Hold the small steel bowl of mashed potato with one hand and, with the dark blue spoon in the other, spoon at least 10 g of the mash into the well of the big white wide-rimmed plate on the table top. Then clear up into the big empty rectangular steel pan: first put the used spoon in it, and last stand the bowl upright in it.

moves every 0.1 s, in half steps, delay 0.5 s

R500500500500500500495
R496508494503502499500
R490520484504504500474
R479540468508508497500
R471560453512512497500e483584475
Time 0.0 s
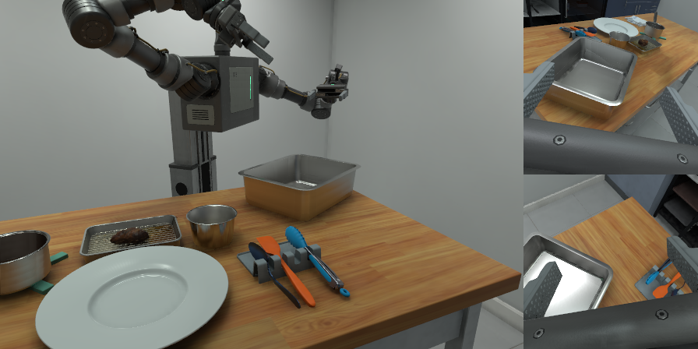C518 R505495476577559475491471405110e396475478 L557531584459518411409502542110e572551698

R467572447515514496479e468574494
R463572446514516498500e449548516
R463572447514516498473e442538526
R460578444517516497500e443532533
R457588436520518496477
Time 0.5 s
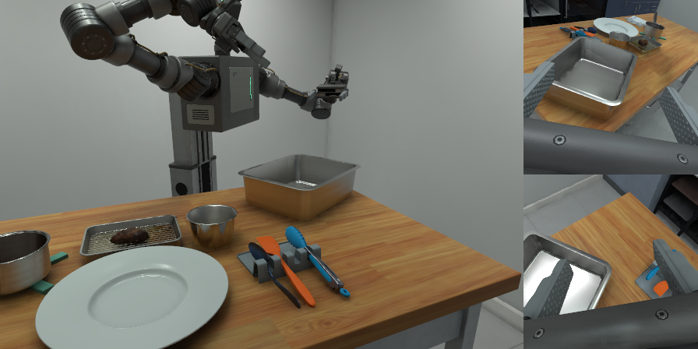C518 R503500472577558475487476404084e396481475 L557531585459518411409502542110e572551698

R452596432520520496500
R447598434521520497500
R443596443521520497500
R438596449521520497500
R435596455520520496500
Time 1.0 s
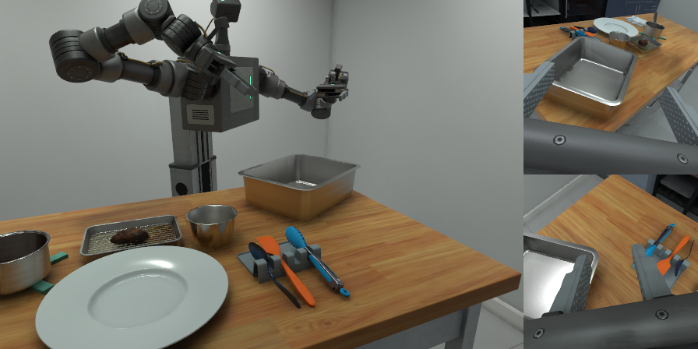C518 R494519458576560473474490404036e384495478 L557531585459518411409502542110e572551698

R434596456520520496500
R434596456522520495500e477530520
R434594456522520495500e482532516
R444578463517518497500
R455562473512514497500
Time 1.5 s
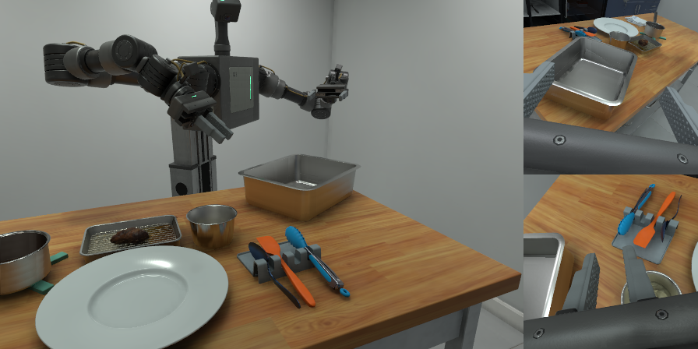C518 R478546441573562471456510411026e371502488 L557531584459518411409502542110e572551698

R473540483509510500500
R488518492
hold
R500500500500500500500
hold
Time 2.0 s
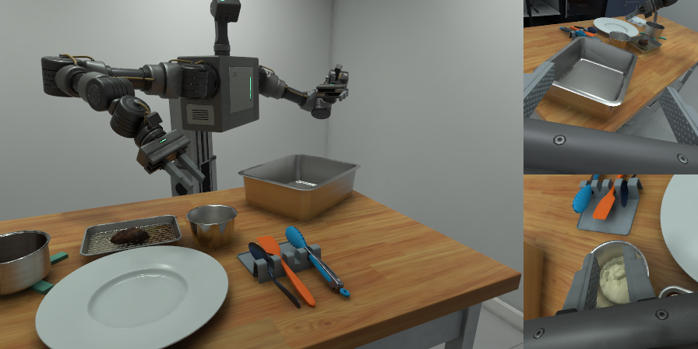C518 R464565432571564470444525421026e368507492 L557531584459519411409502542110e572551698

hold
R503510499
R508522497
R513540495
R517554492497500501500
R517560492
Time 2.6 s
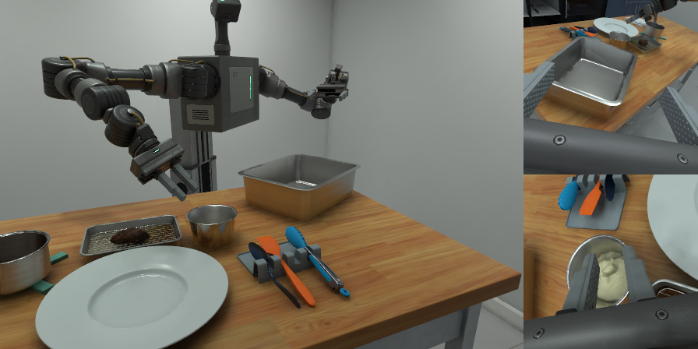C518 R462569430570564470442528423026e367509492 L557531584459518411409502542110e572551698

R517558492e520526476
R516550494499500502500e521522479
R513542495e519516482
R511530496e516510485
R508520497500500500493e511510490
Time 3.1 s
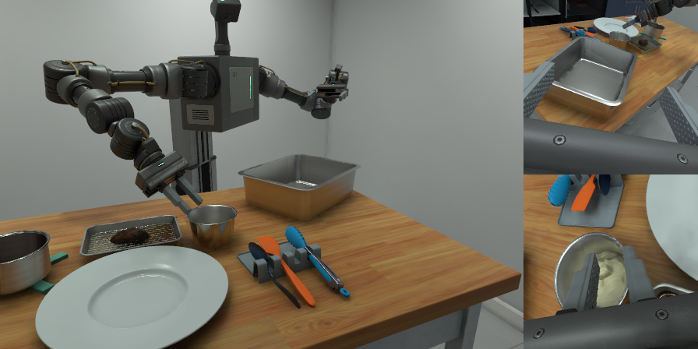C518 R465580429570564469442527423026e371512488 L557531584459519411409502542110e572551698

R503512499
hold
hold
R500500500500500500481
hold
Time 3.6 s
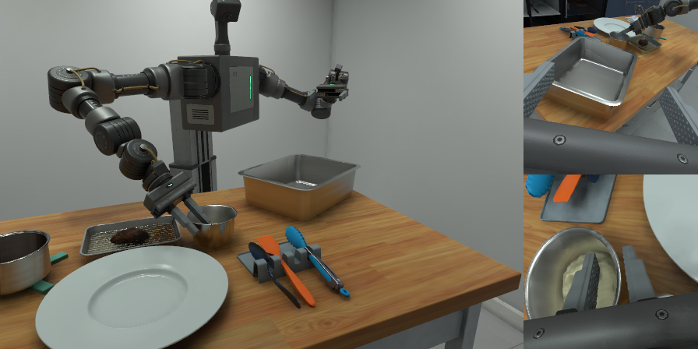C518 R468589427570565469442526423026e375516484 L557531584459519411409502542110e572551698

R500500500
hold
hold
hold
R500500500
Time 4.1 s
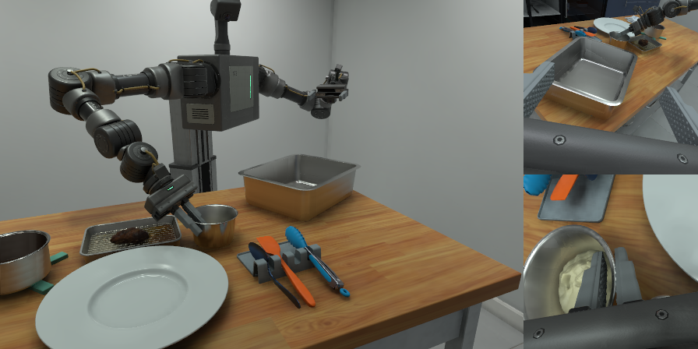C518 R468590427570565470442526423010e375516483 L557531584459518411409502542110e572550698

R502490501
R504478502
R509456504
R513440510
R521428516
R529424522501496498500
R541424530501494498500e503490499
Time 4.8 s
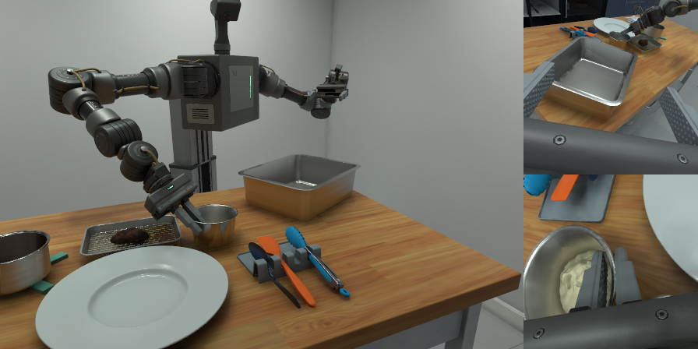C518 R469589427569565469442526423010e375516484 L557531584459519411409502542110e572550698

R552426535501492498500
R562436542501490498500 L502500496502498501500
R571448551501488498500 L505498489504496502482
R582468560501486498500 L511500467509488504500
R590484563500486500500 L518500442515480507461
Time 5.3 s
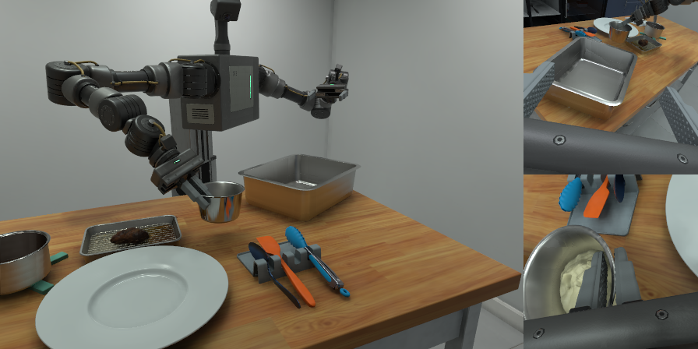C518 R475572432570565471444526422010e374511484 L557531584459518411409502542110e572551698

R597494567500486500500 L523498416521472512500
R601496568503484499500 L530500402526466514465
R598496569503484497500 L532500396529464513500
R599494572503484499500 L532500396529464513477
R597494571503486499500 L528502401527464513500
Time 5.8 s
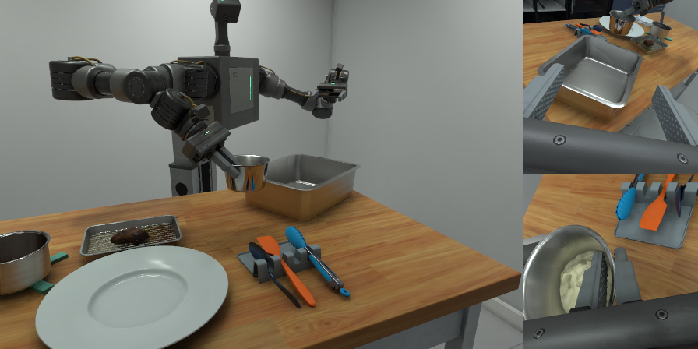C518 R493561445573565478452526416010e383510477 L559531578465523409406497535078e574549692

R597494571501486498500 L527506409525468512500
R597494571501486498500 L524512414522474510500
R597494571501484498500e613508470 L522516418518478508500
R598494569503484499500 L521518421515478507500
R597494571502486501500 L520518423515478507500
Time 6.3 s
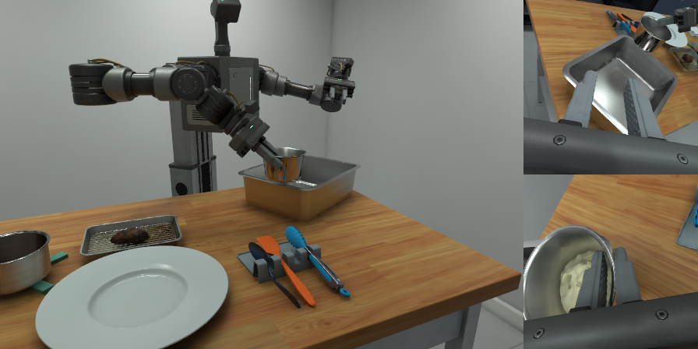C518 R516560461575565487462527411010e399512467 L565531555486540409402482507030e580539671

R594494572500486500500 L517520424515480507500
R595492570501486498500 L517518424515482507500
R584494561501488498500 L516516432513482506500
R569496552503490499500 L513514444511484505500
R545496536503492499500e551496508 L509508462507490503500
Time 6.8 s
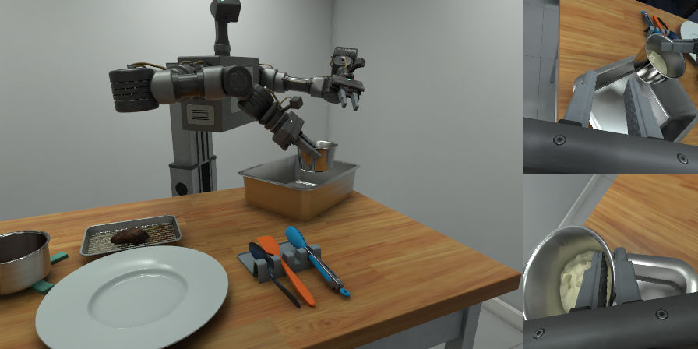C518 R544559480576565498475527407010e433515458 L572535531502555417405474481030e577524643

R523496522 L505504480504494502500
R507494508500498500500
R500498504
L499500502500500500500
L500500500
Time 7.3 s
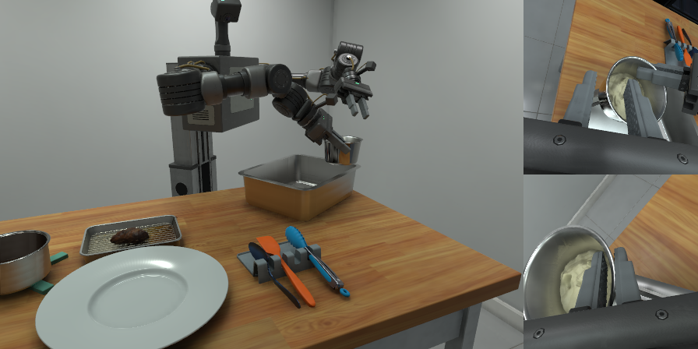C518 R562559493576564506484528405010e454516458 L575539516509563423410472467030e571517628

hold
hold
hold
hold
R499496502 L499498502
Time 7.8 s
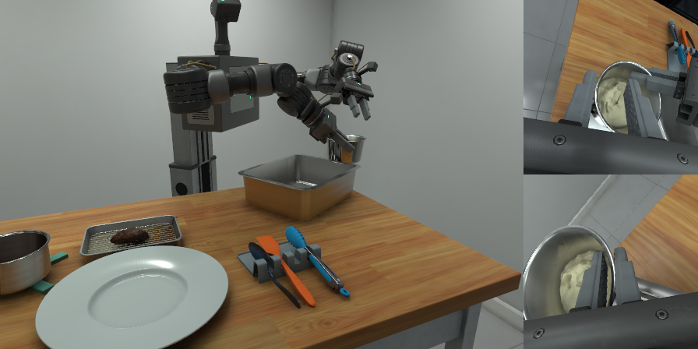C518 R564558495576564507485527405010e458515459 L575539515510564424410472465030e569516625

hold
L499498502
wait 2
L498510499
L496522494
L495538487498500499500
L495550482497498497500
L496558480
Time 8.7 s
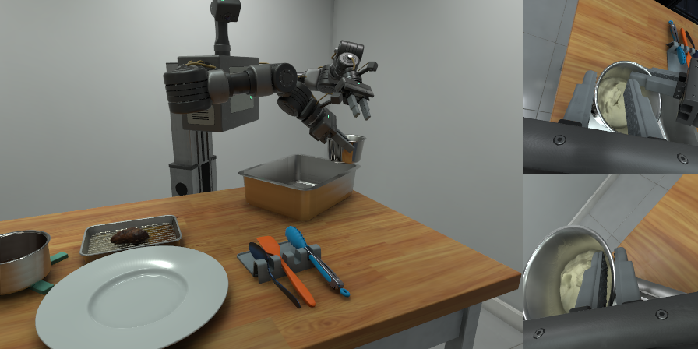C518 R564558495576565507485527405010e458515459 L575539515510564424410472465030e569515625

L498556481
L499548484
L499536488
L500526491
L501516494498500499470
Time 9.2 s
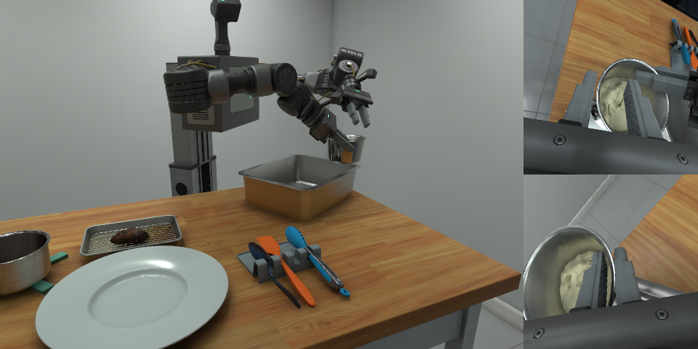C518 R564558495576564507485527405010e458515459 L575546512511564424410473465030e569520624

L499510497
hold
hold
hold
R497498501
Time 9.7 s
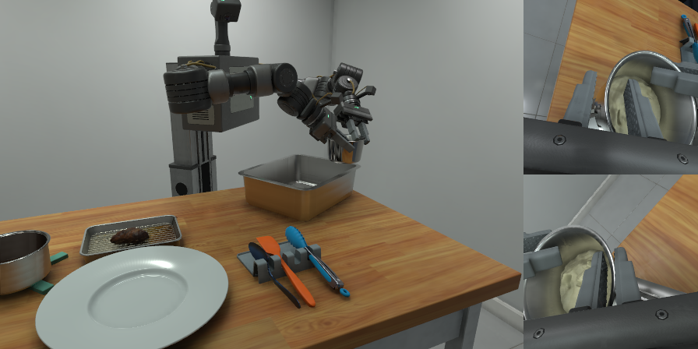C518 R564558495576564507485527405010e458515459 L574557508511563423410473465030e567527622

hold
hold
hold
hold
R499498502500500500518
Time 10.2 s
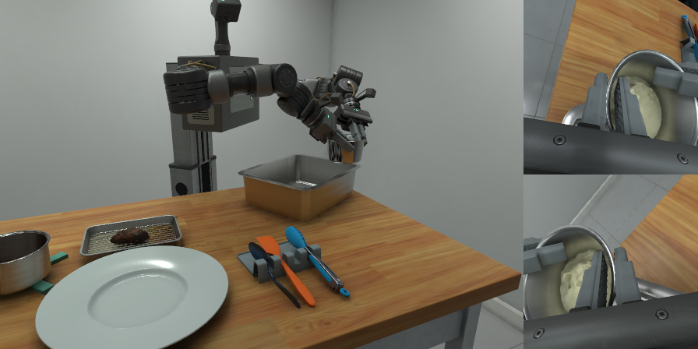C518 R564558495576564507485527405010e458515459 L574558508511563423411473465010e566528622

hold
hold
hold
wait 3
R497496501
R496488500
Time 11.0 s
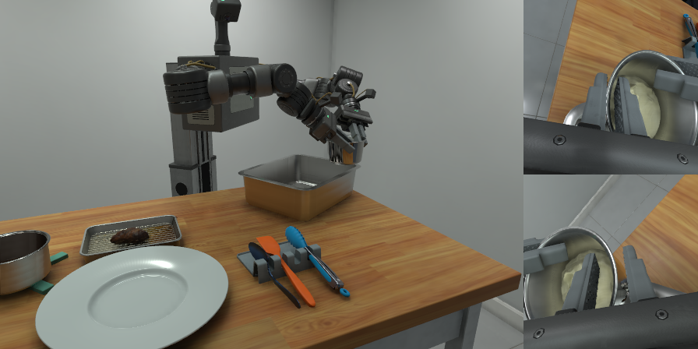C518 R564558495577564507485527405028e458515459 L575559508512563423410474465010e566528622

R489470499
R483454499
R479440493
R475436482
R470440460499502502500
R463450437499504502500 L500498500499498502500
R456470414499512502500 L502496501500494504500
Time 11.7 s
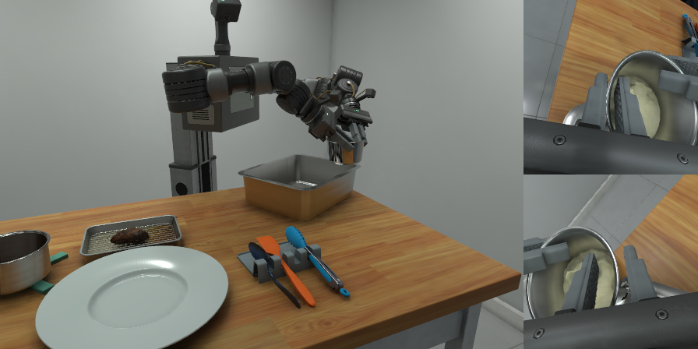C518 R563554495576564507485528405028e456513459 L575558508512563423410474465010e566528622

R452494399498520504497 L504494500502490505500
R448518392495526506500 L509492500500484509500
R445534389494532508500 L511492501501478512500
R444540388492536507496 L513492501500476513500
R443540390492536507496 L511488501500476513500
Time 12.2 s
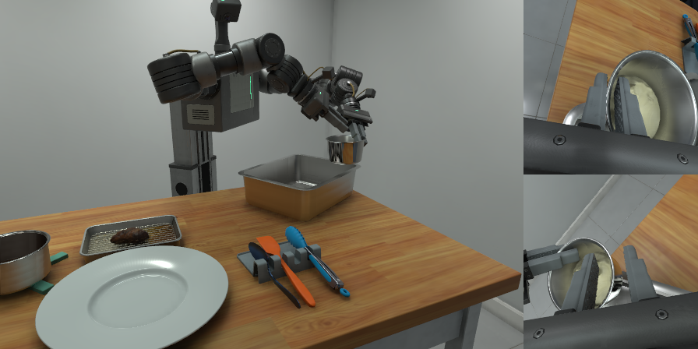C518 R556541487576565505484527405028e449508458 L575558508512563423410473464010e566528622

R442540392492536507500 L508490502501482512500
R443540390494536508500 L506492501501486507500
R444542393494536508500
R446546398492538507500 L500498500499498502500
R451552405491542509500e500502500 Le500504500
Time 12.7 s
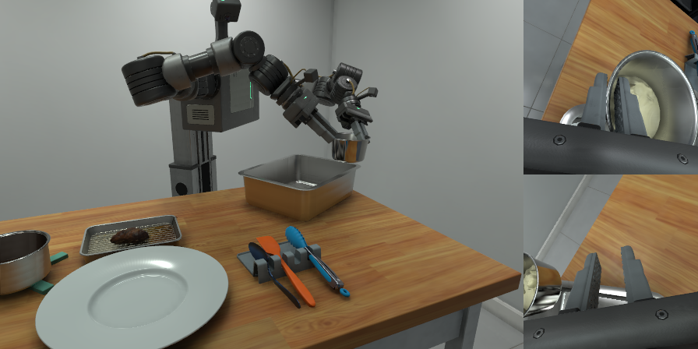C518 R542547457571568483458522412021e433511458 L577557508519565427420466450010e565526619

R457558412491544511500
R462562416491546511500
R463566423491546511500
R467560434491542509500
R473548448492534507500
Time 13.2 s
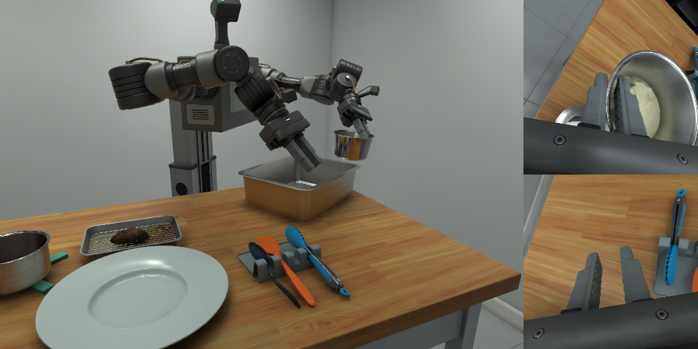C518 R529556432559571461434514426021e427513458 L578556508522567429426464443010e564525617

R482530467496522505500
R491512485497512501500
R497504497
R500500500
hold
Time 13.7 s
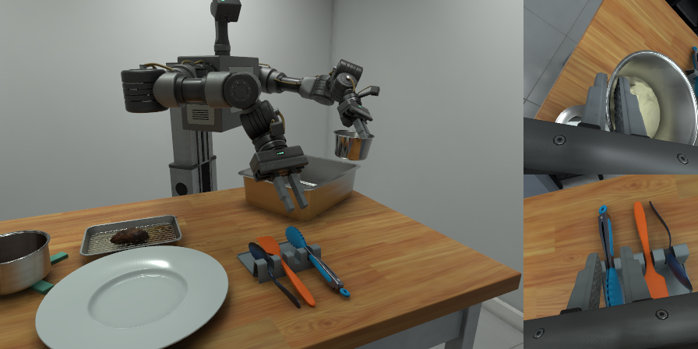C518 R518573410530571437409502459021e436516457 L578556507522567429426464443010e564526617

hold
hold
hold
hold
hold
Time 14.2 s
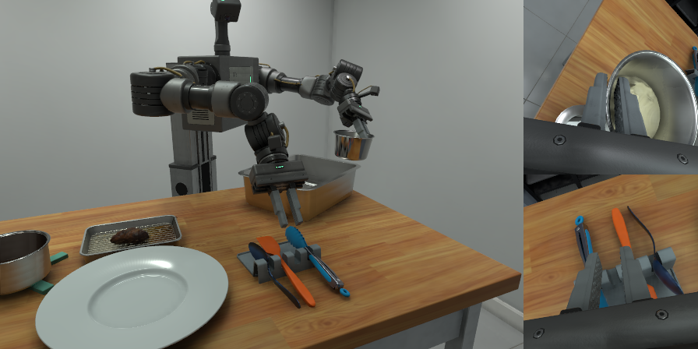C518 R516577407524571434406501466021e438517457 L578556508522567429426464443010e564526617

R498502490503496503500
R495510478506488505500
R489520457511480509500
R483530441515472511500
R480534434516466512500
R480536434518466513500
R487540443516472512500
R495544458515480511497
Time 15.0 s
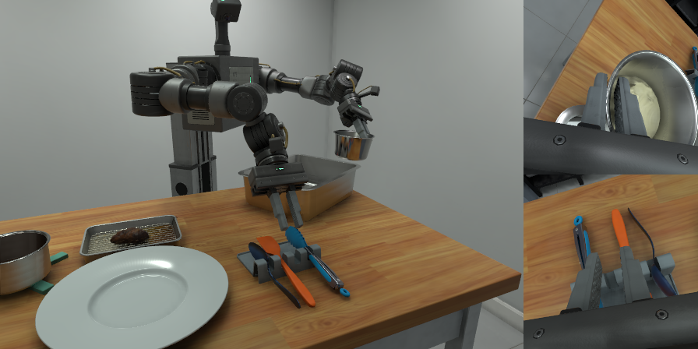C518 R516578404526573437408499461021e438517457 L578556508522567429426463443010e564526617

R500546476511490509496
R501542487508496506500
R501536494505500504500
R499530497
R500524500 L499496502
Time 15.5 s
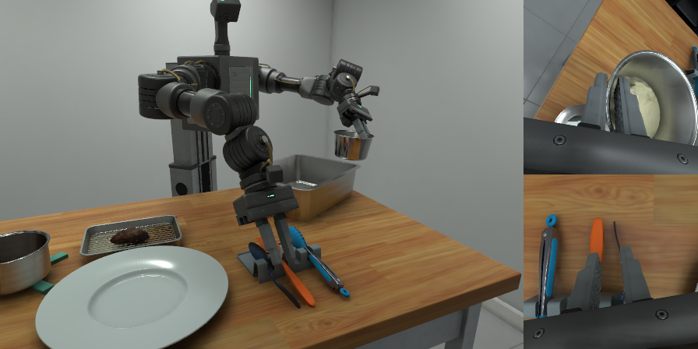C518 R512589387531585458422498438021e446519458 L578556507522567429426464443010e564526617

R499516502
R499508502
R499504502
hold
hold
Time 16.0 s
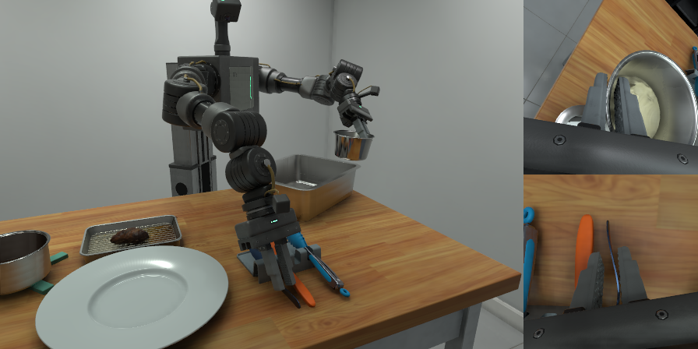C518 R512598385529588462423498436017e456523459 L578556507522567429426464443010e564526617

R500498500500500500497
R500498500500500500496
hold
R499498502500500500497
hold
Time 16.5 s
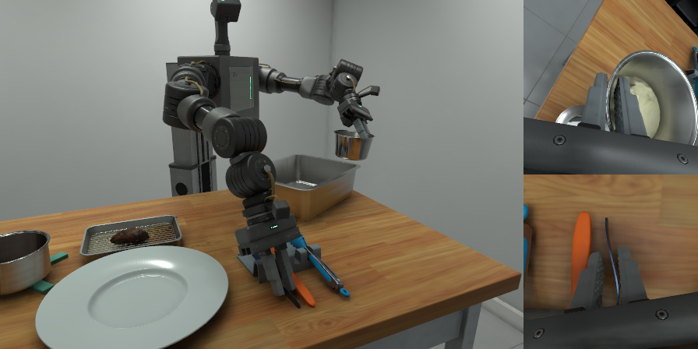C518 R512600385529588462423498436017e456524459 L578556508522567429426464443010e564525617

R499498502500500500497
hold
R499498502500500500497
hold
hold
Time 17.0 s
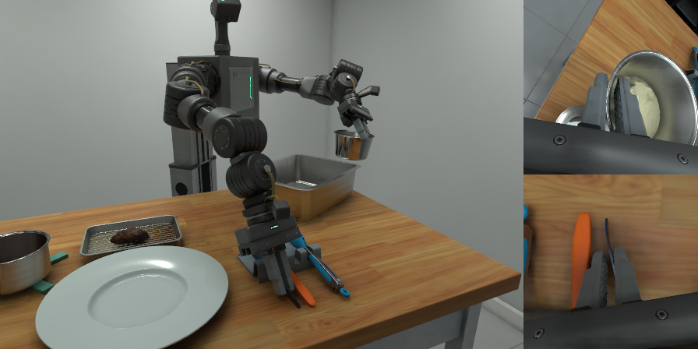C518 R512599385529588462423498436009e456524459 L578556508522567429426464443010e564525617

R500498500500500500508
hold
hold
hold
hold
R501492503
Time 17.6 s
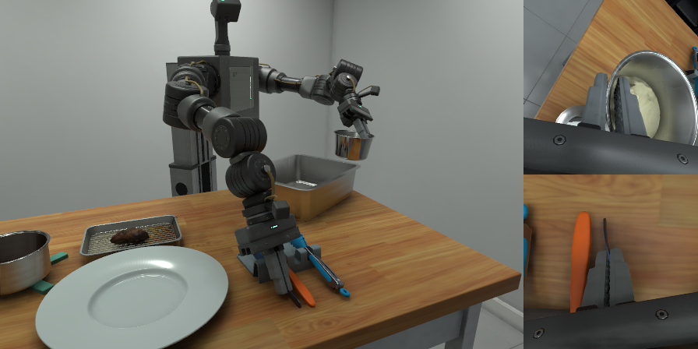C518 R512599385529588462423498436002e456524459 L578556507522567429426464443010e564525617

R501486503
R499472502
R498460504
R499444506496500498500
R500430513494500495500
R502418525491500491500
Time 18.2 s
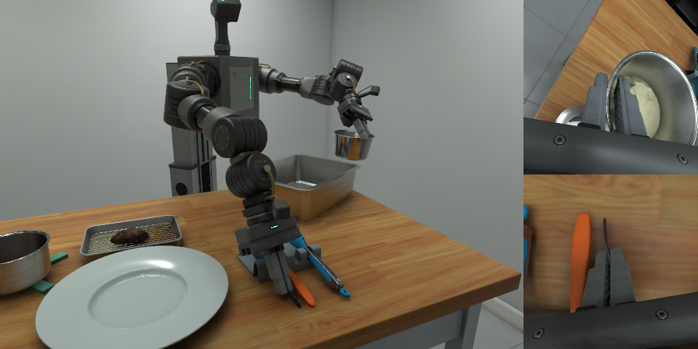C518 R512599385529588462423498436002e456523459 L578556507522567429426464443010e564525617

R502408534488500488500e421466494 Le500502500
R503412537486500487500
R505424533487498490500
R504448524492498494500
R503472512495500496500
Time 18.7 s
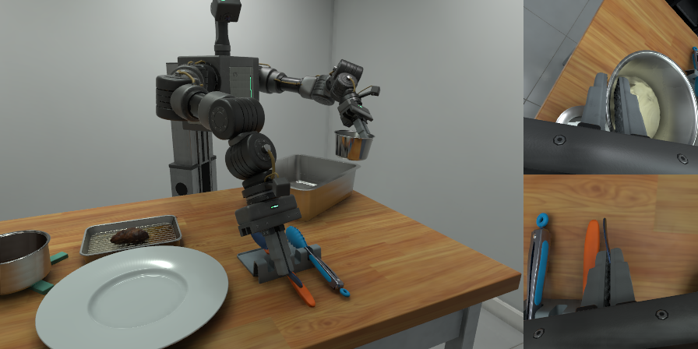C518 R513588386530587460423497436002e450518458 L579556507522567429426463443010e564525617

R500488504
hold
R500498500
hold
hold
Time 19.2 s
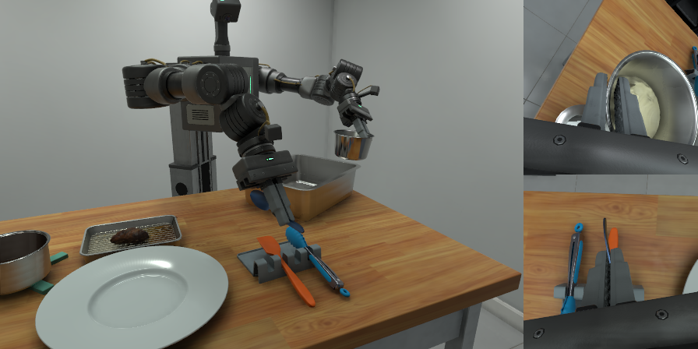C518 R513569394537579452423497436002e434513458 L578556508522567429426464443010e564526617

R514492513501494498500
R529484527501490494500
R553472548501482489500
R572462564500474485500
R584454576502470481500
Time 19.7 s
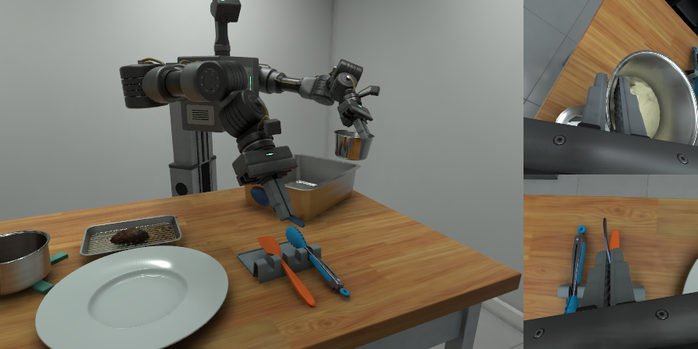C518 R514567394538578451423497436002e433512458 L578556508522567429426464443010e564526617

R590450581503468479500
R592450582503466479500
R594450583501466478500
R591450584500466480500
R590450586500466480500e530490501
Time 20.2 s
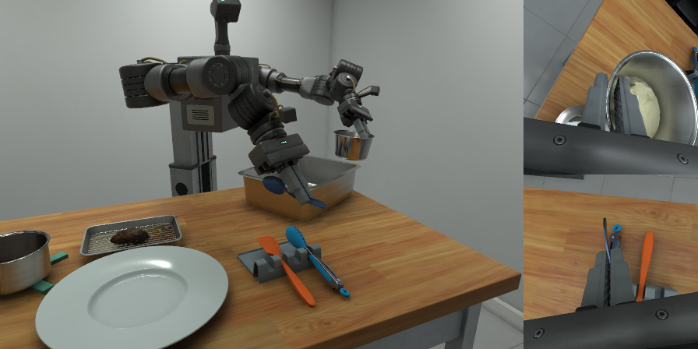C518 R525562404551575458433504426002e433512458 L578556508522567429426464443010e564526617

R589450583502468481500
R589448583503468479500
R589448585503468479500
R587448584501466478500
R581452586501466478500
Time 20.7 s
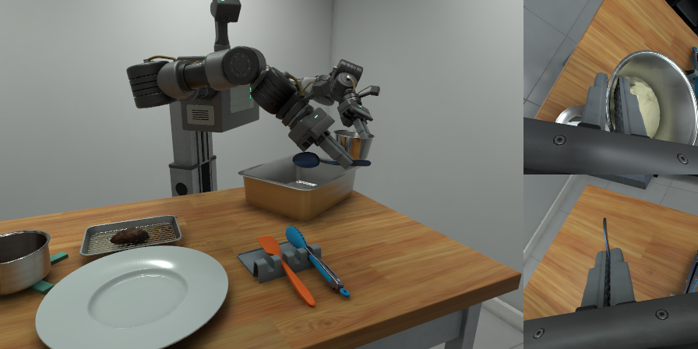C518 R549549425573564477459514410002e438512457 L578556507522567429426464443010e564526617

R575454592501466478500
R559458602502464477500
R542462614503460475500
R525470624501456474500
R513472629502456472500e513520501
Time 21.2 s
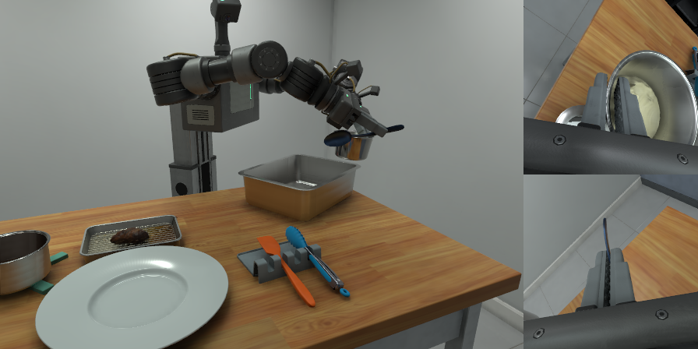C518 R573535448587549503492521402002e452511458 L578556508522567429426464443010e564526617

R510474632502454472500e521518503
R508476631504454473500
R508478631504454473500
R506480626504458473500
R501494604501464478500
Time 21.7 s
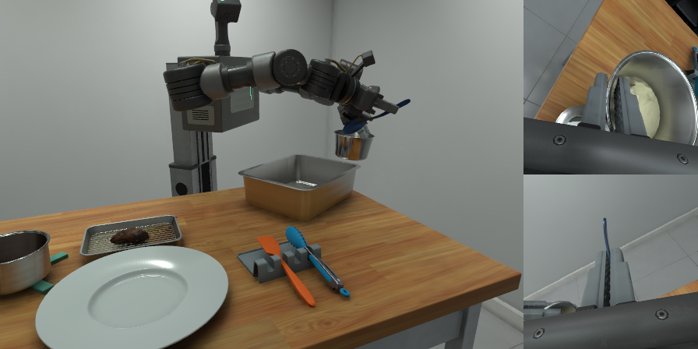C518 R584527473589532532526520406002e458513459 L578556508522567429426464443010e564526617

R494514574501472483500
R489534539501484489500
R486550511
R485548495500498500500
R484538491
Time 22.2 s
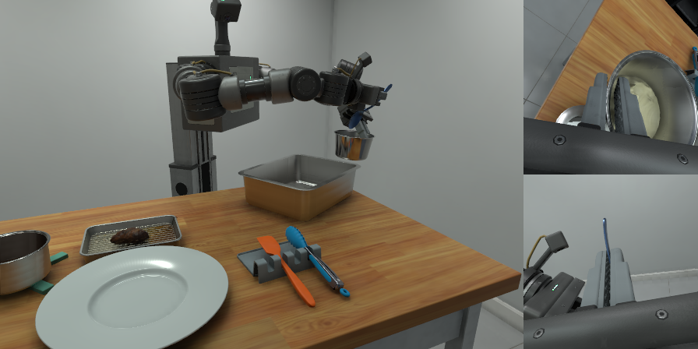C518 R586522508574510566566510425002e468520462 L579556508522567429426463443010e564526617

R485524489
R484512488497500503500
R484498486492500507500
R485488484488498512500
R485484484484498515500
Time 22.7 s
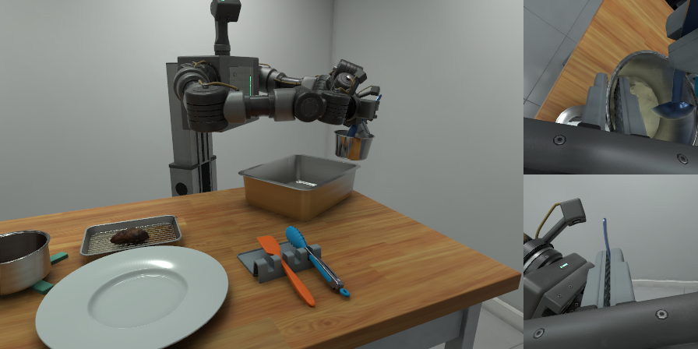C518 R582532512569507572571507430002e467527462 L578556507522567429426464443010e564526617

R485482484482498516508
R483482484481498518500
R482482481480498519500
R482484481479498521500
R482484483479498521500
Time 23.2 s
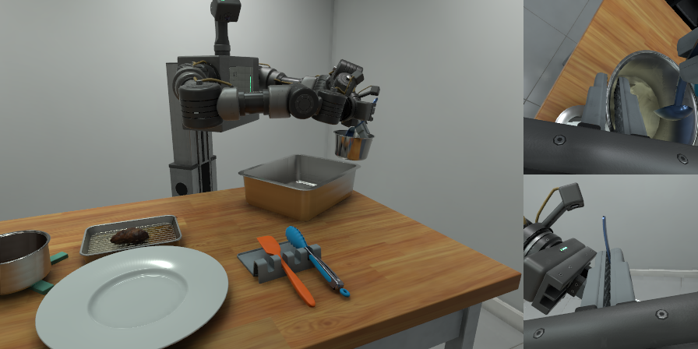C518 R579532508568516572572507430003e465522461 L578556507522567429426464443010e563526617

R482486483479498521500
R480488482477498520500
R478490481477498520500
R479490479479498521500
R481492480479498521500
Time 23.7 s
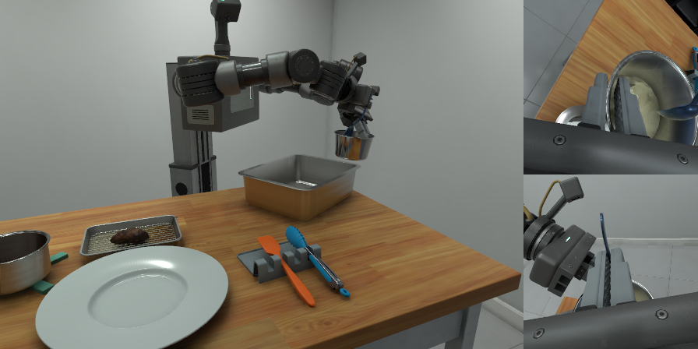C518 R575528503562539568571507430003e466509461 L578556507522567429426464443010e564526617

R483494484480498519500
R486496487484498515500 L499498502
R491496491489498510500
R497498501
R505500509
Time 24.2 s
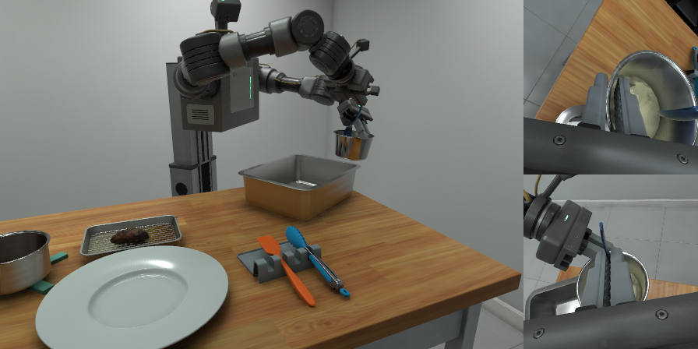C518 R570526498552561560571507430003e469495464 L578556508522567429426464443010e564526617

R511502514
R513500515
R510498511
R506498507
hold
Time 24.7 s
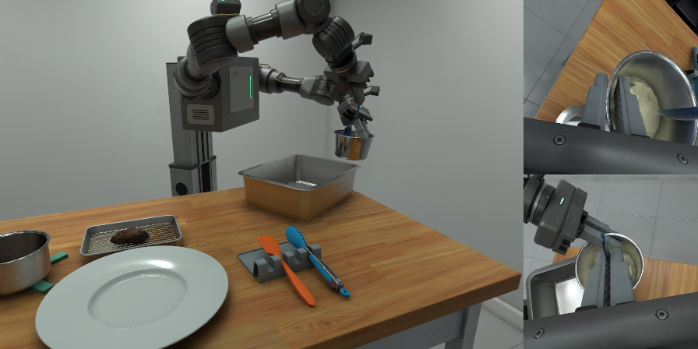C518 R568526496547569555571507430002e473489467 L578556508522567429426464443010e564526617

hold
hold
hold
R494498504497496497490
R488496508495492491500e479498493
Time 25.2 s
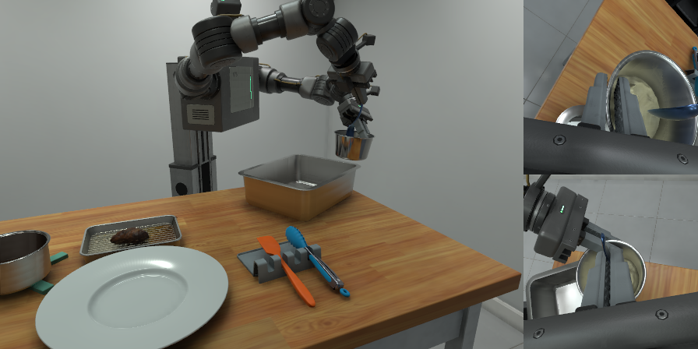C518 R570526499547569555571507430002e475489467 L578556508522567429426464443010e564526617

R478494514492486483500
R470494517489482477500
R465494519487478472500
R464496521487476470500
R463500518487474470500
R463502518487474472500
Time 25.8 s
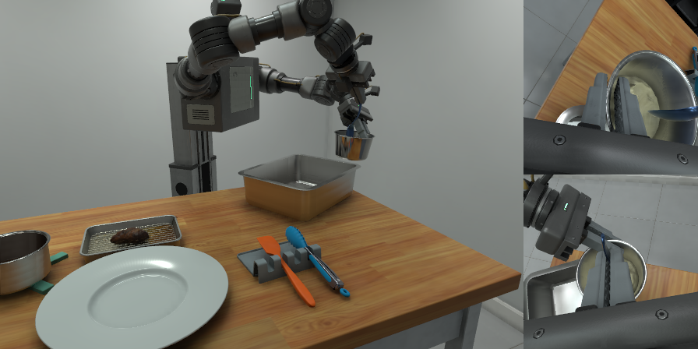C518 R568525500548568555575501434002e471489466 L578556508522567429426463443010e564526617

R465502515488478474500
R468502512489480477500
R476502509492486483500
R486502507496492489500
hold
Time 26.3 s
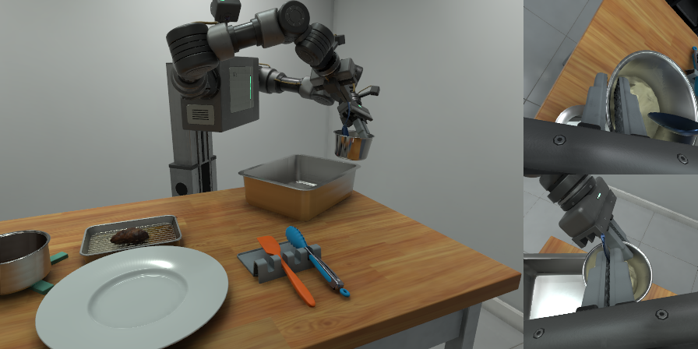C518 R560525504553563557583476450002e461493462 L578556508522567429426464443010e564526617

hold
hold
R497506501498498499500
R494516499
R493530501499500497500
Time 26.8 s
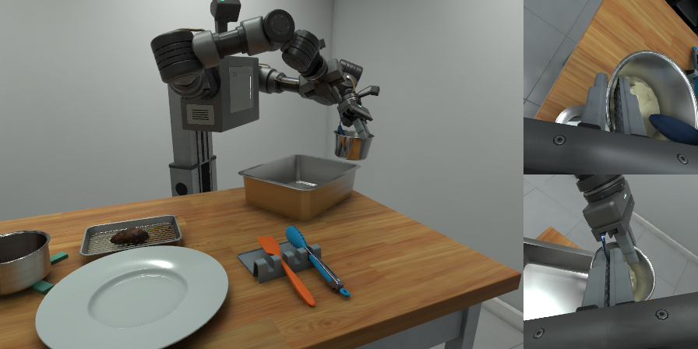C518 R554526506555559560584460463002e453497460 L578556508522567429426464443010e564526617

R493536501498500495500
R492534503496500489500
R488528503493500486500
R484522506490500480500
R481518507488500474500
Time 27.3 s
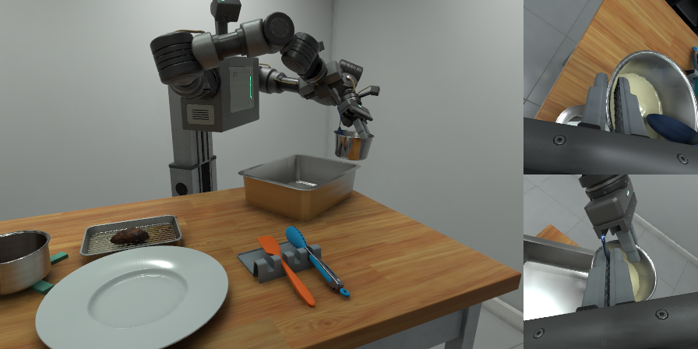C518 R554528506555559560584459464002e453498460 L578556508522567429426463443010e564526617

R483516508488500473500
R486518507488500473500
R491520505487498472500
R497522503487498472500
R503520499488500473500
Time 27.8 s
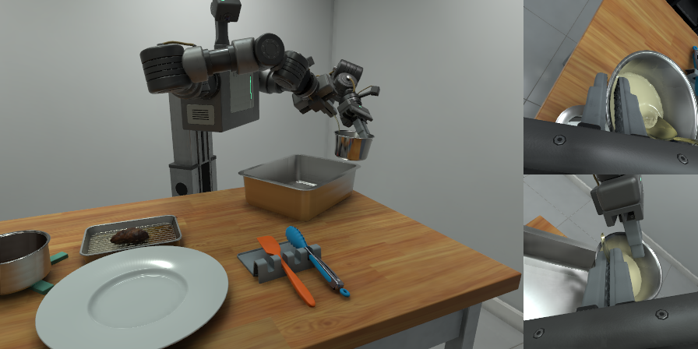C518 R551536507564553556576444468002e444505458 L578556508522567429426464443010e563526617

R508516497489500475500
R509502500491498481500
R507486503495496487500
R501472507498494490500
R495462511499492493500
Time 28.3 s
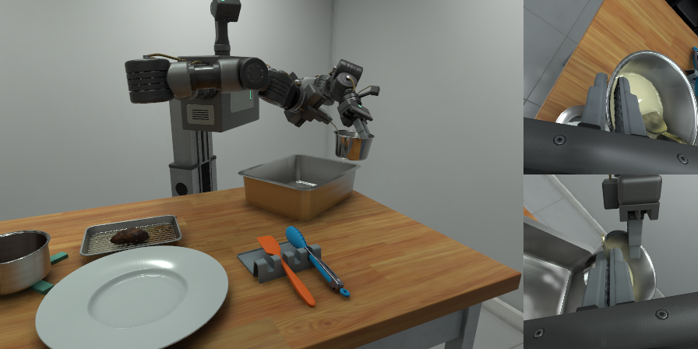C518 R549541508575542551560424475002e435511458 L578556508522567429426464443010e563526617

R486456511498492495500
R480452510500490496500
R480456510499492497500
R482466510501492498500
R489478506
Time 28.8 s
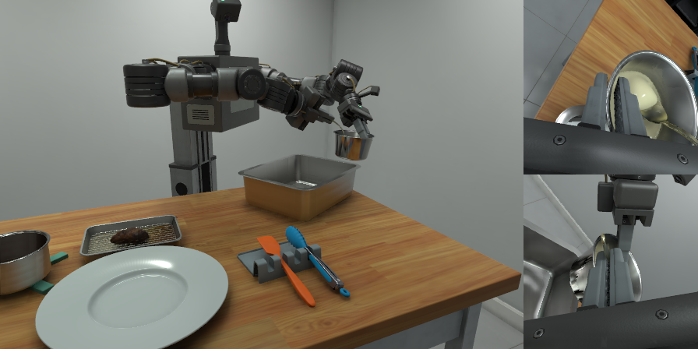C518 R551539508578536552552417480002e435512458 L578556508522567429426463443010e564526617

R495488502
hold
hold
hold
hold
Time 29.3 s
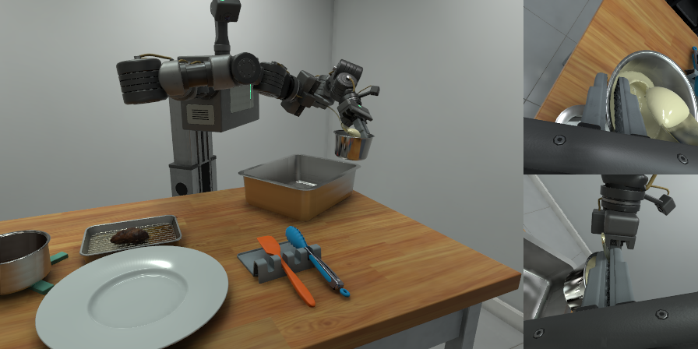C518 R546528511574534558551415484002e432510458 L578556508522567429426463443010e564526617

hold
hold
hold
hold
hold
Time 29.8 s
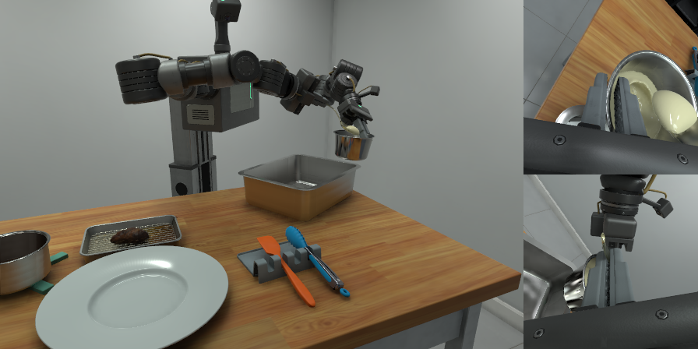C518 R546528510574534558551415484002e432510458 L578556508522567429426463443010e564526617

R492490503498500499500
R484480506497502497500
R472472498498506495500
R463472485498510495500
R457488454497522497500
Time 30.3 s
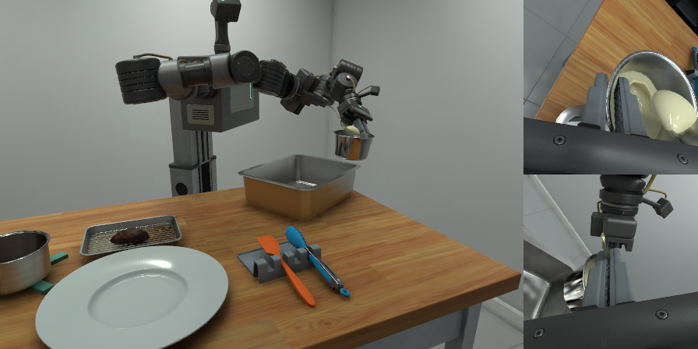C518 R546528510574534558551415484002e432510458 L578556508522567429426464443010e564526617

R456506424499532497500
R455524402499540497500
R454534391499544497500
R452538383499546497500e415526531 Le500498500
R452538383498548499500e423526533
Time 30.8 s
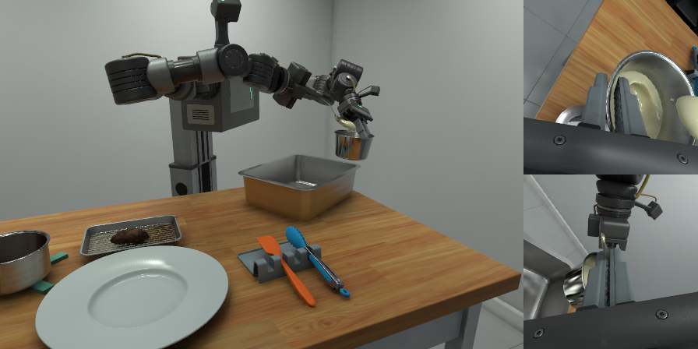C518 R540523508579533553547414483002e425510459 L578556508522567429426463443010e564526617

R452538383498548499500e437526532
R452538385500546500500e442516530
R450536384499546497500e451512530
R447538385501548498500e454510527
R441530389503548499500e464510525
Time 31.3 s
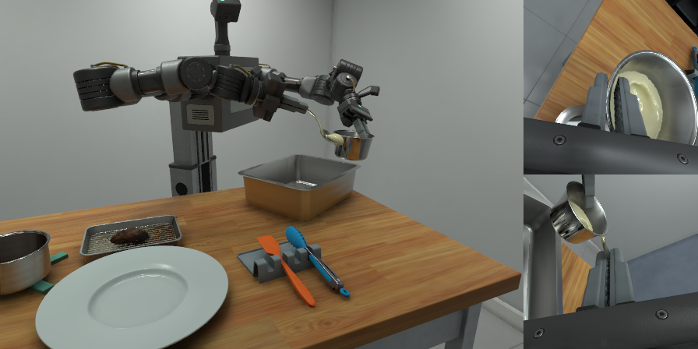C518 R528531479594531517535412467002e400516467 L578556508522567429426464443010e564525617

R433526392506546501500e460506525
R424518397509546500500e463508527
R416514400512546499500e465508528
R411512402512546499500e470508526
R411512402512546499500
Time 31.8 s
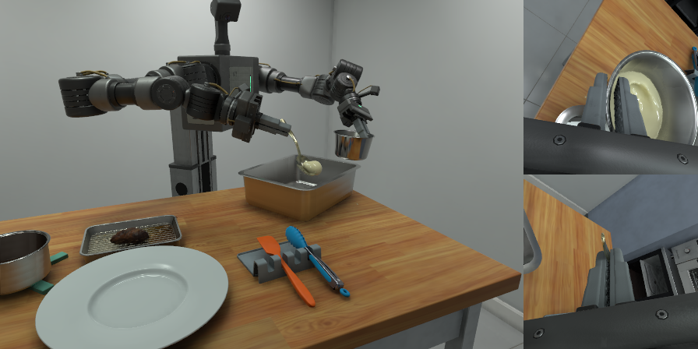C518 R516540452594530482520412456002e389519473 L578556508522567429426464443010e564525617

R411514402513546500500
R410514404513546500500e489498510
R410512404514546498500e493502506
R411512406512546497500e500498500
R414510410513546495500e507496494
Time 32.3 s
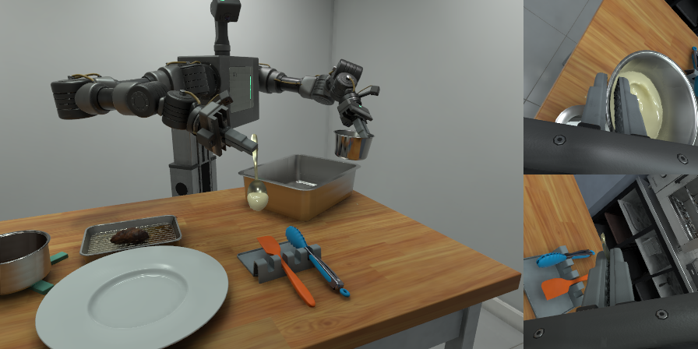C518 R496544426580533450499417444002e380521479 L578556508522567429426463443010e564525617

R422510420514544489500e510498493
R435504435515540476500e501506498
R448502450517536464500e499512502
R457498460516534455500e498516504
R462496467516534450500e497524505
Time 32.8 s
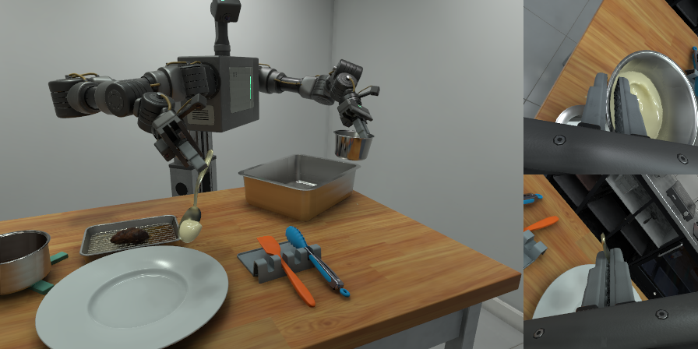C518 R473548402556539427474425440002e377520482 L578556508522567429426464443010e564525617

R464500473517534448500
R463506476517534448500
R458512476515536448500
R455514479515536448500
R456518482515534448500e497538512
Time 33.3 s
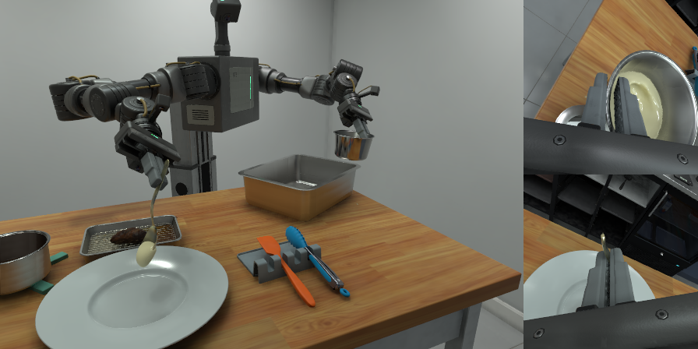C518 R458549387540539417436447444002e378522482 L578556508522567429426464443010e564525617

R457522484516534446500
R459528488516534446500
R460532491515534448500
R461536493517534448500e504542511
R462538496517534448500e505548513
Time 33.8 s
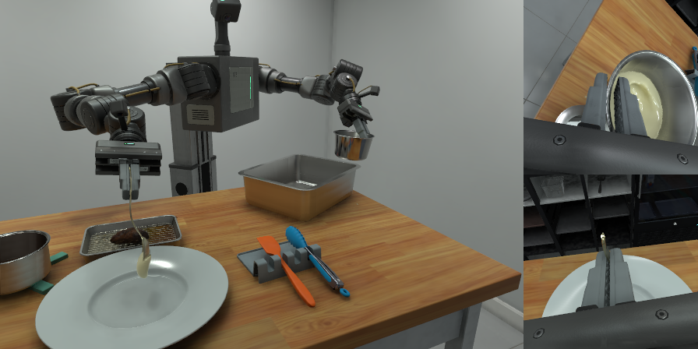C518 R448552381531535411407491464002e377528483 L578556508522567429426463443010e564525617

R465542499516534446500e507550514
R466546502515534448500e509550515
R473548505515534448500e513552515
R476552509517534448500e514554517
R482554511517532448500e519556515
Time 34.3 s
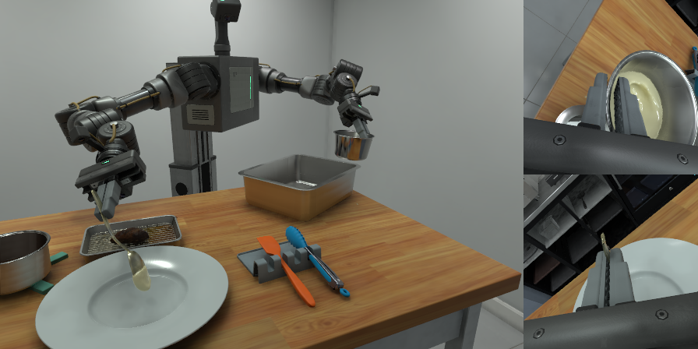C518 R438560378520536409408539495002e377538486 L578556508522567429426463443010e564525617

R484550510515530452500e521554516
R487548509511524461500
R490542508507516475500
R492536507504508486500
R494528508
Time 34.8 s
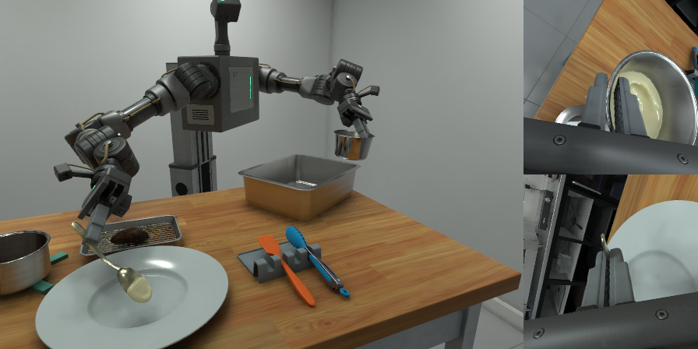C518 R430574379510543410442576530002e380554491 L578556508522567429426464443010e564525617

R491520511
R487512514
R488506516
R489500515
R491498511
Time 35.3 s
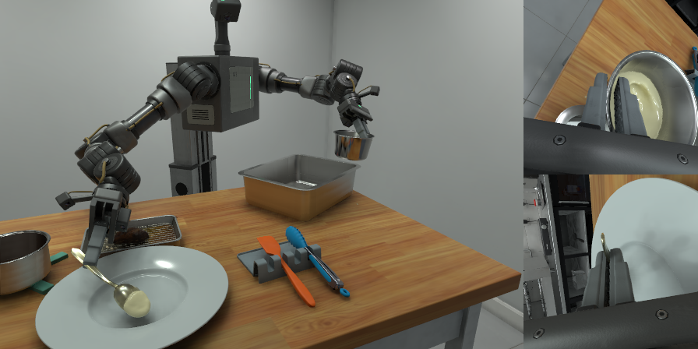C518 R428584380508547412464584541002e383561494 L578556508522567429426463443010e564525617

hold
R502498501
R506494496e509506495
R509490491
R510486487
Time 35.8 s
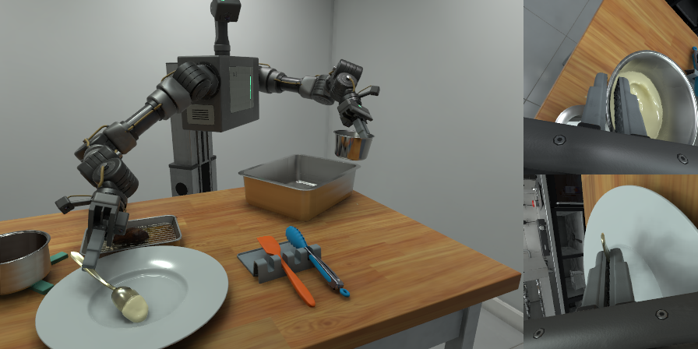C518 R425586384508547412464584541002e380563498 L578556508522567429426463443010e564525617

R513480486
R513474486
R510462487
R509450491
R504442495e506486483
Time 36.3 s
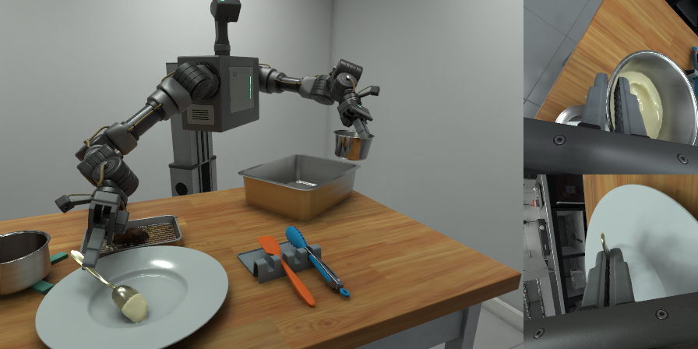C518 R426585382508547412464584541002e382563496 L578556508522567429426463443010e564525617

R502442501
R500456500
R500474500
R500490500
hold
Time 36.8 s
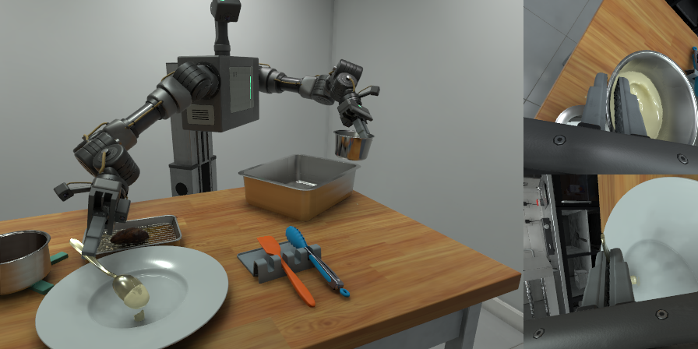C518 R429575379508547412464584541002e384559491 L578556508522567429426464443010e564525617

R499496502
hold
R499498502
hold
hold
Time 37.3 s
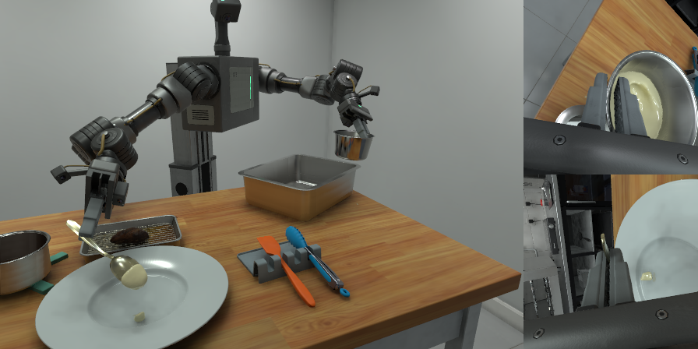C518 R429569379508547412464584541002e384557489 L578556508522567429426464443010e564525617

hold
hold
hold
hold
hold
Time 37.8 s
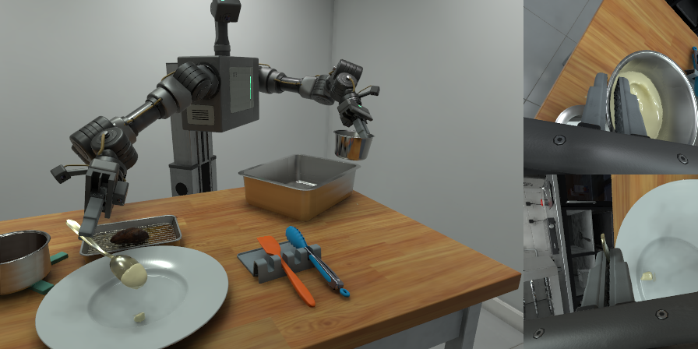C518 R429569379508547412464584541002e384557489 L578556508522567429426463443010e564525617

hold
R499508506500502500500
R499522513500504500500
R497542521500508500500e496524522
R497554525499510497500e496530529
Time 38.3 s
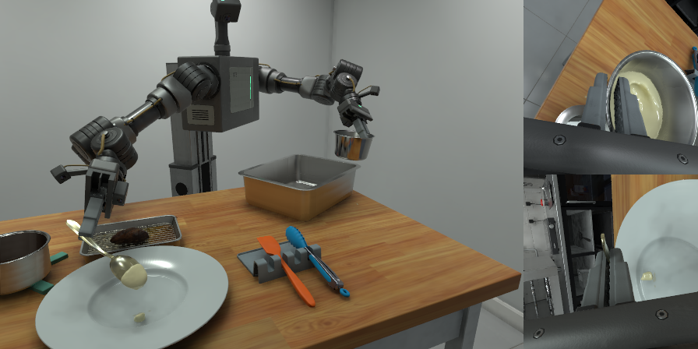C518 R429569379508547412464584541002e384557489 L578556508522567429426463443010e564525617

R497556525499508497500e495528526
R496550518500506500500e493518521
R497538512e497512512
R499528506
R497518507
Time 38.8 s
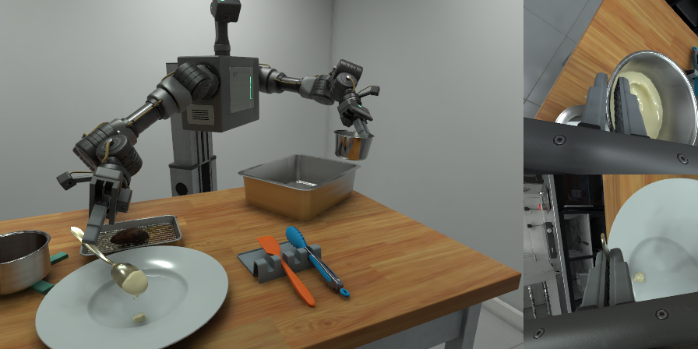C518 R429576382504547412466584543002e383561493 L578556508522567429426463443010e564525617

R493506510
R488502516
R486498520
R483498523
R483498523
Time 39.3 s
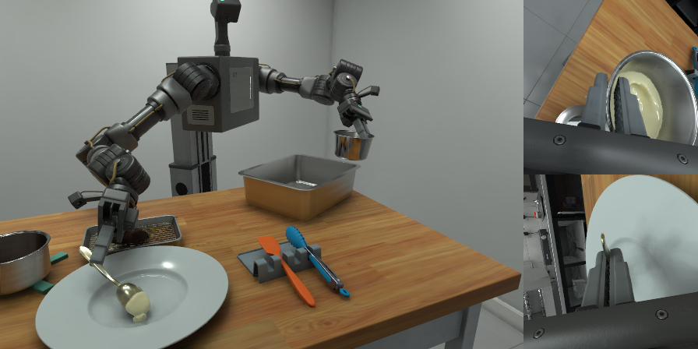C518 R428586385501547412467584544002e382564496 L578556508522567429426464443010e564526617

R485496522
R484496521e481492518
R484492521e478482514
R486486520e477478511
R490476517
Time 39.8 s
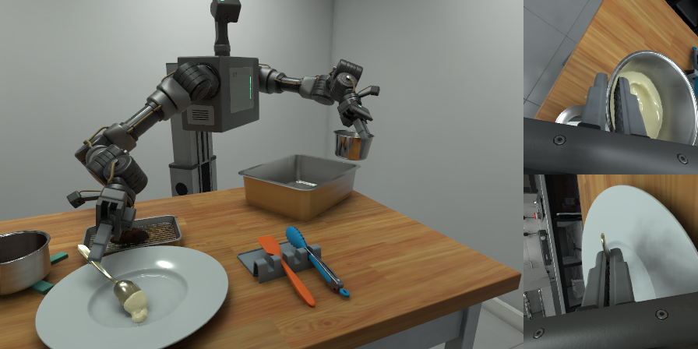C518 R425586389501547412467584544002e379564500 L578556508522567429426463443010e564525617

R492466512
R496454505
R501444498
R504444495e506484477
R504452495
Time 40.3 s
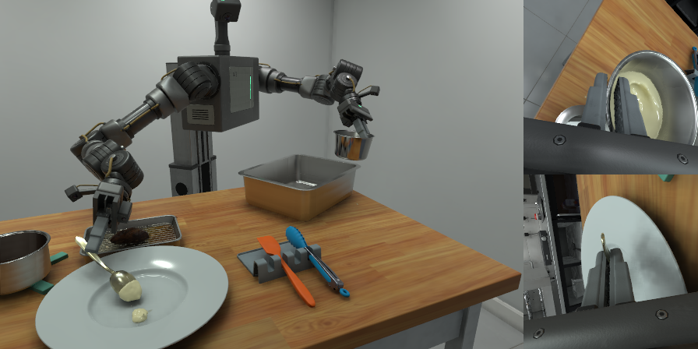C518 R421583395502547412467584544002e374561504 L578556508522567429426463443010e564525617

R504468495
R503484497
hold
hold
hold
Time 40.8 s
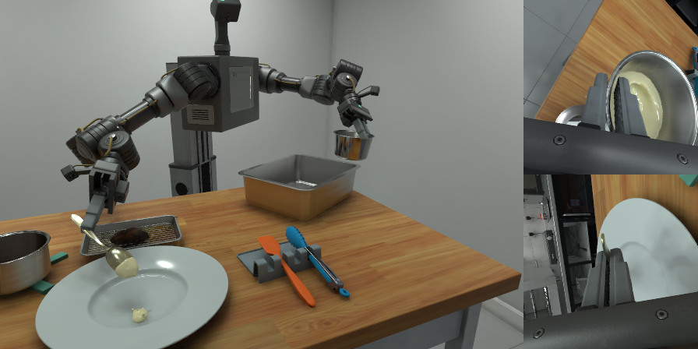C518 R421573395502547412467584544002e373557502 L578556508522567429426464443010e564525617

R499498502
hold
hold
hold
hold
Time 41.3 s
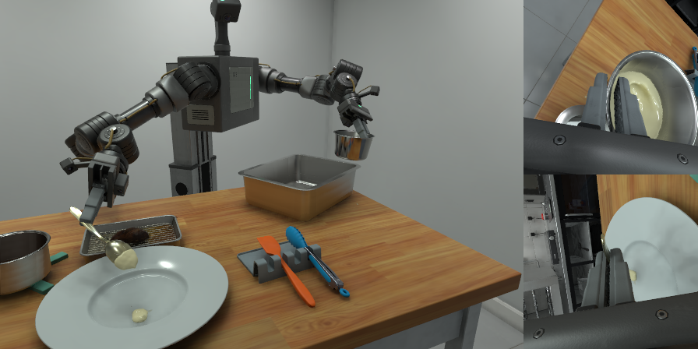C518 R421570394501547412467584544002e374556499 L578556508522567429426464443010e564525617

hold
hold
hold
hold
hold
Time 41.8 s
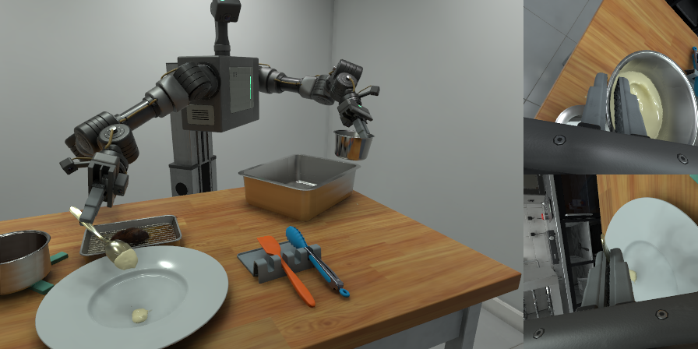C518 R421570394501547412467584544002e374556499 L578556508522567429426463443010e564525617

hold
hold
hold
R513490500499492506500
R528480497498484514500
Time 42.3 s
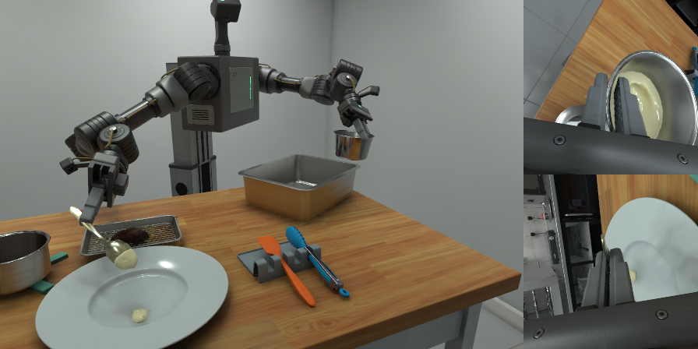C518 R421570394501547412467584544002e374556499 L578556508522567429426463443010e564525617

R550464497497472525500e504468471
R563452496496462533500
R575444495496456538500
R577446496496456542500
R579446497496454542500e523440449
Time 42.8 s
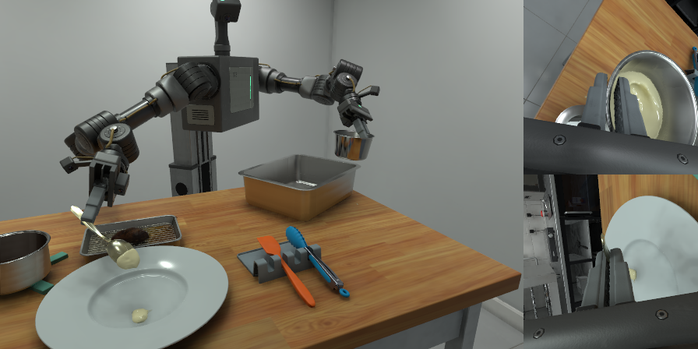C518 R423569394503547412463583542002e374555499 L578556508522567429426464443010e564525617

R577446496495454540500e532444451
R577446496495456540500e536446451
R576446498495456540500e545446450
R576446498494454541500e551446451
R576446498496454542500e554446450
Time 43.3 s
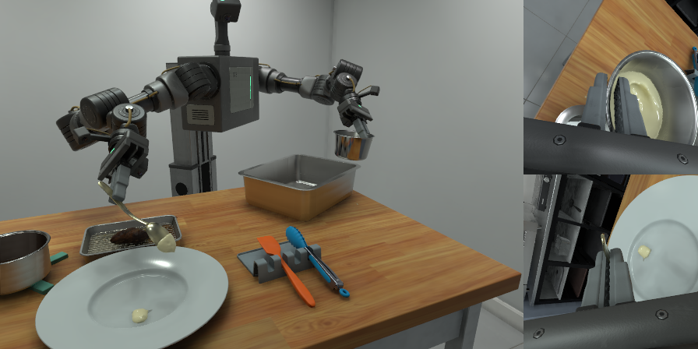C518 R440557392518547414428566521002e376543489 L578556508522567429426464443010e564525617

R574448497497456540500
R575448499495456540500
R579448510493452534500
R583450525491450529500
R587454545489448519500
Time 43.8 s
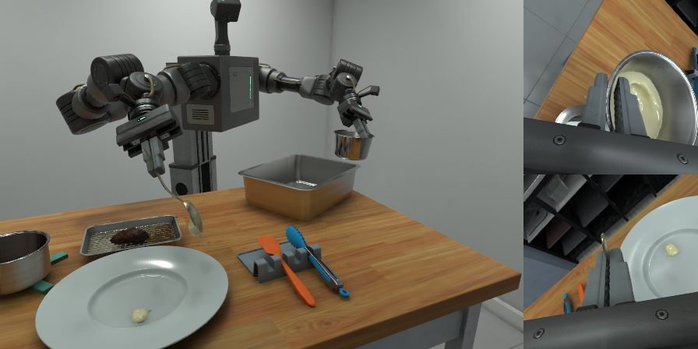C518 R461542391534555424407532481002e388526474 L578556508522567429426464443010e564525617

R592456562486444511500
R594460572486442507500
R595460575487440505500
R598460578487440505500
R596460579487440505500
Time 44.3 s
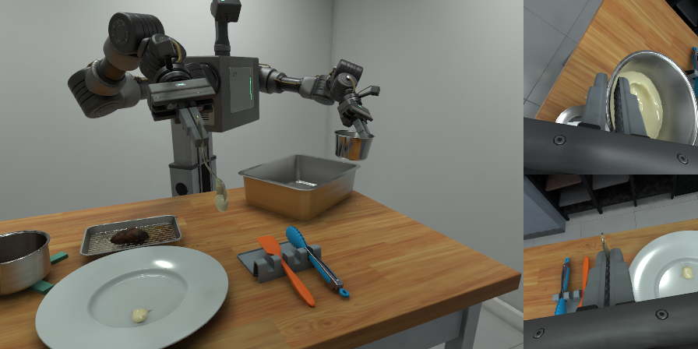C518 R482530395548562437418504442002e402515465 L578556507522567429426463443010e564525617

R596460579487440505500
R594460578487440505500
R593462580487440505500
R590462581487440505500e569456490
R586464581487440505500
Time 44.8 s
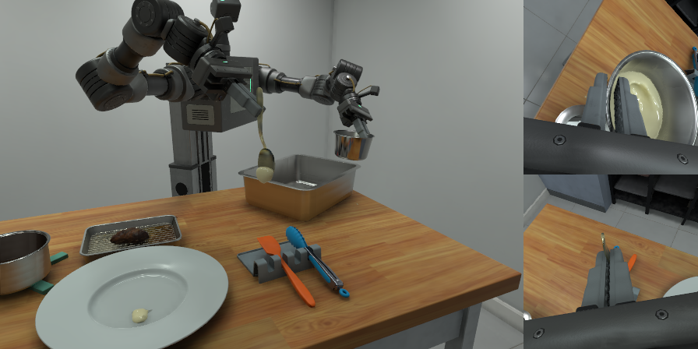C518 R506520414571559461458491410002e410510462 L578556508522567429426464443010e564525617

R580464585488442503500
R568474597489444499500
R553482606489444495500
R538488612491446491500
R531490618493446492500
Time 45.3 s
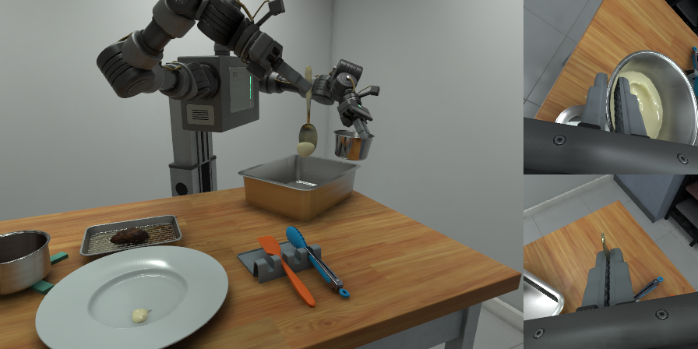C518 R527512432580560491504480402002e423503460 L578556507522567429426464443010e564525617

R530492622493446490500
R530492622493446490500e534488502
R529494619493448490500
R529492619493448492500
R527494618493446492500
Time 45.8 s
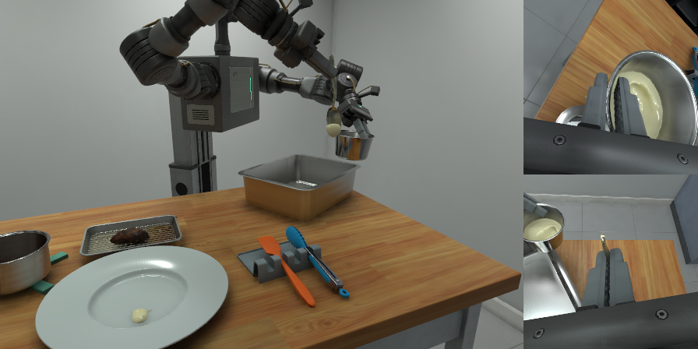C518 R542507457577559524549470418002e437496459 L578556508522567429426463443010e564525617

R528494616493446492500
R524500606493452492500
R518508590494460493500
R508526559498474495500
R501542531499486497500
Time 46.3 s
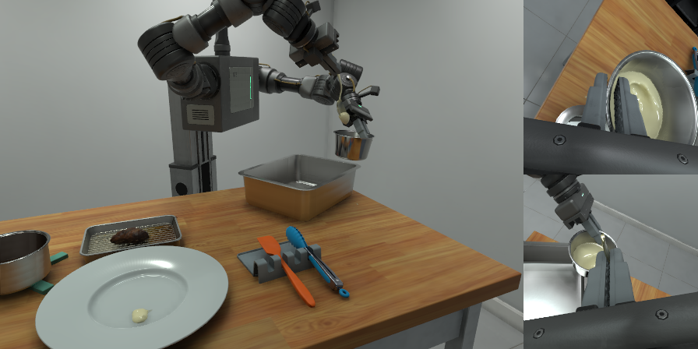C518 R551505490561556556579460454002e451493460 L578556508522567429426464443010e564525617

R498556510
R497564503501498503500
R499570502502500505500
R498570504
R498562504
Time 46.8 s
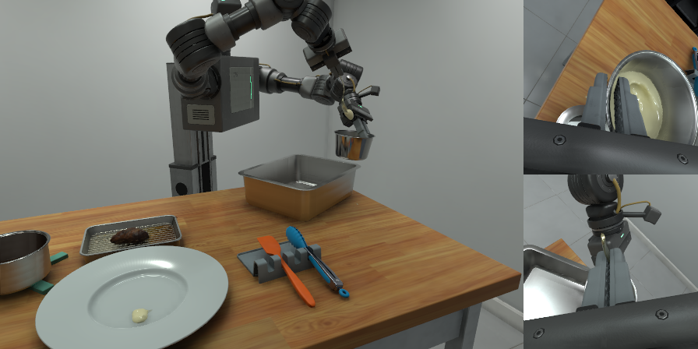C518 R555509509545556570587455481002e462491463 L579556508522567429426463443010e564525617

R497554503
R495542502499500497500
R490534502498500490500
R488524503496500480500
R483518503495500473500
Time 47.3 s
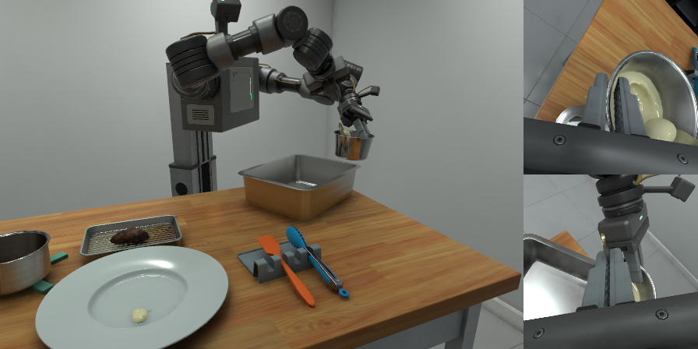C518 R554527510542557571588457482002e461501460 L578556508522567429426463443010e564525617

R482516505494500471500
R485516504495502469500
R489518504495502469500
R493520501495500469500
R499522502494500471500
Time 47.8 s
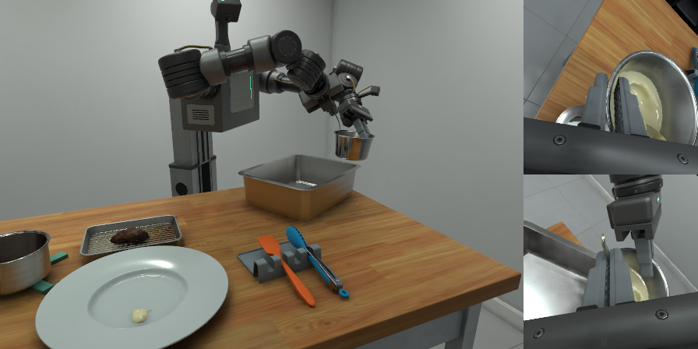C518 R553535511547554570584449483002e456506459 L578556508522567429426464443010e564525617

R505520498494500471500
R508508497496502476500
R507496494496502480500
R500480496497504488500
R495468497497506492500
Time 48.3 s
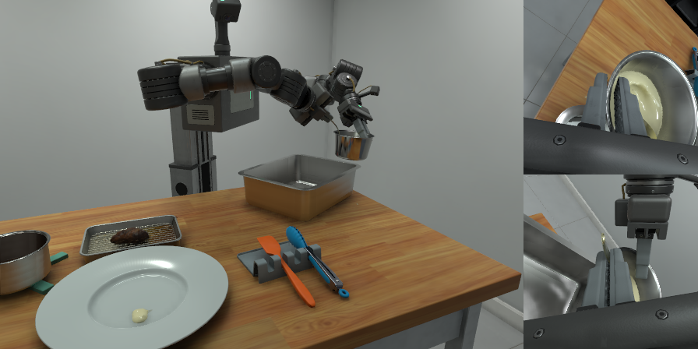C518 R550540511561543567567427486002e444513457 L578556508522567429426464443010e564525617

R487458500498508495500
R481456502499508497500
R479456503499508497500
R480458506499508497500
R484470506
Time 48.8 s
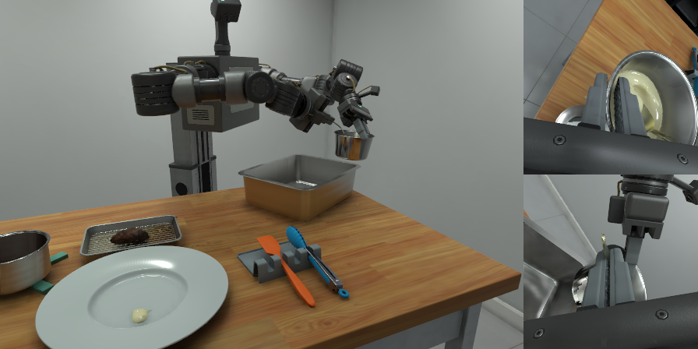C518 R551539510569534563553416487002e438516457 L578556507522567429426463443010e564525617

R489482504500504500500
R495492502500502500500
hold
hold
hold
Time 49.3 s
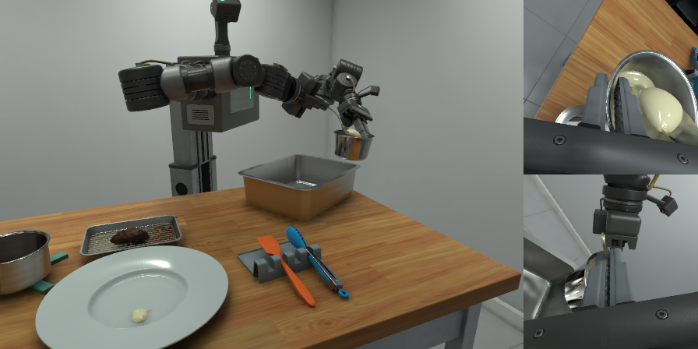C518 R547529510574534558551415485002e433514458 L578556508522567429426463443010e564525617

hold
hold
hold
hold
hold
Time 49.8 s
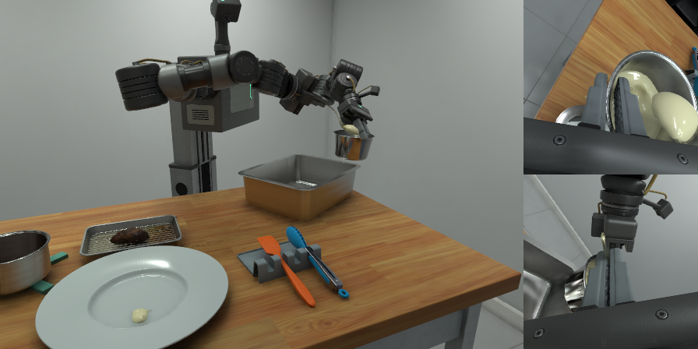C518 R546528511575534558550415484002e432513458 L578556508522567429426463443010e564525617

R494488504
R485480504499502497500
R473472496497506497500
R463472481498512495500
R456488451498522495500
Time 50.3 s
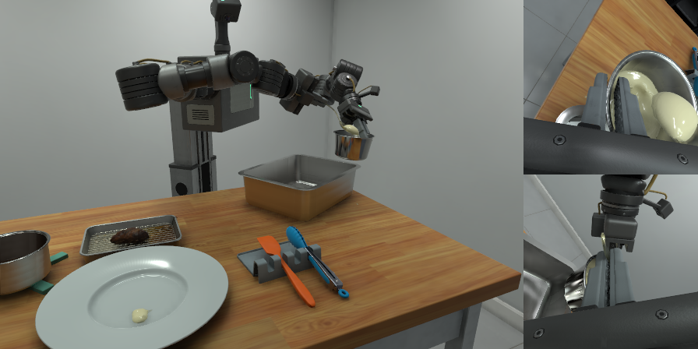C518 R546528511575534558551415484002e432513458 L578556508522567429426463443010e564525617

R454510424499532497500
R453528401499540497500
R452538390498544499500
R451540387498546499500e411506531
R451540387498546499500e422508535 Le500500500
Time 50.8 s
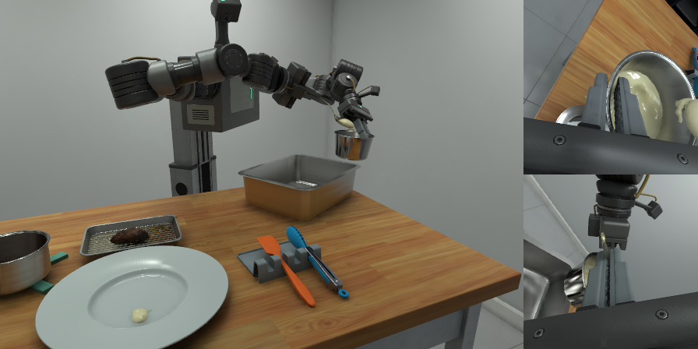C518 R540523508579532552547414482002e426512459 L578556508522567429426463443010e564525617

R451538387499546497500e434506533
R449540386498546499500e444500531
R444540386500546500500e446498530
R439536388501548498500e453500529
R430530393504548500500e453500531
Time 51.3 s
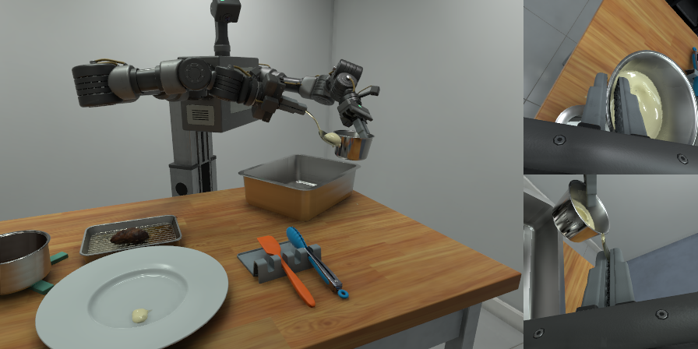C518 R528531482593532521537413468002e402512465 L578556508522567429426464443010e564526617

R423524400509546500500e454498534
R416516404511546501500e459496532
R411514406513546501500e461496533
R408514407513548500500e467496529
R406514408513548500500e470494528
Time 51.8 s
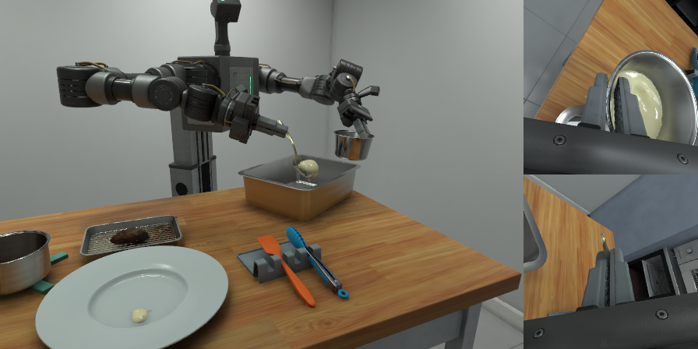C518 R512541451593531479518413454002e385513475 L578556508522567429426463443009e564525617

R404514407515548500500e478496519
R405512410515546500500
R408514413514546498500
R412514418516544494500
R427508429516542483500e497504503
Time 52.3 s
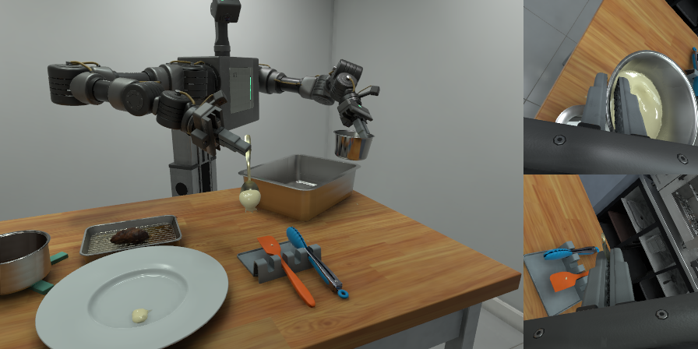C518 R492545429580535450499419442002e377512482 L578556508522567429426463443009e564525617

R441504442519540473500e497514501
R454500457520538461500
R461498465519536454500
R466500469519536449500
R467502472519536449500
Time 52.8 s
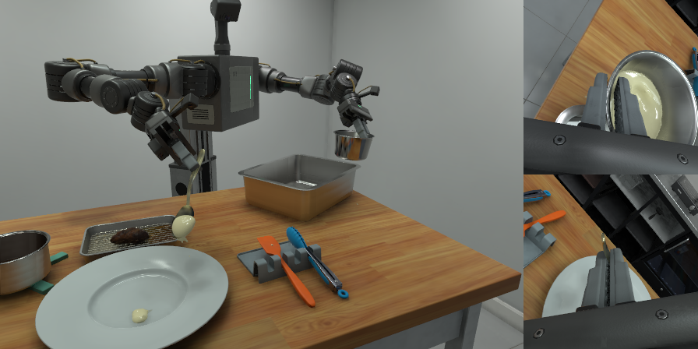C518 R469549406557541429472428436002e373510485 L578556508522567429426463443009e564525617

R464508473521534450500
R461514475521534450500e494534508
R459516479519536449500
R458518481519536449500
R459524483520534447500
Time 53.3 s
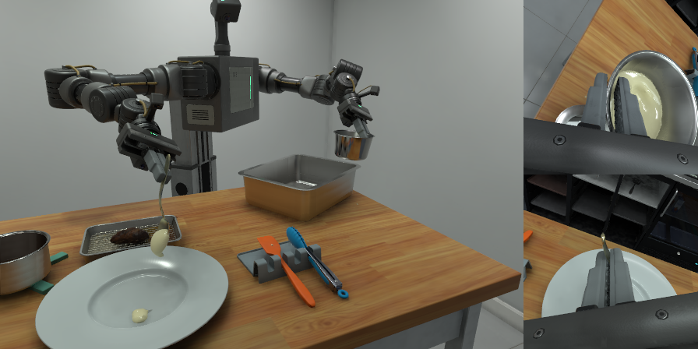C518 R457550395545535418427462443002e372516487 L578556508522567429426463443009e564525617

R462528487519534449500
R460534491521536450500
R463538494521536450500e501538507
R464540497522536448500e503544508
R466542498520534447500
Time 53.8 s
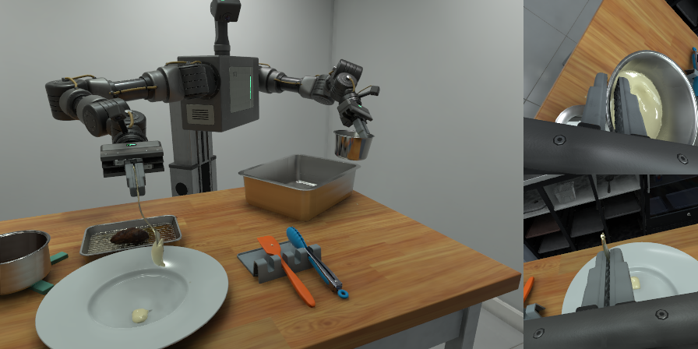C518 R448554390535533412407504464002e371522488 L578556508522567429426463443009e564525617

R471544502520534447500
R475548506521534450500
R479550508521536450500e507546510
R481552509521534450500e511550509
R484550510518530456500e508546512
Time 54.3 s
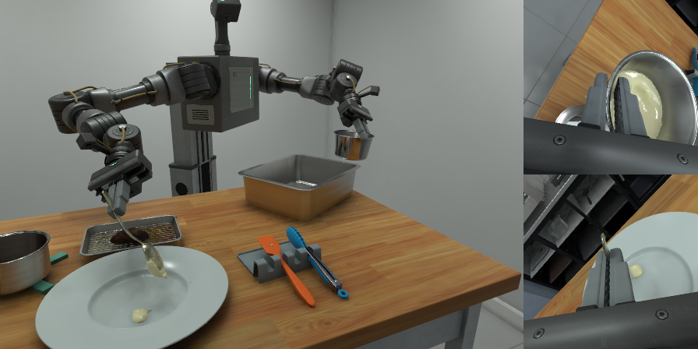C518 R439563387523536410413550498002e371531490 L578556508522567429426463443009e564525617

R489546510513524466500e507534510
R490540508509516480500e504528511
R492536507505506489500
R492526507
R491520511
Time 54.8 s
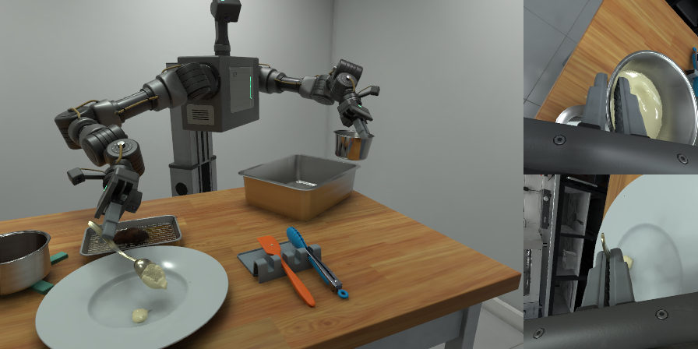C518 R433576388513544411447579531002e372542493 L578556508522567429426463443009e564525617

R487510514
R486504516
R489500515
R492498512
hold
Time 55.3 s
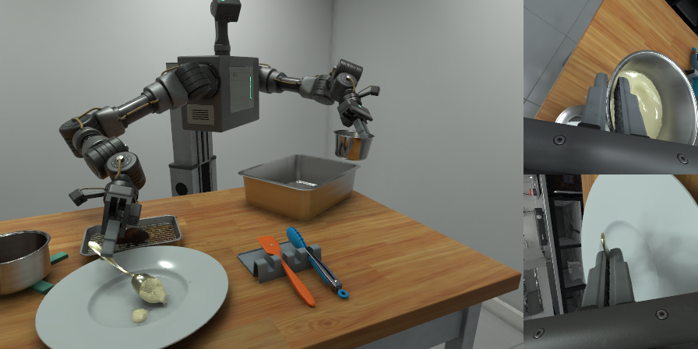C518 R430586390511547413461583540002e373549496 L578556507522567429426463443009e564525617

R501496498
R506494492
R511490490
R512486488
R513480486499502497500
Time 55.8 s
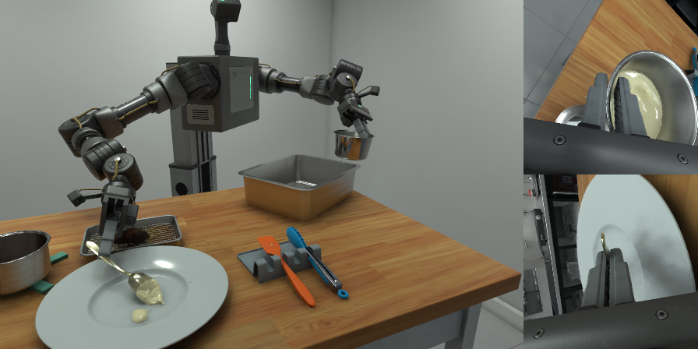C518 R428586393512547413461583540002e370549499 L578556508522567429426463443009e564525617

R512468488
R511460490e509492484
R508448493e507488485
R506440496e503486488
R503446499e502484490
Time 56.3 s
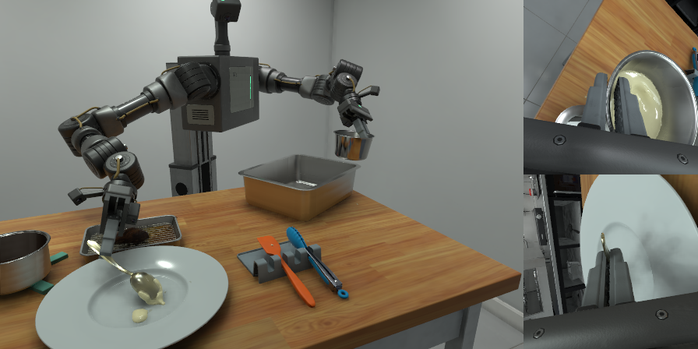C518 R430585391512547413461583540002e372548496 L578556508522567429426463443009e564525617

R500460500e502488492
R499476502e499494497
Re501498498
R500496500
hold
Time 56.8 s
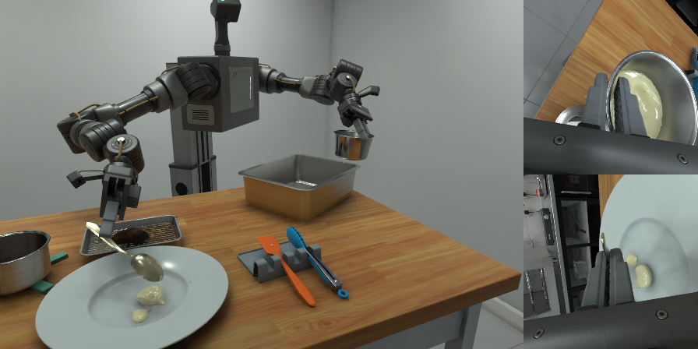C518 R432573389511547412462584540002e374545493 L578556508522567429426463443009e564525617

hold
R499500502
hold
hold
hold
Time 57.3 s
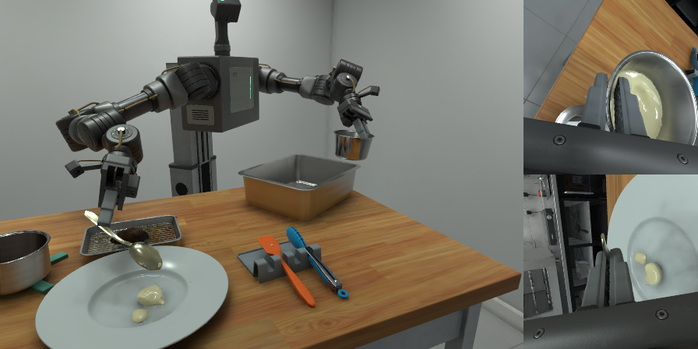C518 R432569389511547412462584540002e374543492 L578556508522567429426463443009e564525617

hold
hold
R512492503499494506500 L503496512
R529484504500486515500 L508494526498500499500
R552470506499476526500 L516492547497502497500
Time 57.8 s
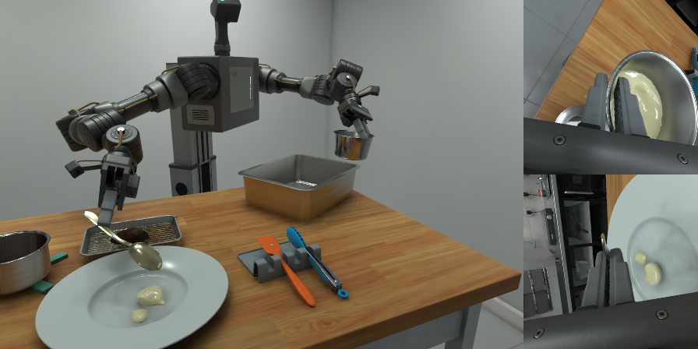C518 R432569389511547412462584540002e374543492 L578556508522567429426463443009e564525617

R570460510499468535500e526458459 L521490565497504497500
R585456513499464541500e536454451 L525490575497506497500
R589454512497460545500e544448448 L526488578497506497500
R589454512497458545500e550446448 L527488581498506495500
R589454512499458546500e556448446 L526488578
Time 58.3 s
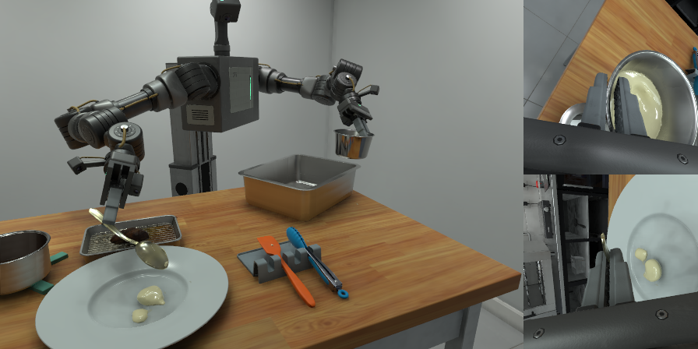C518 R437567389515548413451579536002e375539489 L580555512523566428426464444009e567527622

R589452512499458546500e565450446 L523490570499504497500
R590454515497458545500 L518492557499504497500
R592460525497458540500 L512494536
R592464534498458534500 L506496516
R596472551497454525500 L500496504
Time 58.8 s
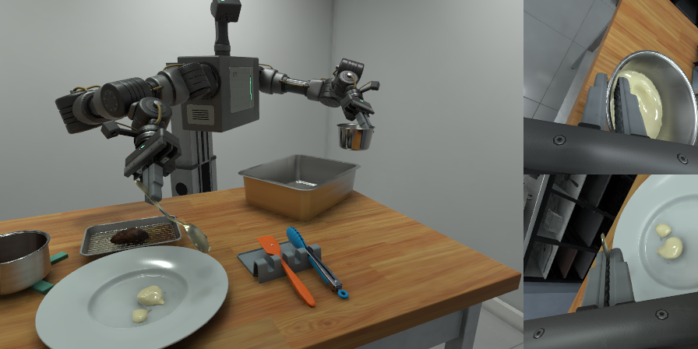C518 R457557392523553419419557514002e383529479 L586553529522564426422467447009e574530636

R598480565496450518500
R601484577496448514500
R601482582497450512500 L499498502
R600484584499450513500
R600486584499448513500
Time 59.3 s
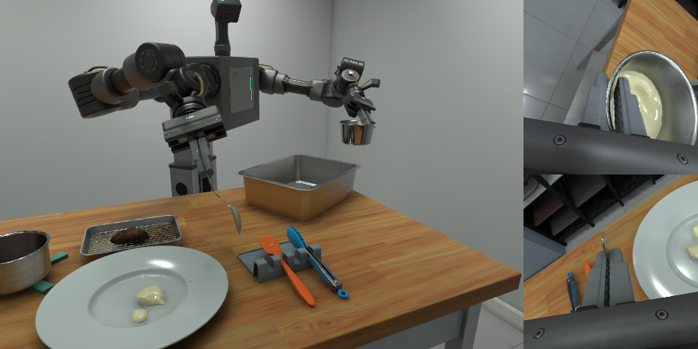C518 R480546398532561428405525480002e399518467 L589552539522563426420468449009e578531647

R602486584499448511500
R598486583498450510500
R597484586497450512500e565468488
R594486587497450512500e564464490
R582486595498454510500
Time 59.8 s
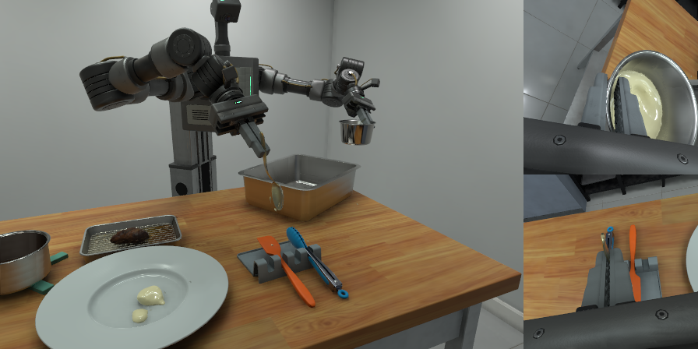C518 R506543417553565445421513440002e409513463 L589551539522563426420468449009e578531647

R565492603498460508500
R546496611498468508500
R531498618499474506500
R524500625500476504500
R521502626500476504500e547474504
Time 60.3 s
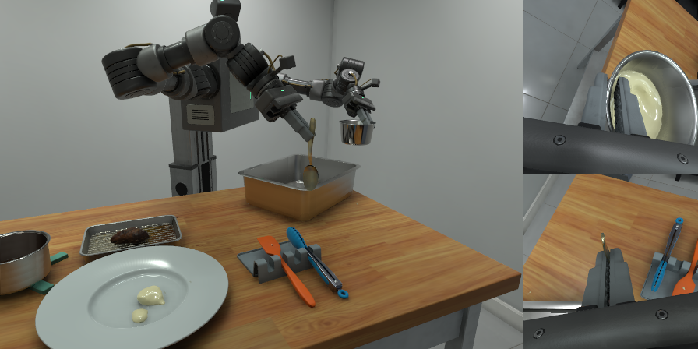C518 R530539439565570470454504412002e425506459 L589551539522563426420468449009e578531647

R521502626499478506500
R521500626499478506500
R521502626499478506500
R520504624499478506500
R518508618501478507500e578464523
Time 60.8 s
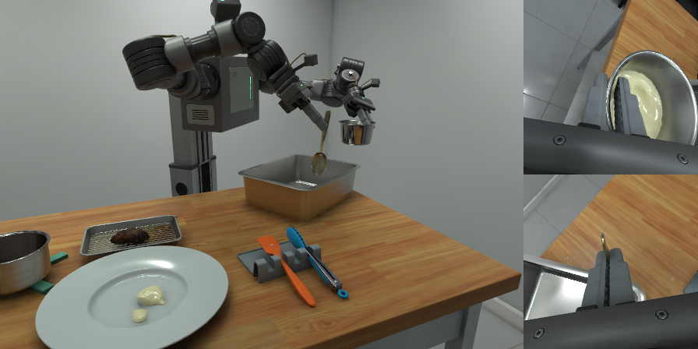C518 R541539471566574487480501402002e440499459 L589551539522563426420468449009e578531647

R515516606499480511500
R508536578500486520500
R502560549500490529500e570478530
R495582524498496537500e566484528
R490590507497498540500e566496528
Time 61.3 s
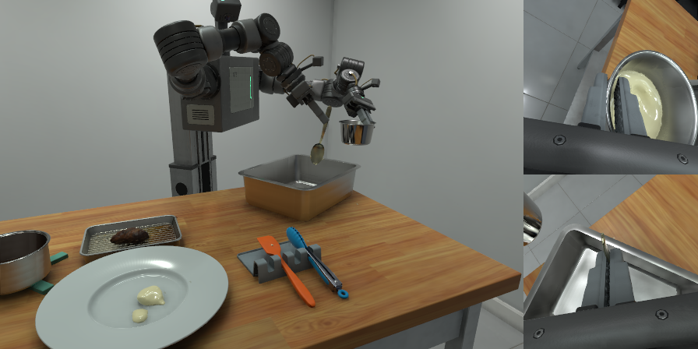C518 R546540502563577498498499400002e459490462 L589551539522563426420468449009e578531647

R487594499498500543500e567500531
R488590497497500540500e565504532 Le498510499
R492578498498500532500e557512529
R495566502498500523500
R502548501 L500498500498500499500
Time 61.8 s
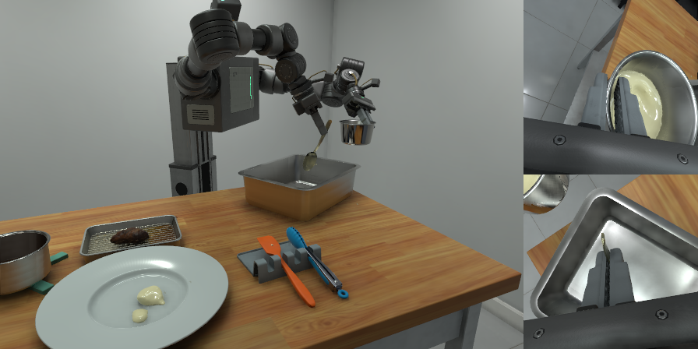C518 R547556514541591502506499400002e477486469 L589551539522563426420468449009e578531647

R508540502499500502500
R517534501500500496500
R522536501501500494500
R522540501500500491500
R522542501500500491500
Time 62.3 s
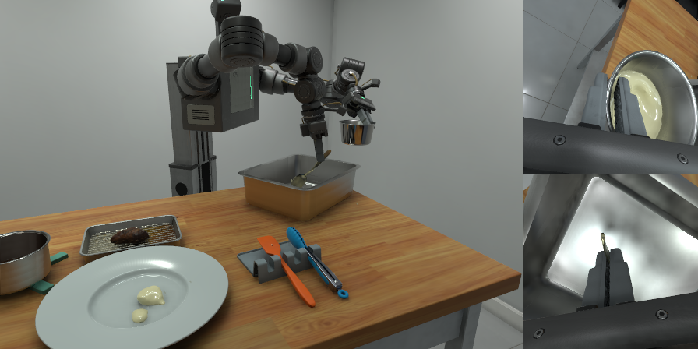C518 R545574514517598500506499400002e489488475 L589551539522563426420468449009e577532647

R518542499500500491500
R515542500501500489500
R513542500501500489500
R511542501500500491500
R509540500500500491500
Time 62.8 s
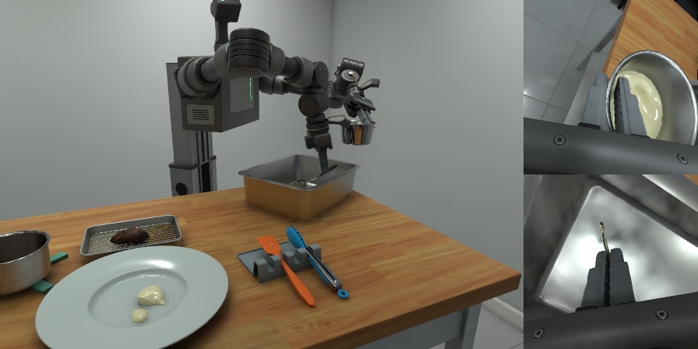C518 R550584514521598501506499400002e493496475 L589552539522563425420468449009e577532647

R504538500502500492500
R502532501501500494500
R500522500500500496524
hold
R500506500 L499498502
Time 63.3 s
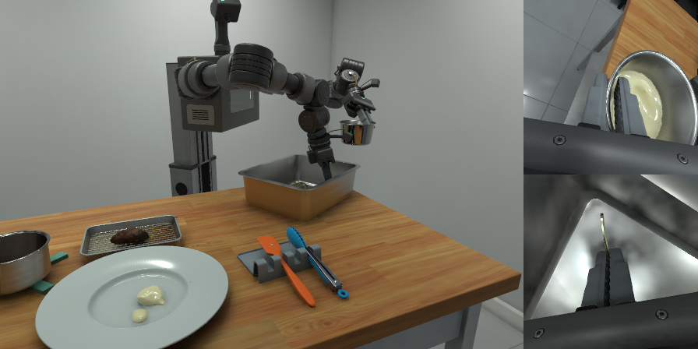C518 R554594514527596501506499400002e494503475 L589552539522563425420468449009e577532647

hold
hold
hold
hold
hold
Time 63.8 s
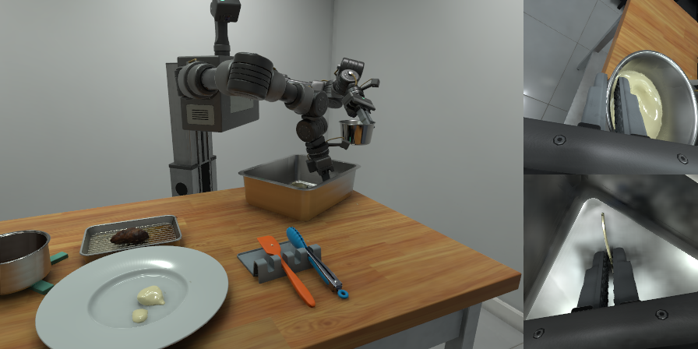C518 R554600514530595501506499400022e494509474 L589551539522563425420468449009e577532647

R500498500
R500496500
R499490502
R497474501
R497456501
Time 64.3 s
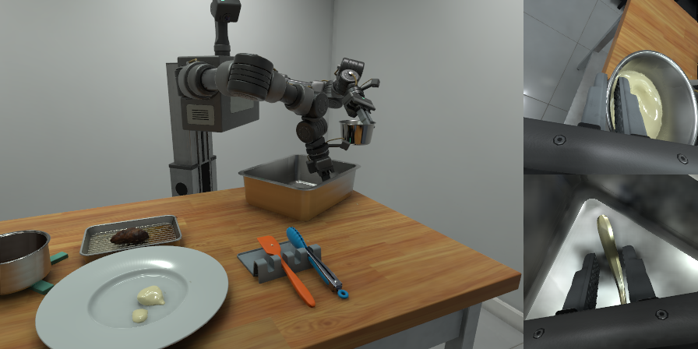C518 R554600514530595501506499400026e494509474 L589551539522563425420468449009e577532647

R496434500
R496418500
R495402502
R493394501
R493400501
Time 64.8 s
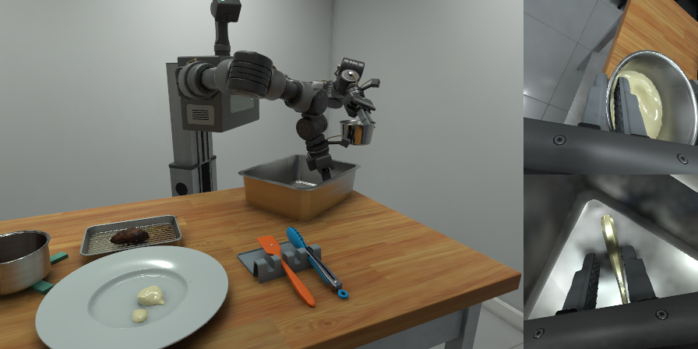C518 R554595514530595501506499400026e493506473 L589552539522563425420468449009e577532647

R494416499
R496446500
R498472499
R500490500
hold
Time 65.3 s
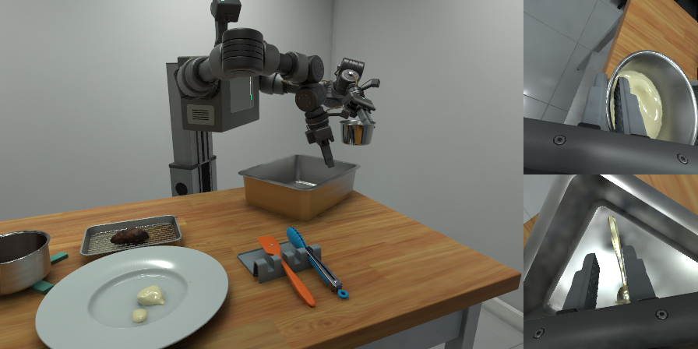C518 R553574514531595501506499400026e489495473 L589552539522563425420468449009e577532647

hold
hold
hold
hold
R497502501
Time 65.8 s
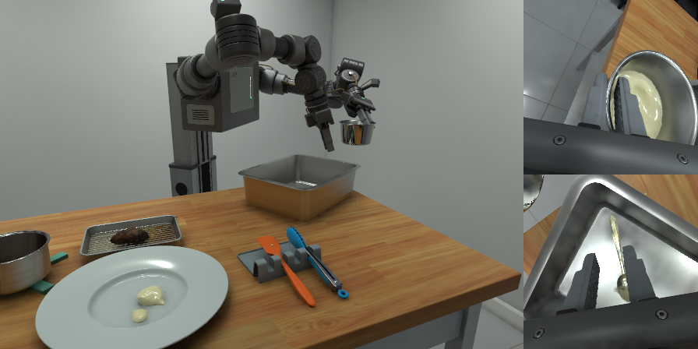C518 R552564514530595501506499400026e487487474 L589552539522563425420468449009e577532647

hold
hold
hold
hold
R499498497 L498498499
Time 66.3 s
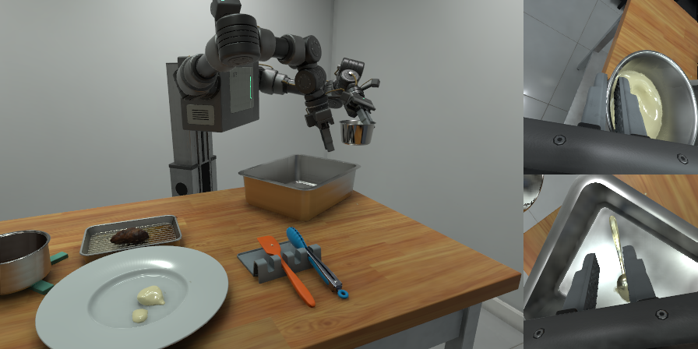C518 R552564514530595501506499400026e487487474 L589551539522563425420468449009e577532647

R492496488500502496500 L489500491499502502500
R483492475500504491500 L475502478500504500500
R467486452500506485500e427506462 L454506457500506500500
R453482430499506478500e395512451 L438506438500508500500
R445478418499508473500 L424508425499510502500
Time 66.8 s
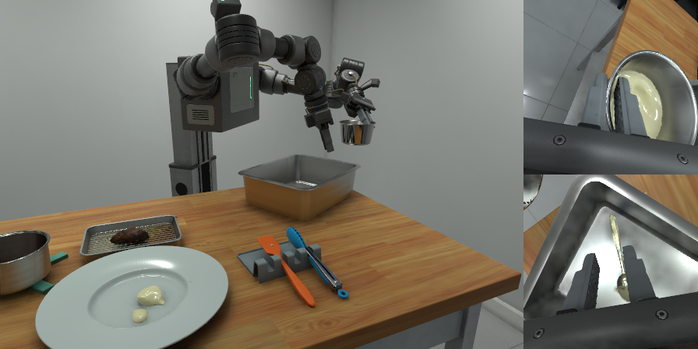C518 R552564514530595501506499400026e487487474 L589551539522563425420468449009e577532647

R441476413500510471500 L419508423500512500500
R443476414500510471500 L422512426500512500500
R443476414499510473500 L423510427500512500500
R443476414499508473500 L427510429499510502500
R443474414499510473500 L427508429497510501500
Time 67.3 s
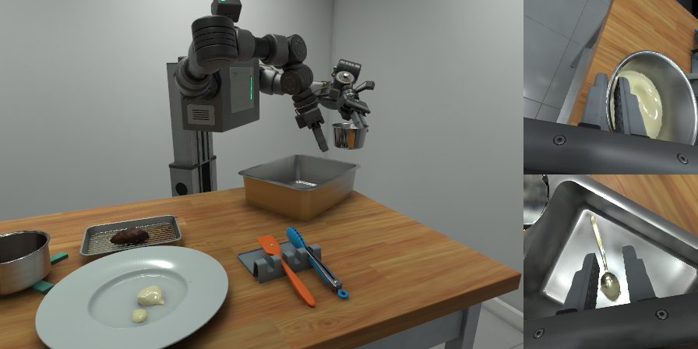C518 R544560501544590499501498400026e466490464 L578553528517563424417468454009e574532637

R444476417499510473500 L428510432500510500500
R450478426500508476500 L427510433500512500500
R462484443499506482500 L434514437499510502500
R477488465499504488500 L444520445497508501500
R490492484 L460538462499506502500
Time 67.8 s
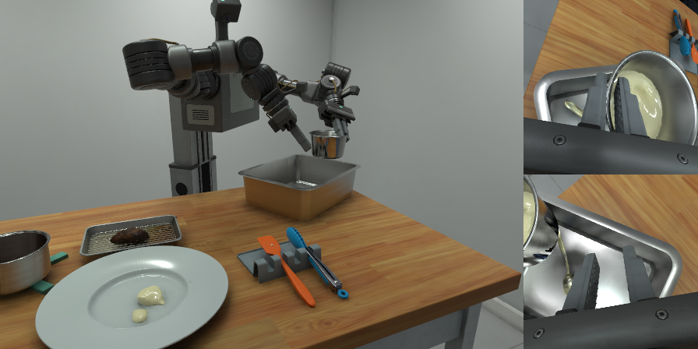C518 R529554479564577494492499400026e429505459 L559557509510563423413468462009e564532620

L475556478499504502500
L490570493
L496578500
R502500501 L499576502
L499570502
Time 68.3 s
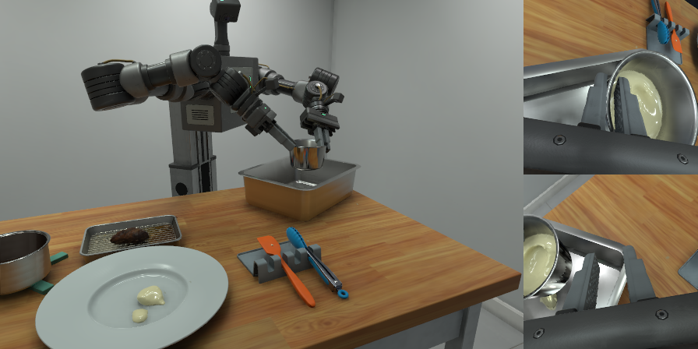C518 R520551466574567491487500401026e410514463 L543562493504563423411468469009e553532607

L499554502
L499540502
L501528503
L501522503
L501514503500500500500
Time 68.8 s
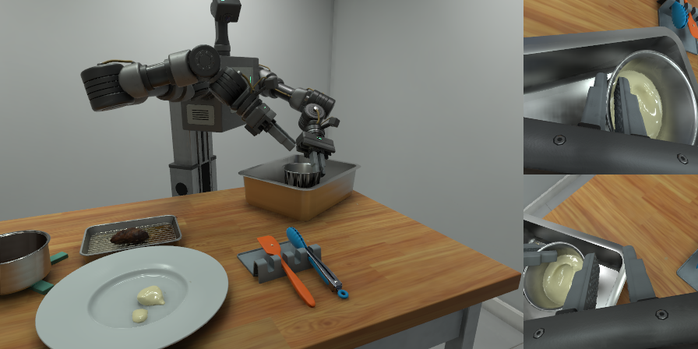C518 R520551466574567490487500401026e410514463 L541579492503563423410468469009e551540607

L499510502500500500518
hold
hold
hold
hold
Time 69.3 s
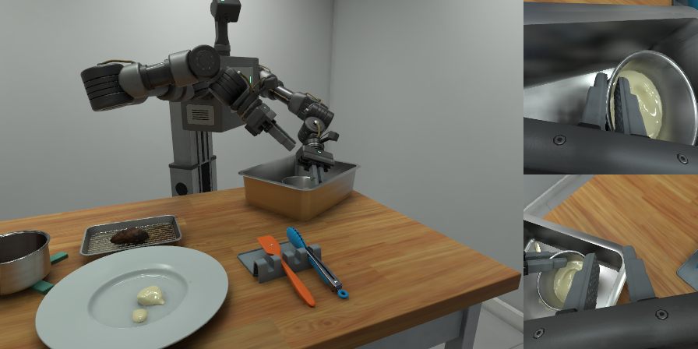C518 R520551466574567490487500401026e410514462 L542588492503563423410468469009e549546609

hold
hold
L499498502
L499494502
L501482503
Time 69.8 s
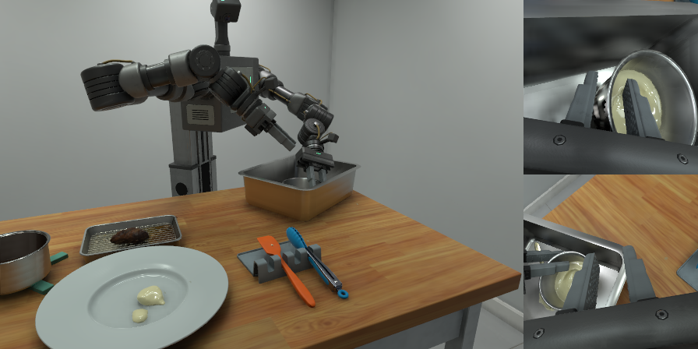C518 R520551466574567490487500401026e410513463 L541589492503563423410468470027e549547609

L500468504
L500448509
L500432513500500500515e514476502
L499420517
L499412522500500500532
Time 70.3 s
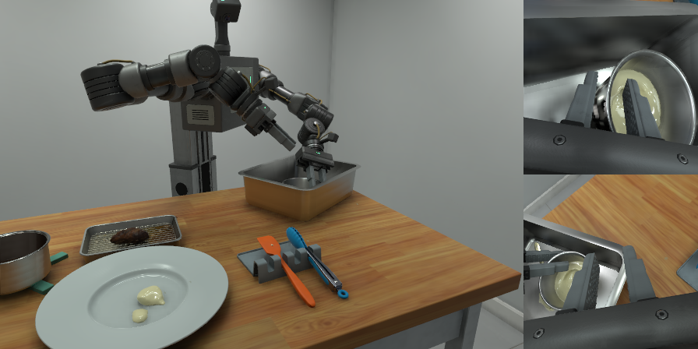C518 R520551466574567490487500401026e410514463 L541588493503563423410468470027e550546609

L498402523
L500402524500500500524
L499412522
L499432517
L499460511
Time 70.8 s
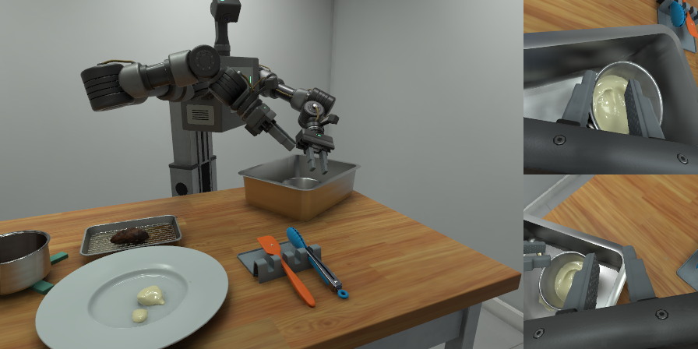C518 R520551466574567490487500401026e410514462 L541573495503563423410468470039e553541610

L500480504
hold
hold
hold
hold
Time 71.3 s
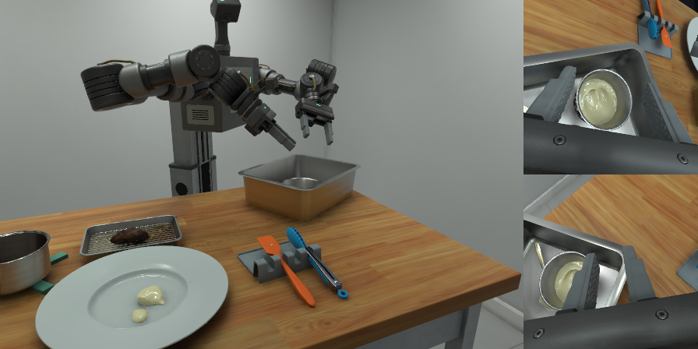C518 R520551466574567490487500401026e410514462 L541552501504563422410468470070e557529610

hold
hold
L502502501
hold
hold
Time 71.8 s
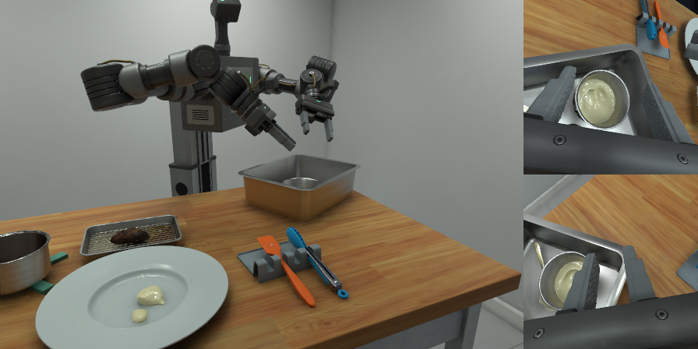C518 R520551466574567490487500401026e410514463 L541551501503563423410468470070e557527610

hold
hold
hold
hold
hold
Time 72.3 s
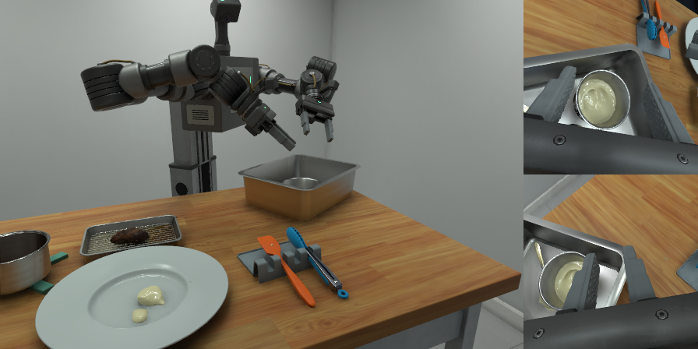C518 R520551466574567490487500401026e410514463 L541551501503563423410468470070e557528610

hold
hold
hold
hold
hold
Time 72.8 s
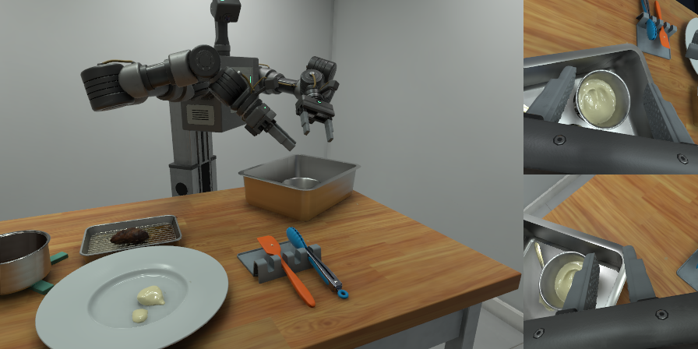C518 R520551466574567490487500401026e410514463 L541551501503563423410468470070e557528610

hold
hold
hold
hold
hold
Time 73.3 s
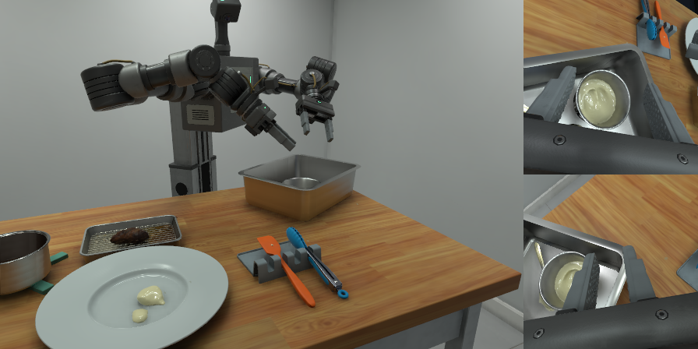C518 R520551466574567490487500401026e410514463 L541551501503563423410468470070e557528610

hold
hold
hold
hold
hold
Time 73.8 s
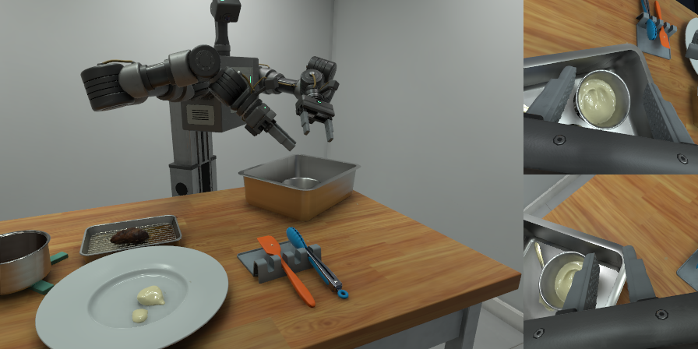C518 R520551466574567490487500401026e410514463 L541551501503563423410468470070e557528610

done
